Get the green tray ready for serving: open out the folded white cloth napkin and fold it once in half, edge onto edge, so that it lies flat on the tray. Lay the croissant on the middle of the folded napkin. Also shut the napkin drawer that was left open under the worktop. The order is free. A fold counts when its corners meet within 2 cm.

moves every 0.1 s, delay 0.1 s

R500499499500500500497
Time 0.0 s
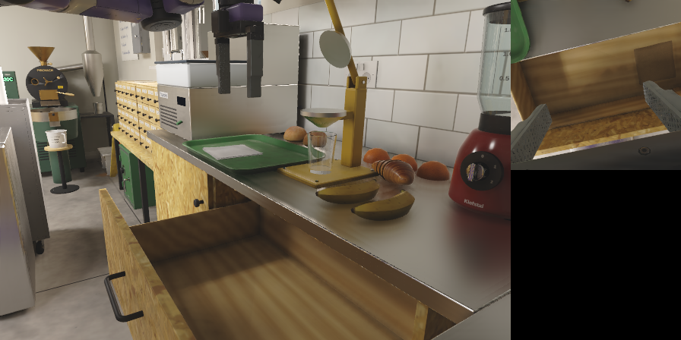C516 R490512428500600500551500414110e438462492

R499501504e494495504
R498505512500500500489e487491507
R497511524e477495511
R496517534500501500491
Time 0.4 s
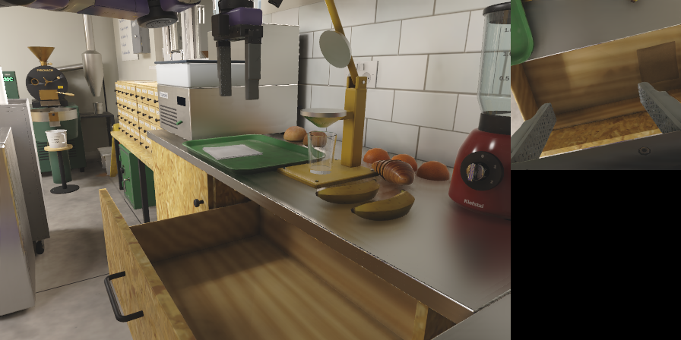C516 R489516435500600500551500414090e433460495

R496520541e466524513
R496521544499501499492e464526511
R495522545
R495522546500501500491
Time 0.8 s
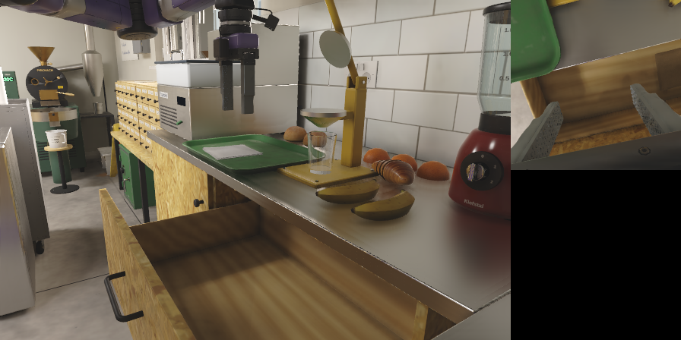C516 R487526455500600498549498413073e417470500

R496522546
R496522545501500499492
R495522545500501499500e475510502
R495522545500501500491e479508501
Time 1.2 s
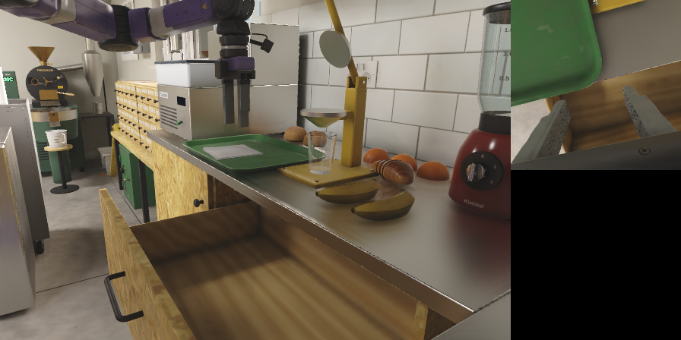C516 R486537476501600497548497412056e405476502

R496522545e483508500
R496522545501501499492e484508500
R496522545500501499500e486507500
R495522545500500499492
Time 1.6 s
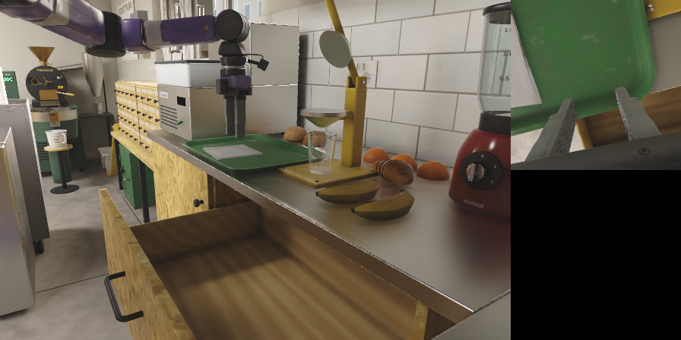C516 R484547496501600496547496412040e399479502

R496520544
R496520541500501500497
R497516533
R498511523
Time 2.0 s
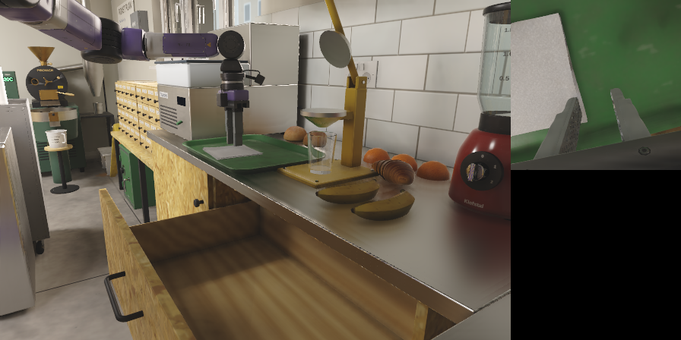C516 R483555511501600495547495412037e398483501

R499505513
hold
hold
R500498499
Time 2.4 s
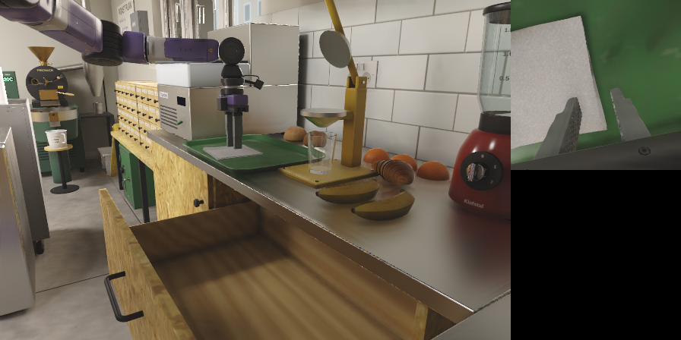C516 R482557515501600496547496412037e398484501

hold
hold
R500497498
hold
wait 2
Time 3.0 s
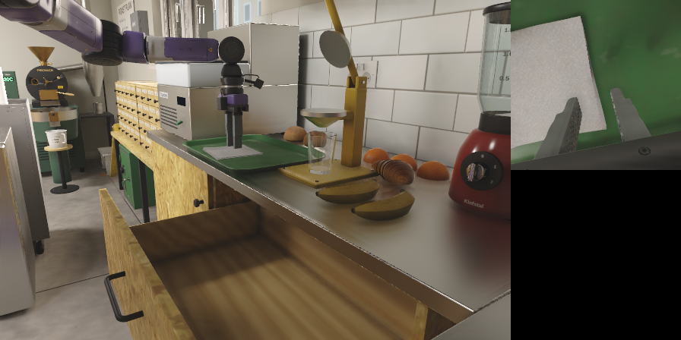C516 R482556515501600496547496412037e398484501

R501499499
R502500500
R503501501
R503502502e503498500
R503502502
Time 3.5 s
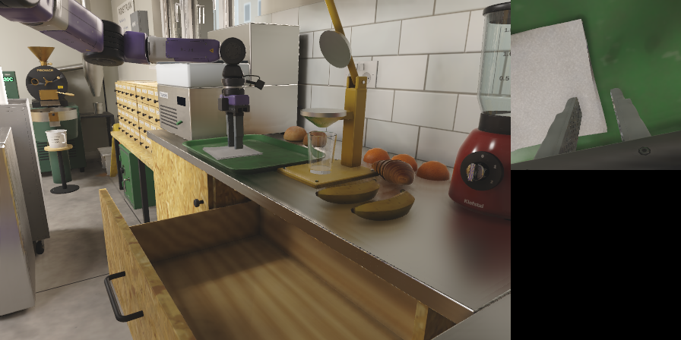C516 R483557516501600496547496412037e399483501

R503501501
R503501501
R503501502
R503502502
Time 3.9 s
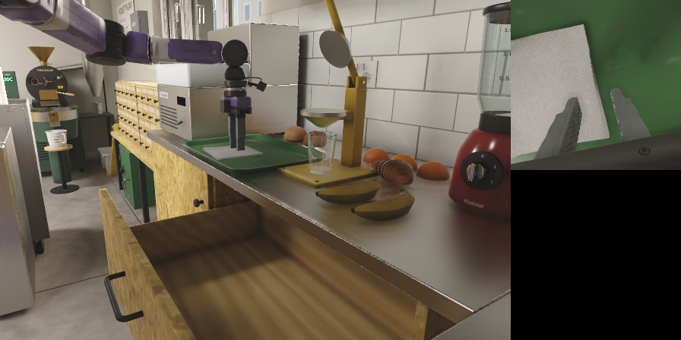C516 R485559517501600496547496412037e401484501

R503502501
R503502501
R503501501
R502501501
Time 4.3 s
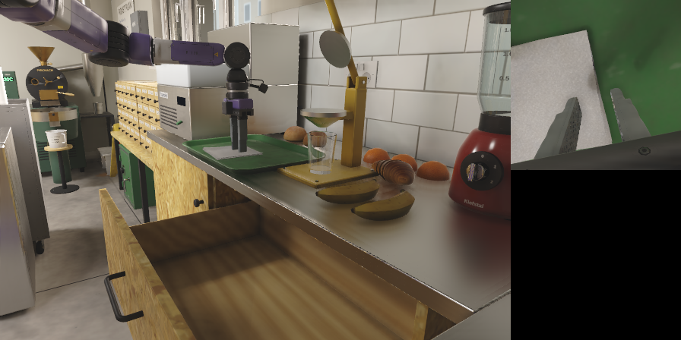C516 R486560518501600496547496412037e403484500

R501501500
R500502499
R500502499
R500501499
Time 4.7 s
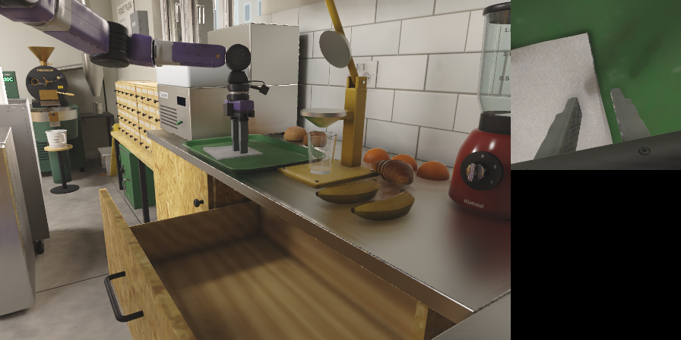C516 R486561518501600496547496412037e403485500

R500501499
R499501499
R499502499
R500502499
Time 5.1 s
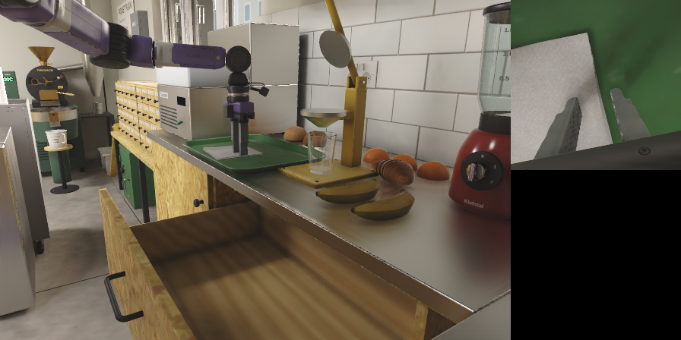C516 R486562518501600496547496412037e403486500

R500501499
R500501499
R500501499
R500501499
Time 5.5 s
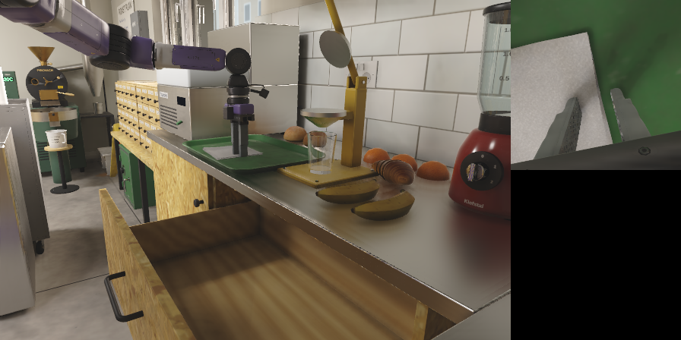C516 R486564518501600496547496412037e403486500

R500502499
R500499499
hold
R500499499
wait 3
R500500500500500499500
R501501499
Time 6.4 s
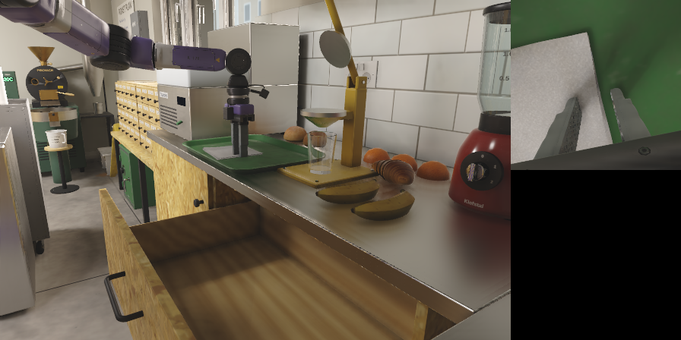C516 R486564518502600496547496412037e403487500

R505501494
R509501488
R513500483
R516500480500499500500
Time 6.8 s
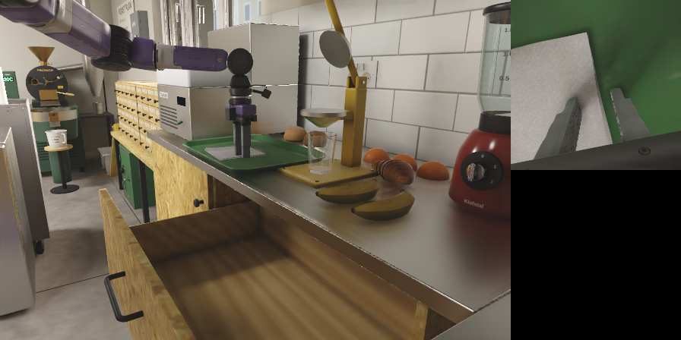C516 R491564513502600497547496412037e405487499

R518501478
R519500476500499499500
R519500475499498499500e515501497
R519500476499498500500
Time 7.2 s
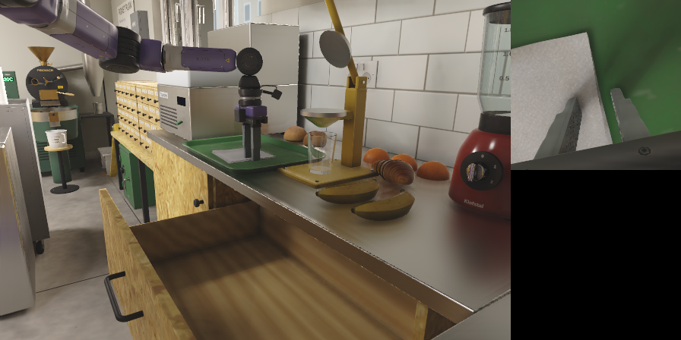C516 R499564504502600497549496413037e412488498

R518500477
R516500478500499500500
R514500482
R512500485499499499490
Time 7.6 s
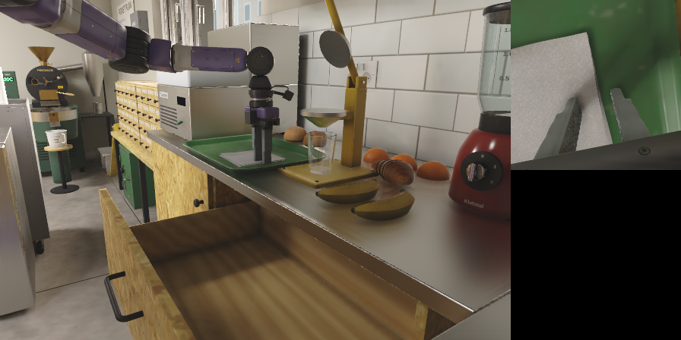C516 R505564496502600497550497414037e418489496

hold
R501501498500500500481
R498501502
R497500503
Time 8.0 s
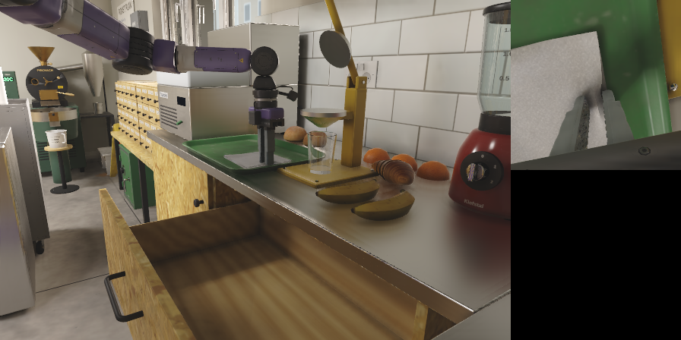C516 R506564496502600497550497414018e419489496

R497500503
R498500502
hold
hold
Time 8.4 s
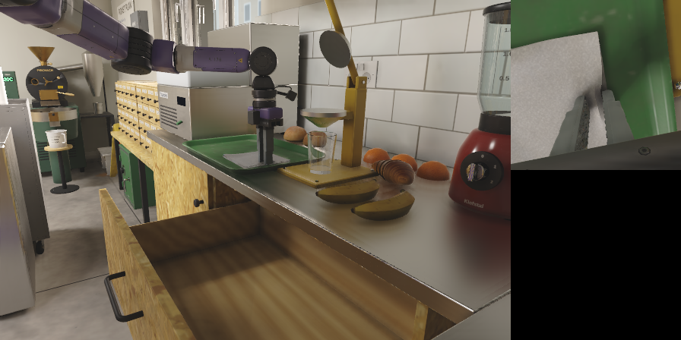C516 R505564496502600497551496414018e419489496

hold
R499501500501500500500
R499501500502500501491
R498501501502500501491
R498500502501500501491
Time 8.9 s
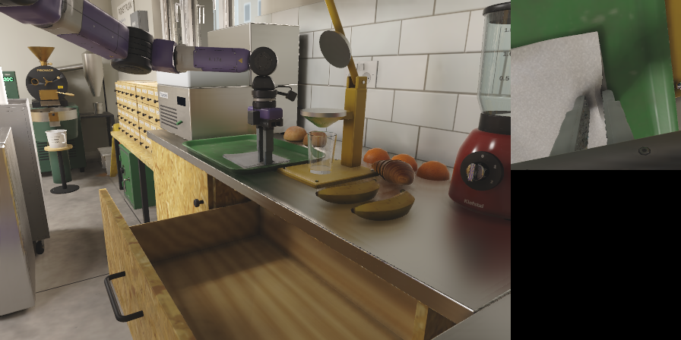C516 R505564497501600499551499414008e419489496

R498500502500500500495e499498501
R498500503e498497502
hold
hold
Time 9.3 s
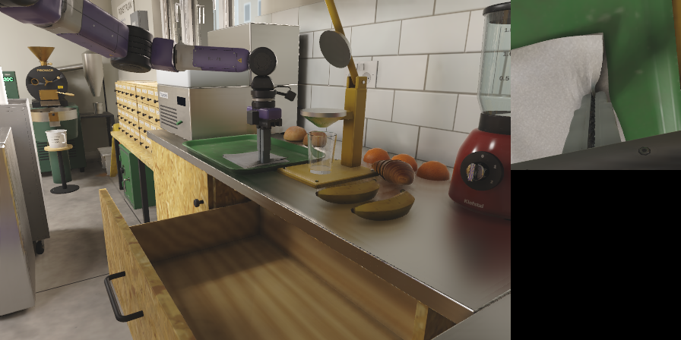C516 R504564498501600499551499414003e418488496

R499495499
R499488500501500501500
R499482501
R499479501
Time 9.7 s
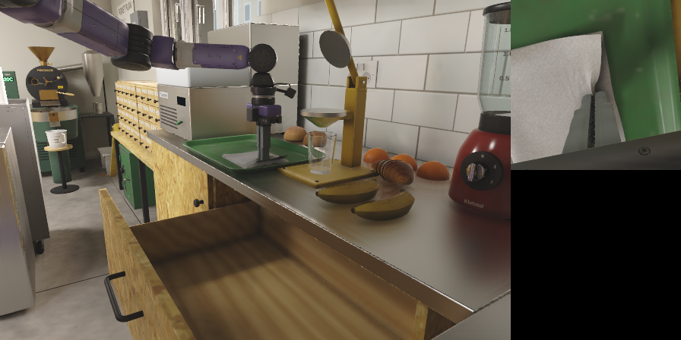C516 R504560498501600500551500414003e419486497

R498481502
R498486502
R498492501
hold
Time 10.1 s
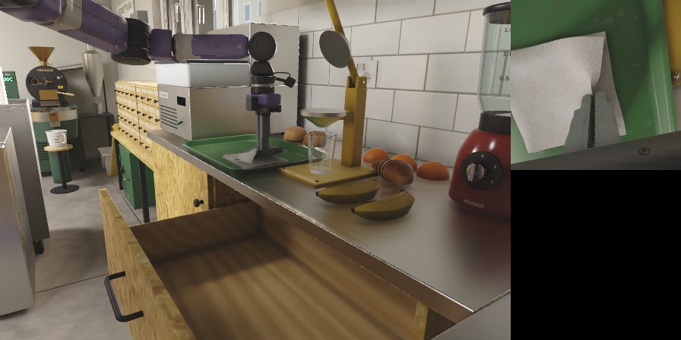C516 R503554499501600500551500414003e418483498

hold
hold
R498491503
R495483508
R491474514e491482506
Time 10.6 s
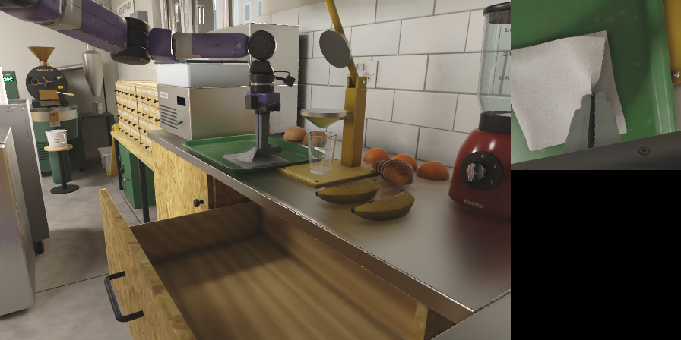C516 R503552501501600500551500414003e417481499

R487469519
R483468526
R481472530
R479478533
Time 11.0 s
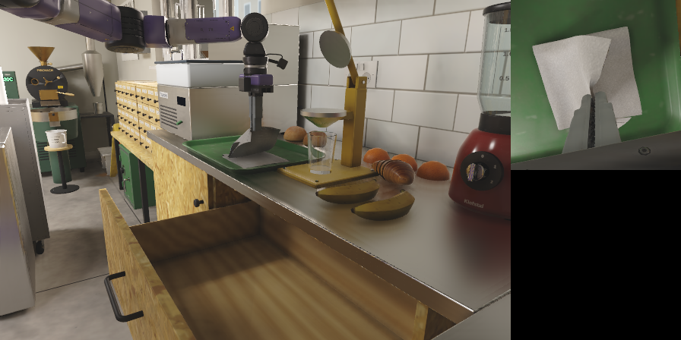C516 R495538513501600500551499414003e411474501

R478484536
R477493538500501500500
R477501538500503500500
R477510537501504500500
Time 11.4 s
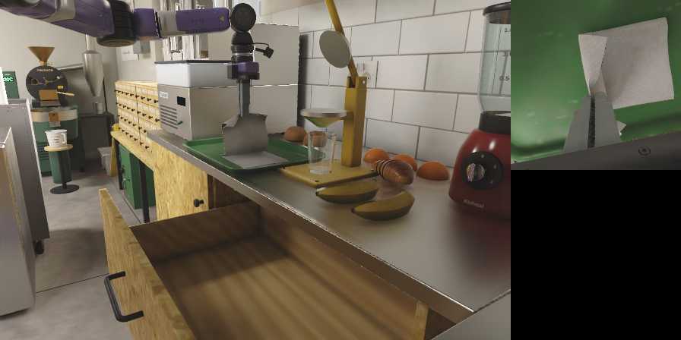C516 R486535529501600499549499413003e405472502

R478516535501506500500
R480521532501507500500
R483525528501507500500
R486528523501506500500
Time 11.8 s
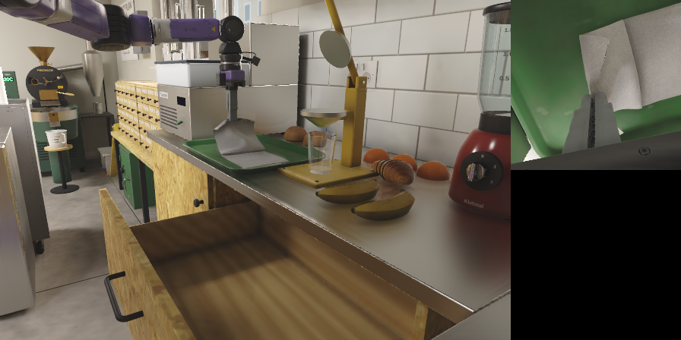C516 R478543543501600499541499409003e402476502

R488529519501504500500
R491528514501499500500
R494526510501494500500
R497520505501493500500
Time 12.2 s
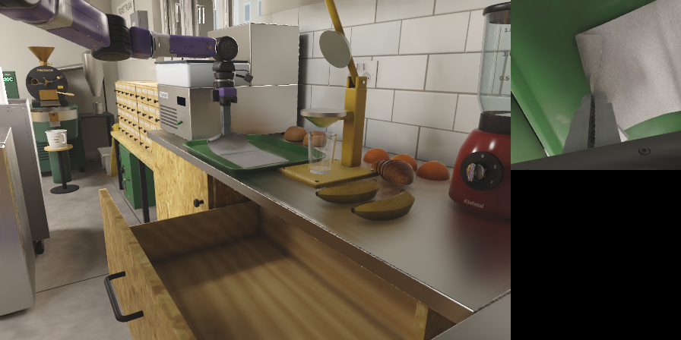C516 R473558551501600500541499409003e404483501

R498513502500494500540
R499505501500496500540
R500499500500498500540
R500496499501500500540
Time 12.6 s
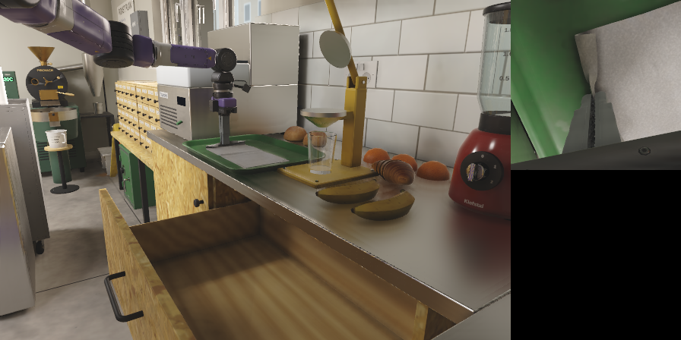C516 R472562552501600500546499411013e405485500

R499495499501500500540
R499496499500500500540
R500498499500500500523
hold
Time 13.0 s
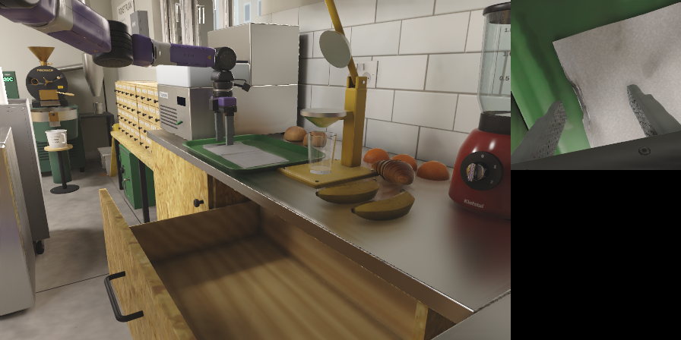C516 R472561552501600500546500411086e404484500

hold
R501489496500499500500
R502479492500498500500
R506473481500495499500
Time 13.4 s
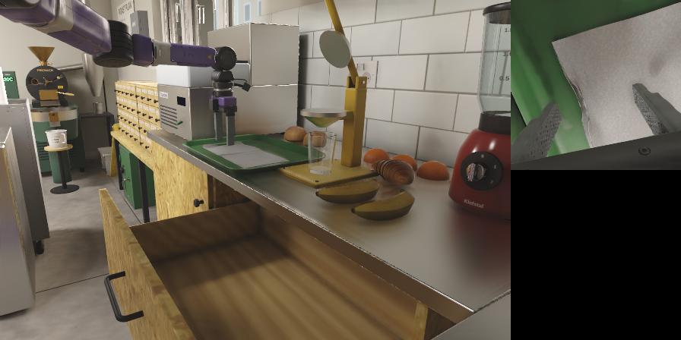C516 R473557551501600501548500412086e403483501

R510473469500492497500e483493503
R514480458500490497500
R515490450500489497500
R517495447500489497500
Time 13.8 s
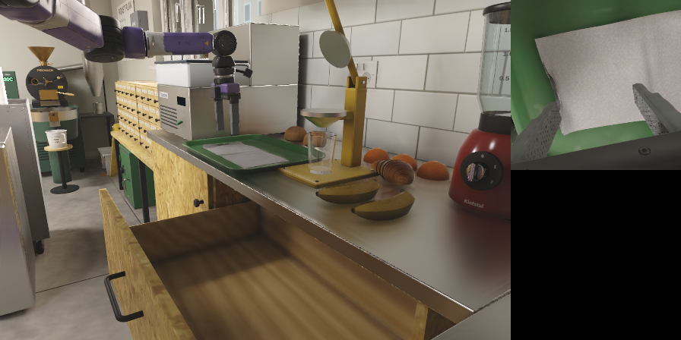C516 R478549534505600502560498420086e396483501

R517495447499489497500e496509498
R518495447499488497500e499508498
R518495448499488496500e502510497
R518495448499489496500e506510497
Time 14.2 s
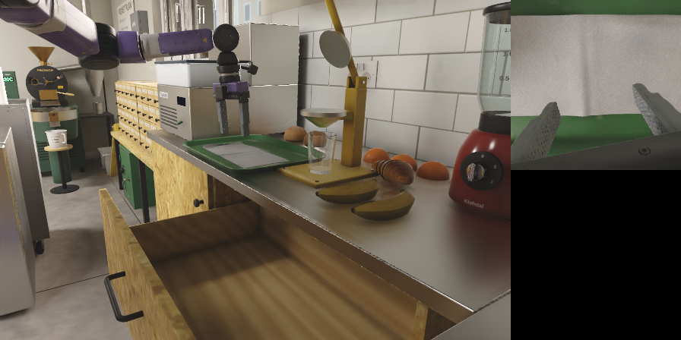C516 R486547511510600503573495432086e395488500

R517495448500489497500
R517495447500488497500
R518494447499488497500
R518495448499489497500e522509495
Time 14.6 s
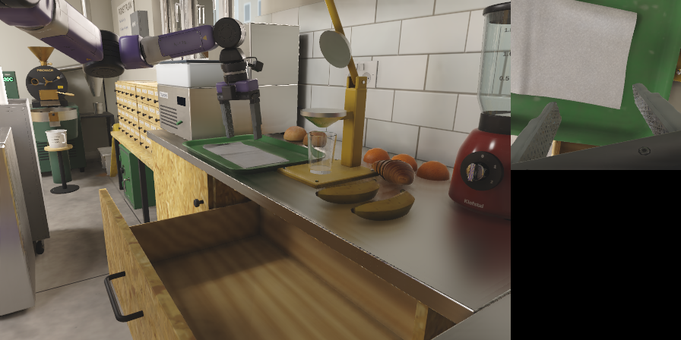C516 R493545489514599505583491445086e401493498

R519496449500489497500e525508494
R520495450500488496500e530508492
R521495450500488496500e534508490
R523496450500489497500e538508488
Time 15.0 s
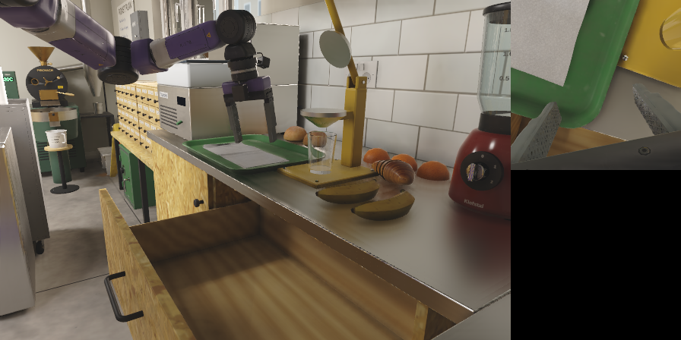C516 R502544466518598508591487461086e414496494

R524496451500489497500e541497489
R525496452500488496500e541489490
R527496453500488496500e544493484
R530497454499488496500e546497478
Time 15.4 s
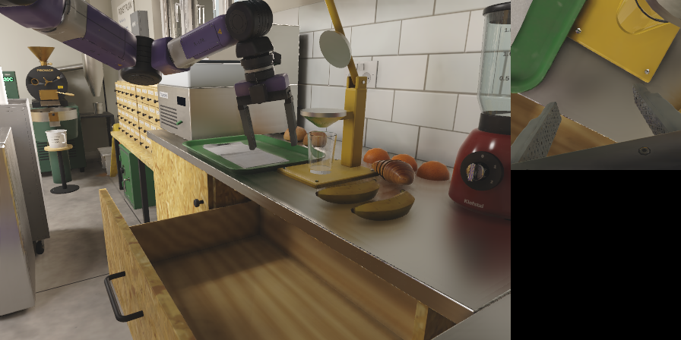C516 R511542448521597511595483475086e433494488

R532497457500487496500e547488478
R538496465500486496500e546484476
R545495475500485495500e542490472
R550496489500488496500e534493474
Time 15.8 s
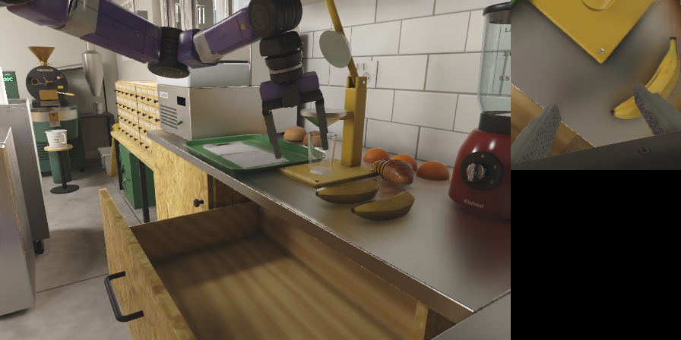C516 R530541430523596517597477498086e453489477

R552497503500492497497e528492477
R550497516500494497500e521490483
R548497525500494497500e517489486
R546497531500495498500e516490485
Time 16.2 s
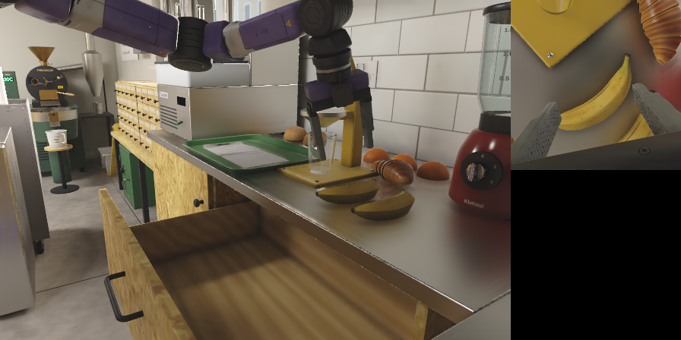C516 R550541433524595519596474508083e464485468

R545497532500495498500e515489484
R542497532500495497500e517488482
R539498530501496497500e518489479
R530497524501497498500
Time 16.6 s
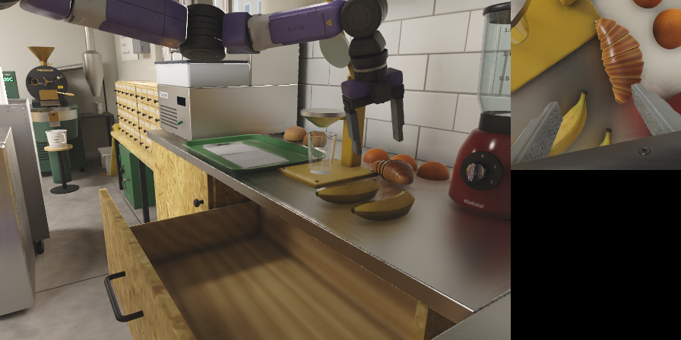C516 R569540446524595520595472516083e473479458

R519498516500498498500
R509498509
hold
R500498501
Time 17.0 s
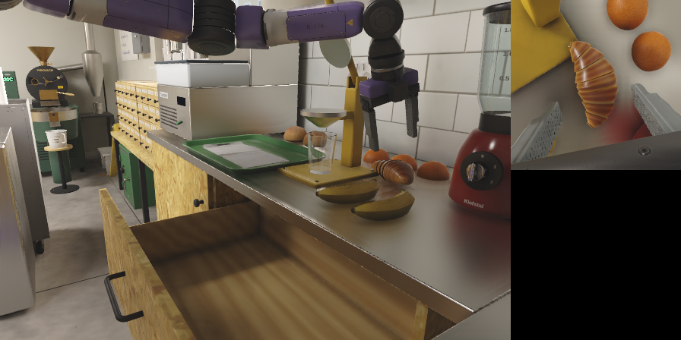C516 R576540452525594521594471519083e475478454

hold
R500500501501500500497
R502507502500500500496
R505515503500500500500
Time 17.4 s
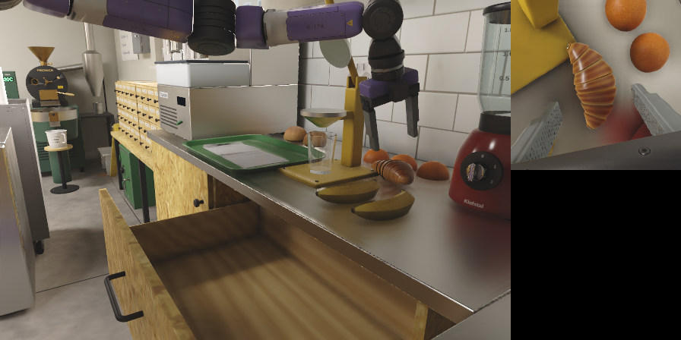C516 R577542452526594521594470518079e476479453

R507525505
R509531506
R509530506
R507525506
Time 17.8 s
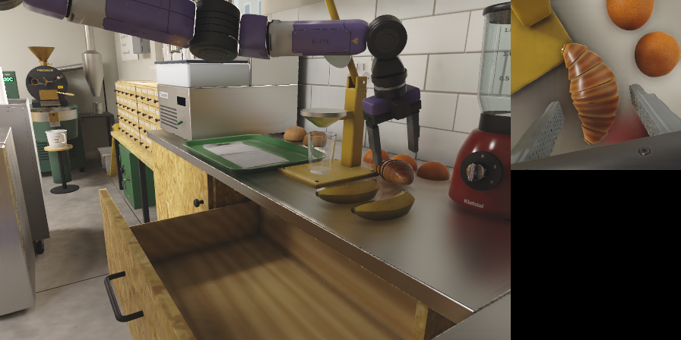C516 R581554455525594521594471518079e479483445

R505519505
R503512503
R502504501
hold
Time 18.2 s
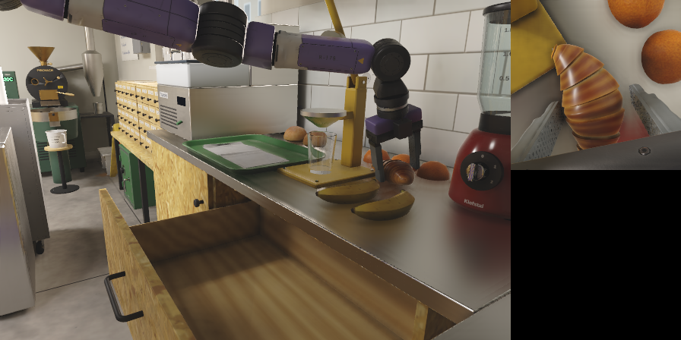C516 R583561456525594522594471518079e481484440

hold
R499498500500500500497
R499499500500500500496
hold
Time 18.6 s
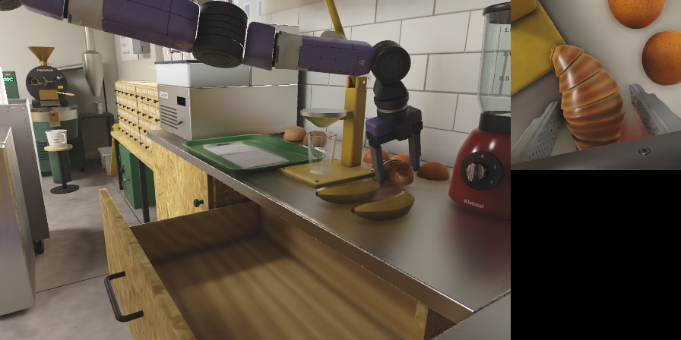C516 R583561456525594522594470518075e481484439

R499498499500500500497
hold
R500498500500500500497
hold
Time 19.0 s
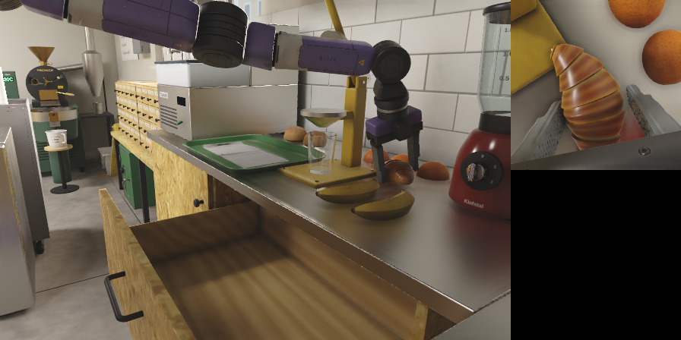C516 R583561456525594522594471518069e481484439

R499498499500500500497
hold
R499499500500500500497
hold
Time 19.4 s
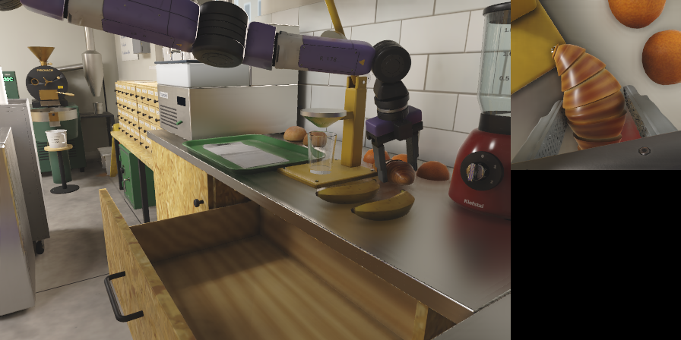C516 R583561456525594522594471518063e481484439

R500498500500500500497
hold
hold
R499498500500500499497
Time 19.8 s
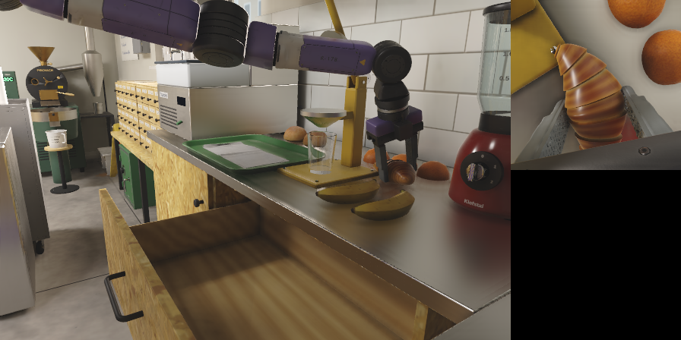C516 R583561456525594521594471518061e481484439

hold
hold
R499499499500500500497
hold
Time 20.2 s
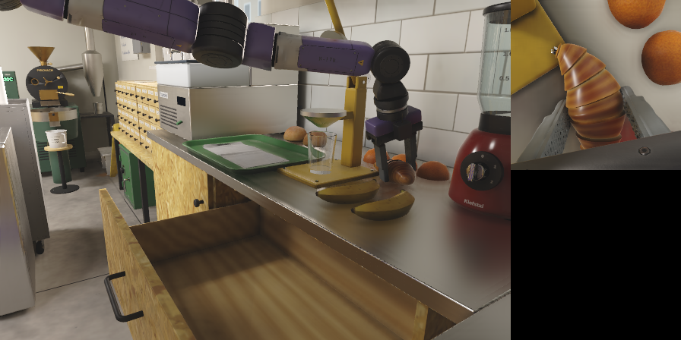C516 R583561456526594521594470518058e481484440

R499497499
R498491498
R497483496500500500497
R495475494500500500496e496490517
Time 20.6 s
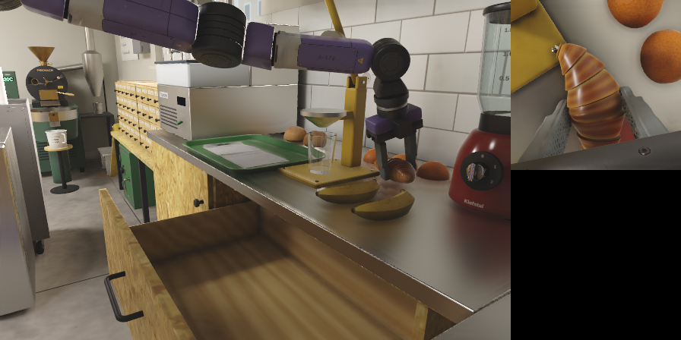C516 R582556455526594521594470518055e480484443

R492469490500500500508
R482473484
R473481479500499501508
R464490475500498501500
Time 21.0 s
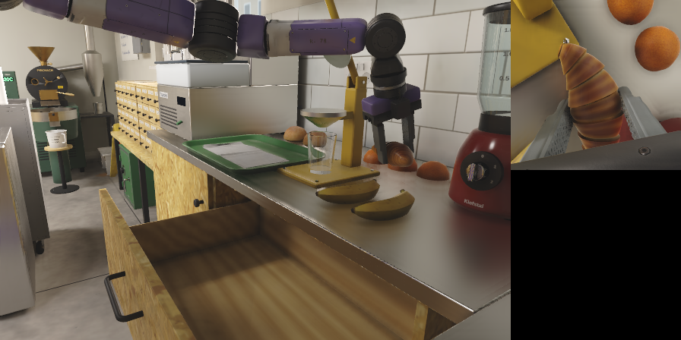C516 R575547449526594522594470519054e475482454

R458496470500497500500e480511526
R454499468e481513522
R454499468499498501500e483512517
R454499470499497501500e486513512
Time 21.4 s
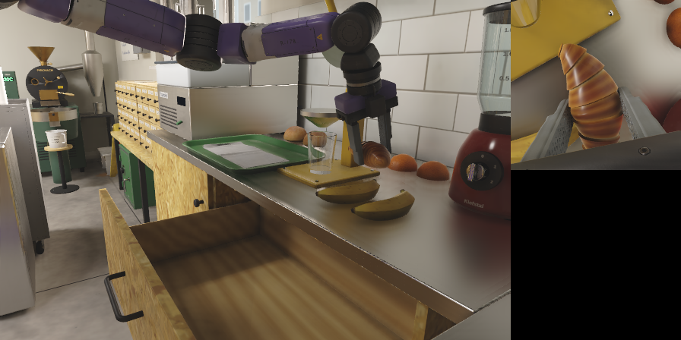C516 R556546436526594523593469522053e466488464

R452499473500497501500e486514510
R449500479500497501500e483514512
R448499489499497501500e480513515
R449499504499496501500e473512521
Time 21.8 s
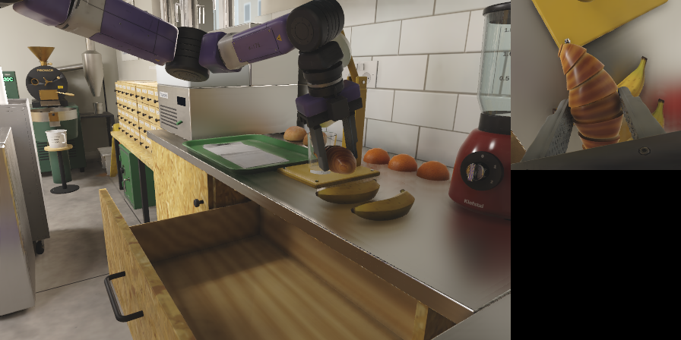C516 R535546428525594524592469526053e458494471

R451499517500495501500e468510524
R456499530500496501500e463508525
R462500538500496501500e458506527
R467500544500496501500e457502526
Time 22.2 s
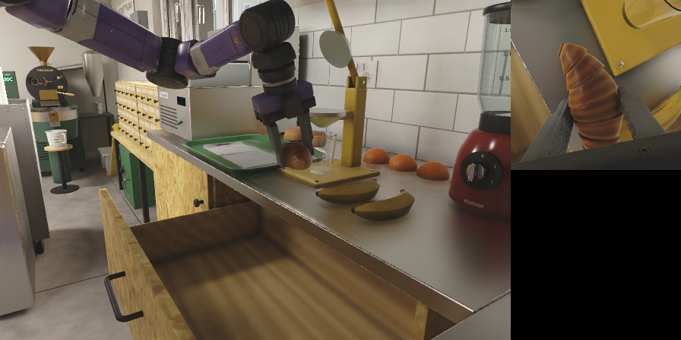C516 R516546439523594525590469531053e441497482

R470500546500496501500e456501523
R473499547500497501500e455500521
R475499547500497501500e456499518
R477499548500497500500e457497515
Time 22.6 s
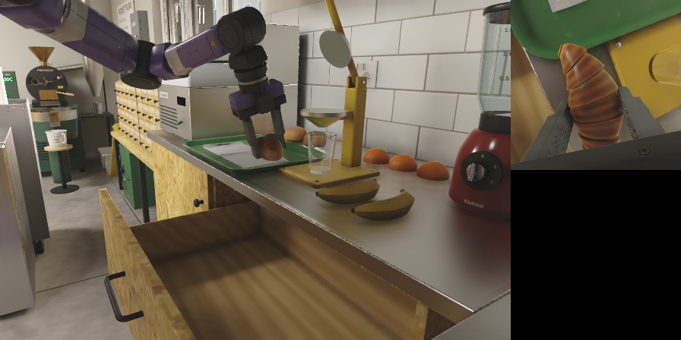C516 R502546463521594526588470537053e422498492

R479499549500497500500e458495513
R481499551500497500500e461494510
R485499551501497500500e467494507
R488499552501497500500e472495505
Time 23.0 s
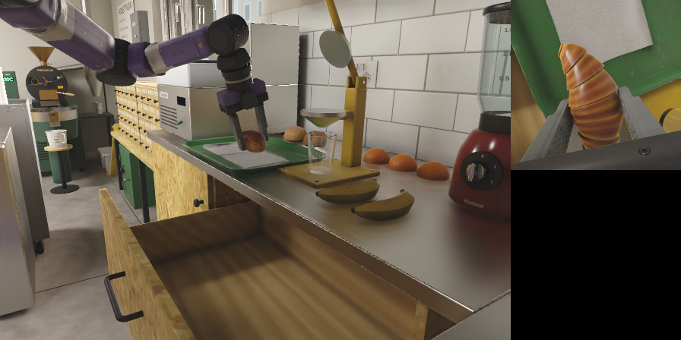C516 R495547486520594527587470540053e404495496

R490499552500497500500e475493505
R491499553500497500500e480493504
R492499552501497500500e484493503
R492499550501497500500e488494502
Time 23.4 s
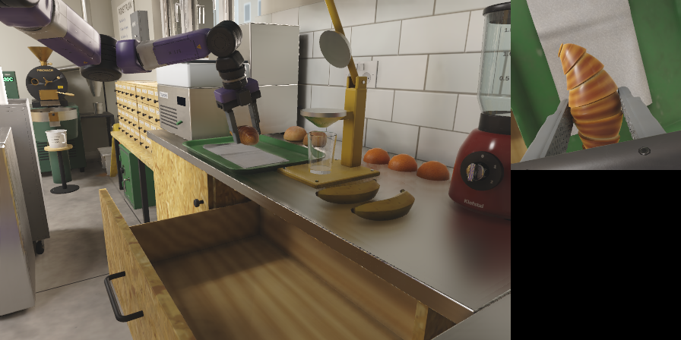C516 R492547506518594527585471544053e395492498

R493501547501497500500e491495502
R494508538e493500500
R495513528e495503499
R497514518
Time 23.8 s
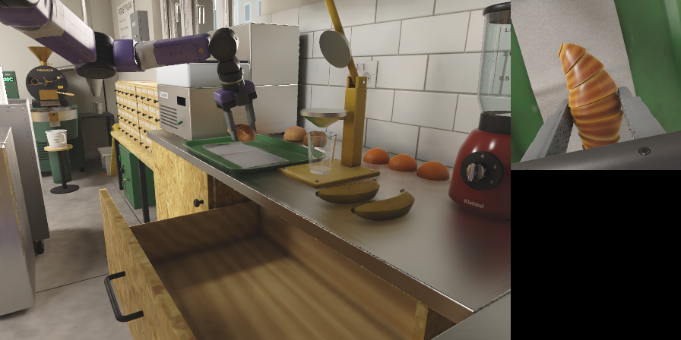C516 R489552525518594528584471546053e393492498

R498511511
R499505504
hold
hold
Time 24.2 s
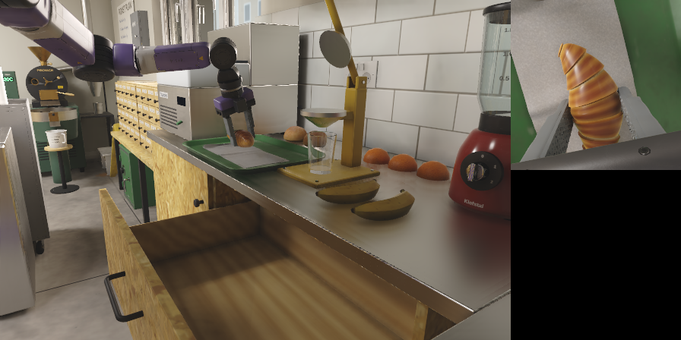C516 R489554527518594528584470546053e392493498

R500498499
R500499499
R499504499
R499509498
R500510499
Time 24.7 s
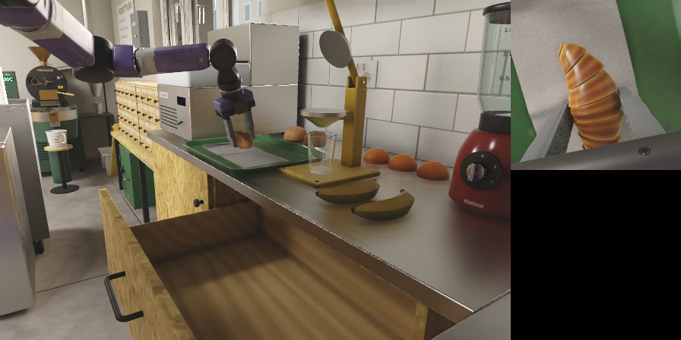C516 R489557527518594528584470546053e392495497

R500508499500500500525
R500504499
hold
hold
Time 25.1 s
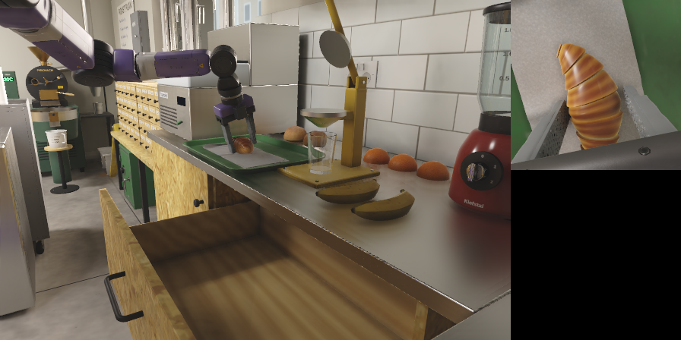C516 R489559527518594528584470546078e392496497

hold
hold
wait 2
R498490496
R496479492e495489504
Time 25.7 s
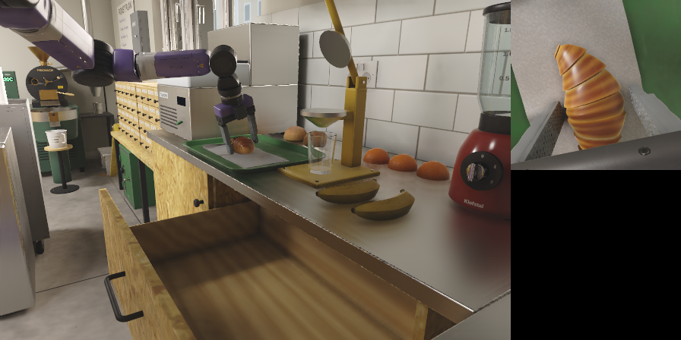C516 R488559527518594528584471546078e392496497

R494467486e492485505
R492462479499501500497e492484505
R492473466499508502500e492490503
R492488454498515504496e494496501
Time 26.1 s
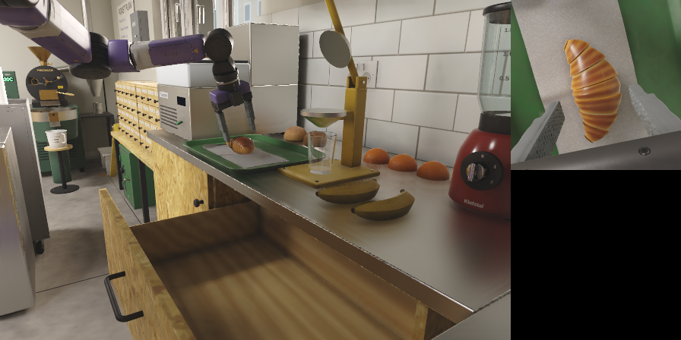C516 R485545517519594527586471541075e388490499

R493498447497517505500e497499500
R494502444497518505496
R494504443497518505500e503501500
R494504443497518505496e505500501
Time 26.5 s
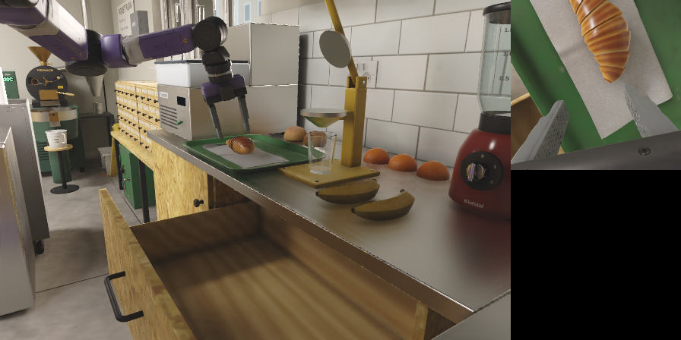C516 R482545494518597519596479518067e387490499

R493504443497519505500e509501500
R493504443497519505496e512502500
R493504443497518505500e515504500
R493505444498517504492e519505499
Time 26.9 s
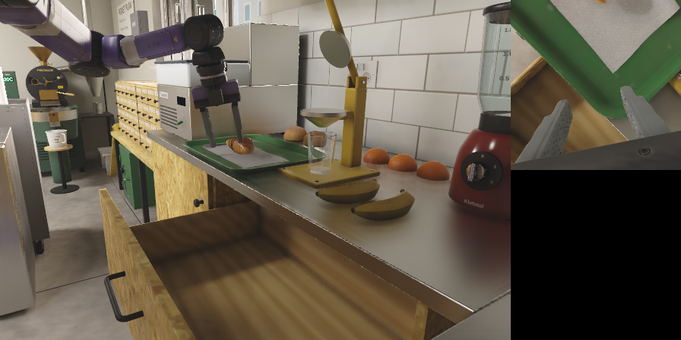C516 R479547472516598512599485494059e393491499

R492506445499517503500e522506497
R492507445500517503493e525506497
R491507446501516503500e530506496
R491508447501516503492e533508494
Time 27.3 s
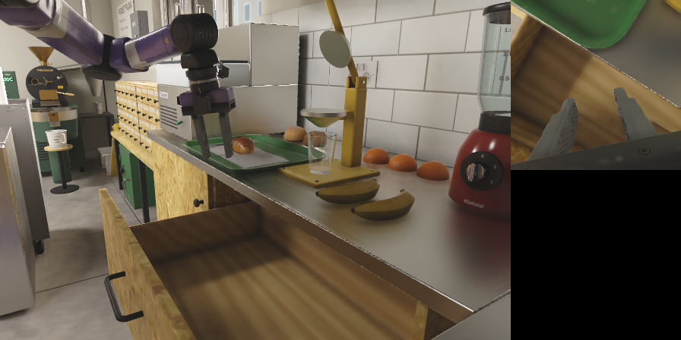C516 R476550448513599508594490469044e404494497

R491509446501516502500e536510491
R491509446501516502493e542503490
R491508446501517502500e548501486
R490508446500517502492e550500482
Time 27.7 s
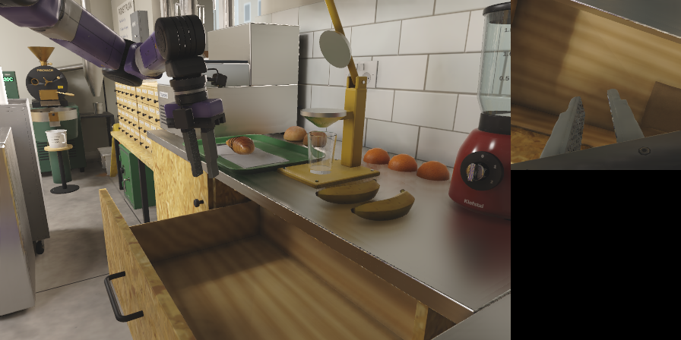C516 R472554425512599507584493446029e423496492

R490509446500516503500e553500477
R490509447501516503493e560492472
R490509447501516502500e558496465
R490508447501516502494e550507459
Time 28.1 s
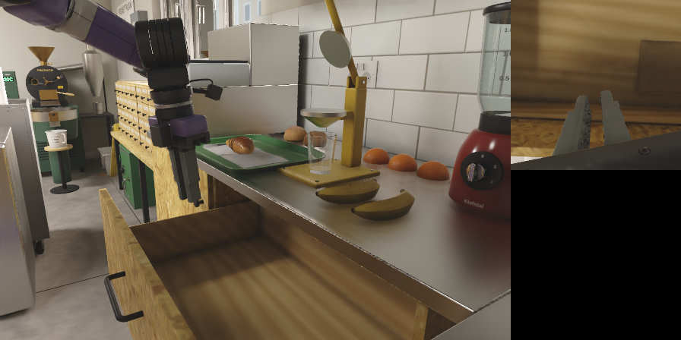C516 R467559399510599506566498425014e448494479

R485508449500515502500e543510455
R479509452501513501500e544501453
R470509459501508499500e536506451
R463511467501503498493e522520452
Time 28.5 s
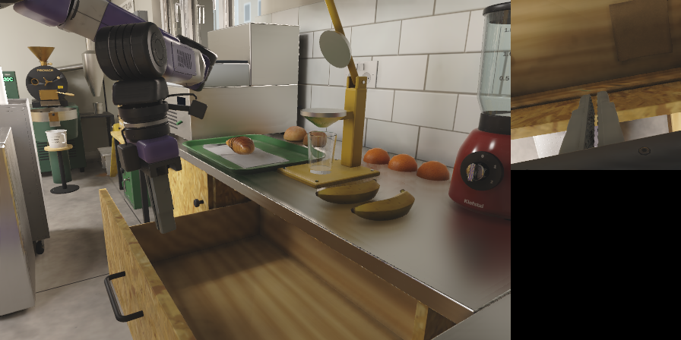C516 R459563380509599506552500414007e467497458

R464521475501501497500e510529458
R472531483502500497500e501529467
R485537492502500497500e496522482
R498538499501500497500e494513496
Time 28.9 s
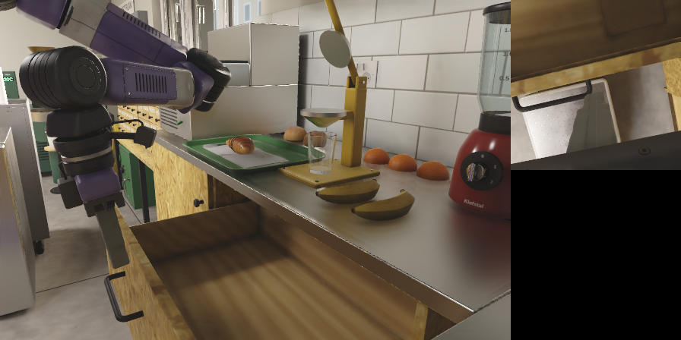C516 R446574371514599509551501414000e468509443

R508525504e495503505
R512509507501500498500e500495509
R509500506
R503499502
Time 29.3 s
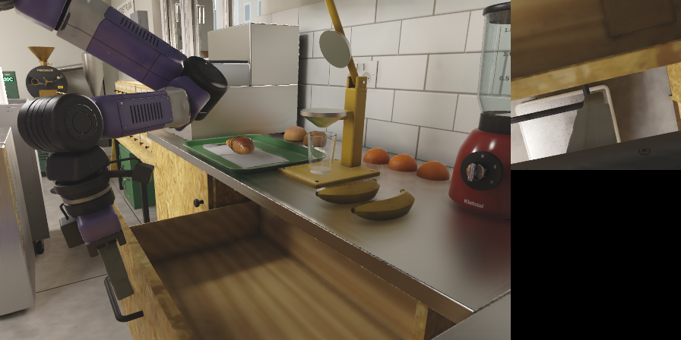C516 R449584372517598510550500414000e468509445

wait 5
R499499500
hold
hold
R506499504
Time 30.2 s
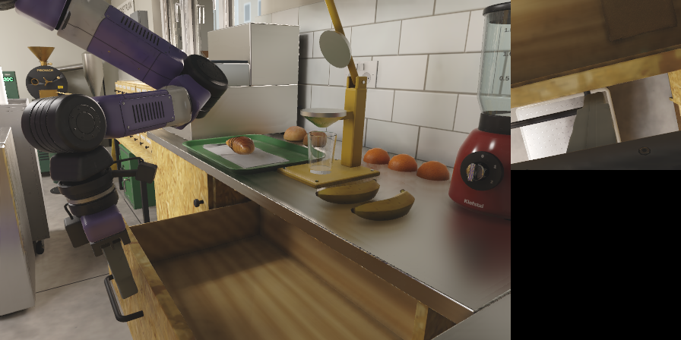C516 R449584373517598510551500414000e468509445

R513499508501500499500
R519499512502500497500
R525499515502500495500e503485511
R533499520503500494500e503481513
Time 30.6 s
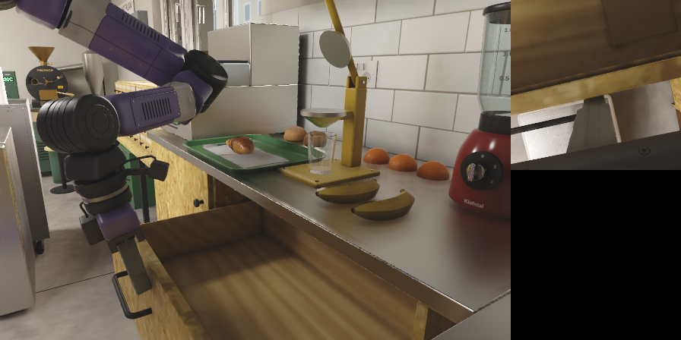C516 R457584377521597512550500414000e468505449

R540499524505500492500e503480514
R544498527506500491500e503479513
R545498527505500491500e502480511
R545498527505499491500e502481511
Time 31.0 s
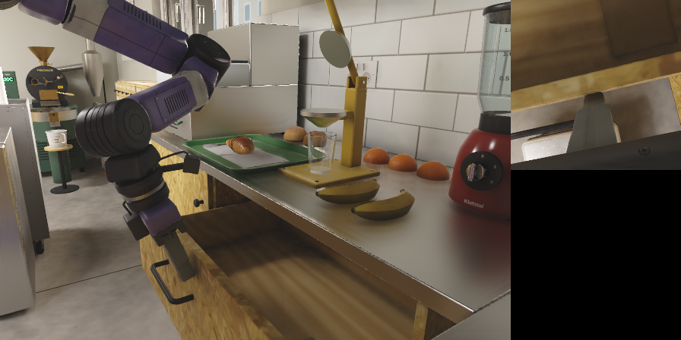C516 R475584388532593518550500414000e469496455

R544498526505500491500e502482508
R543498525506500492500e501485508
R541498524505500492500e500488507
R535498521504500493500e501489505
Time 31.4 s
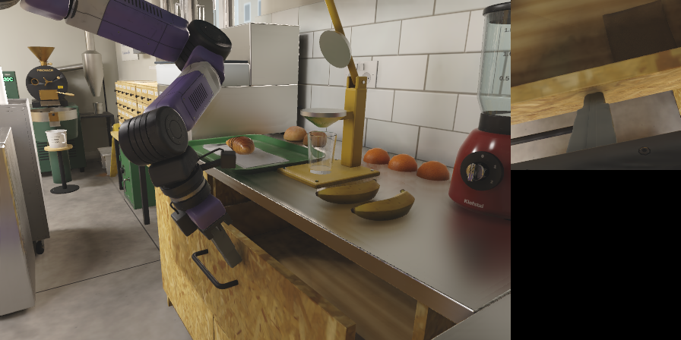C516 R495584400544586526551500414000e469489459

R529498517503500494500e501491503
R525497515503500495500
R522498513503500496500
R518498511502500497500
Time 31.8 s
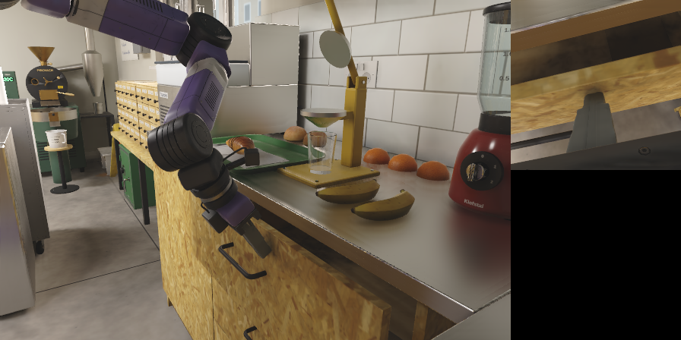C516 R505583406549582529551500414000e469486460

R514498509e500494503
R512499508e500493503
R511499507e500494503
R509499505
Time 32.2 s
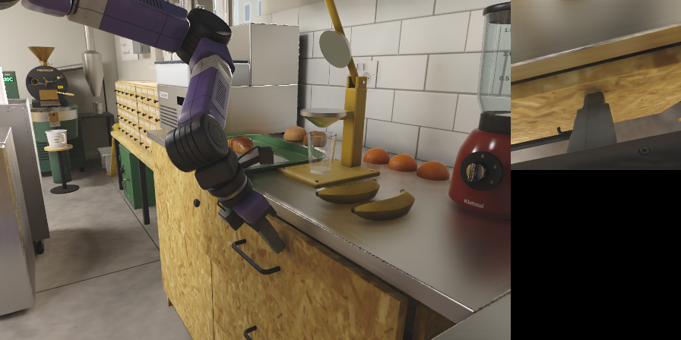C516 R511583409550582529551500414000e469484462

R507499504
R506499504
R506499503
R503499502
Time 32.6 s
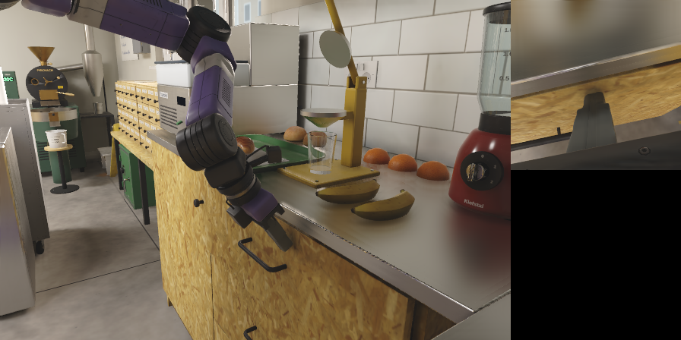C516 R514583411550582529551500414000e469483463

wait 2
R500499500
R501499500
R501499501
R502499501
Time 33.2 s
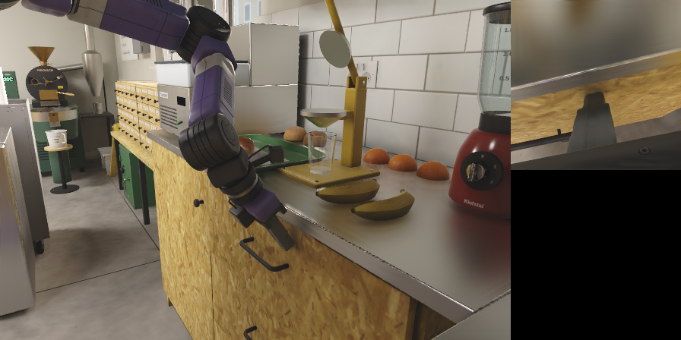C516 R514583411550582529551500414000e469483463

R502499501
R502499501
R502499501
R502499501
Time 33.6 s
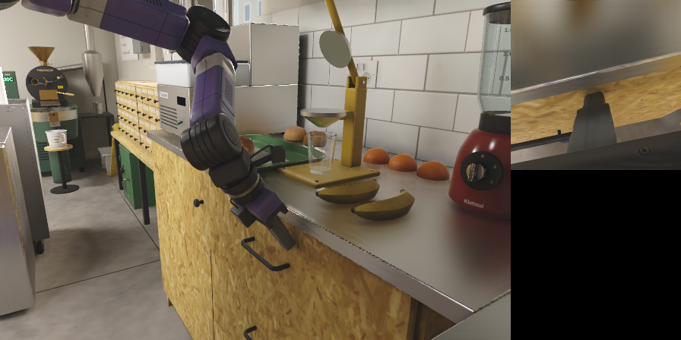C516 R515583412550582529551500414000e469483463

R502499501
R502499501
R503498501
R503498502
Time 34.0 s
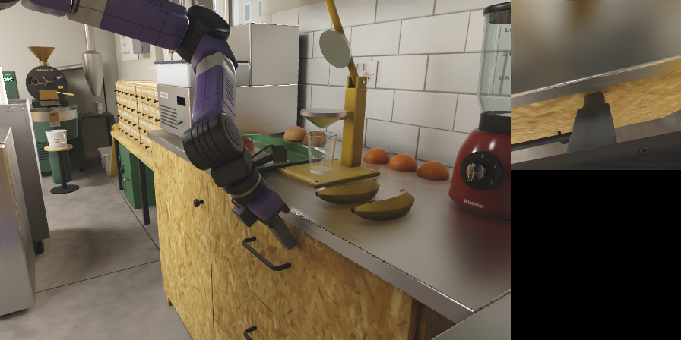C516 R516583412550582529551500414000e469483463

hold
R502499502
R503499502
R504499503
hold
R500499500500500500500
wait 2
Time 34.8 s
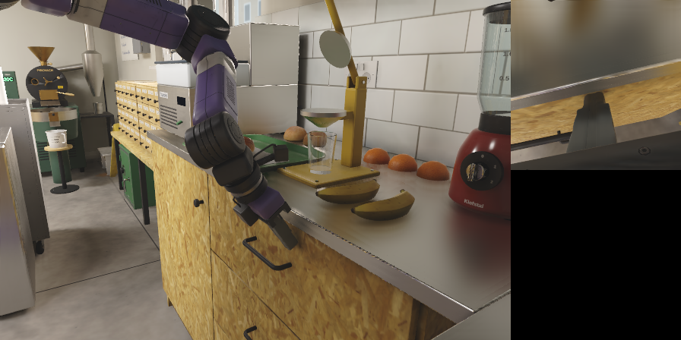C516 R516583412549582529550500414000e468483464

hold
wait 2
R494498497500500499513
R486495493500500499540
R477491487500500500540e503502494
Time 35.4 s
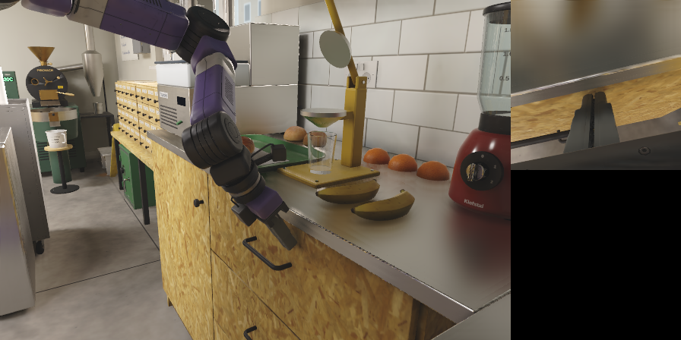C516 R513583411550582529550500414023e468484464

R473485483501500500540
R474475484501500500528
R477466486500500500529e504492497
R480464488e506486497
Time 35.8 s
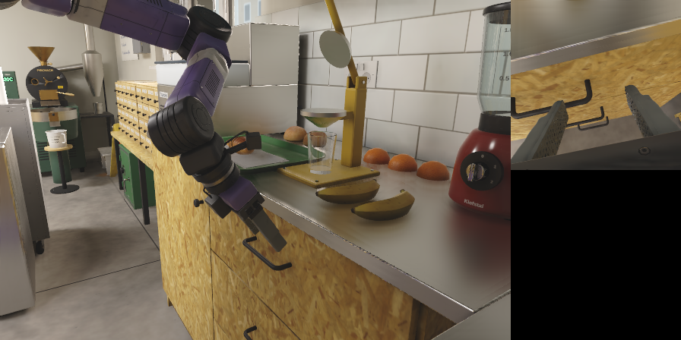C516 R502572404550582529550500414090e470482462

R483467490500500500510e506487495
R488475492
R492484495
R496492498
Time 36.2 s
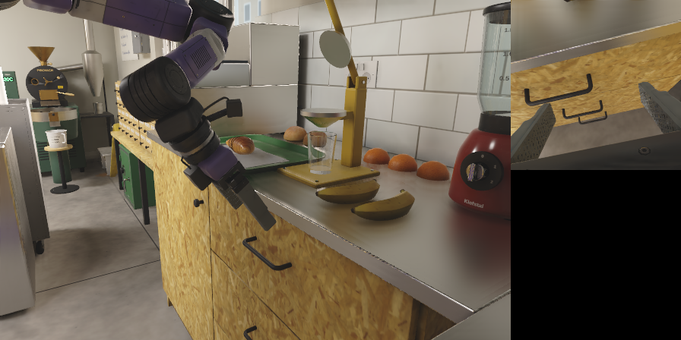C516 R497562401550582529550500414100e471478461

hold
hold
hold
hold
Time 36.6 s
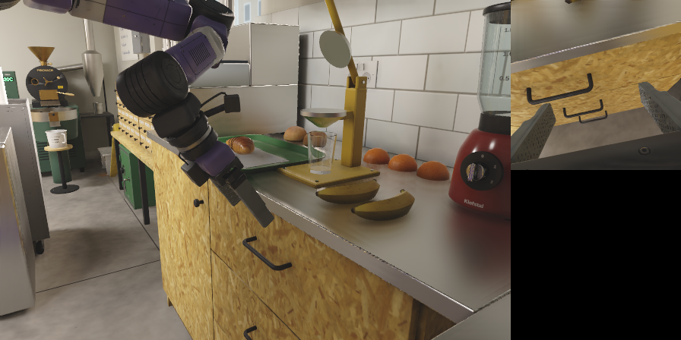C516 R497561401550582529550500414100e472478461

hold
hold
hold
hold
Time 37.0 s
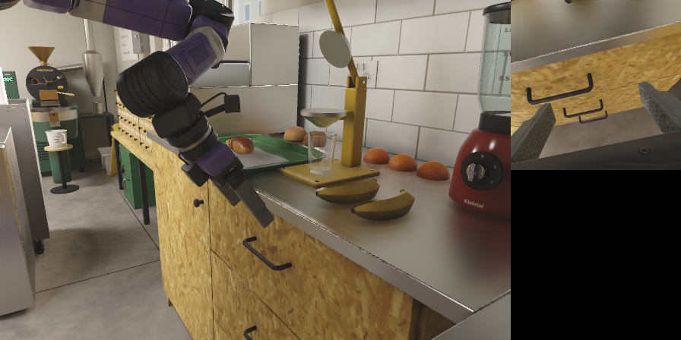C516 R497561401550582529550500414100e472478461

hold
hold
hold
hold
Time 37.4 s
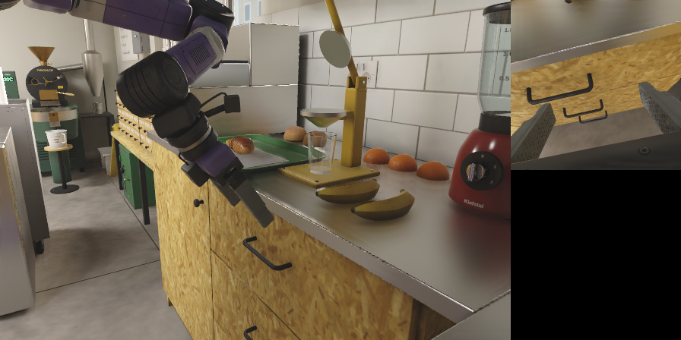C516 R497561401550582529550500414100e472478461

done
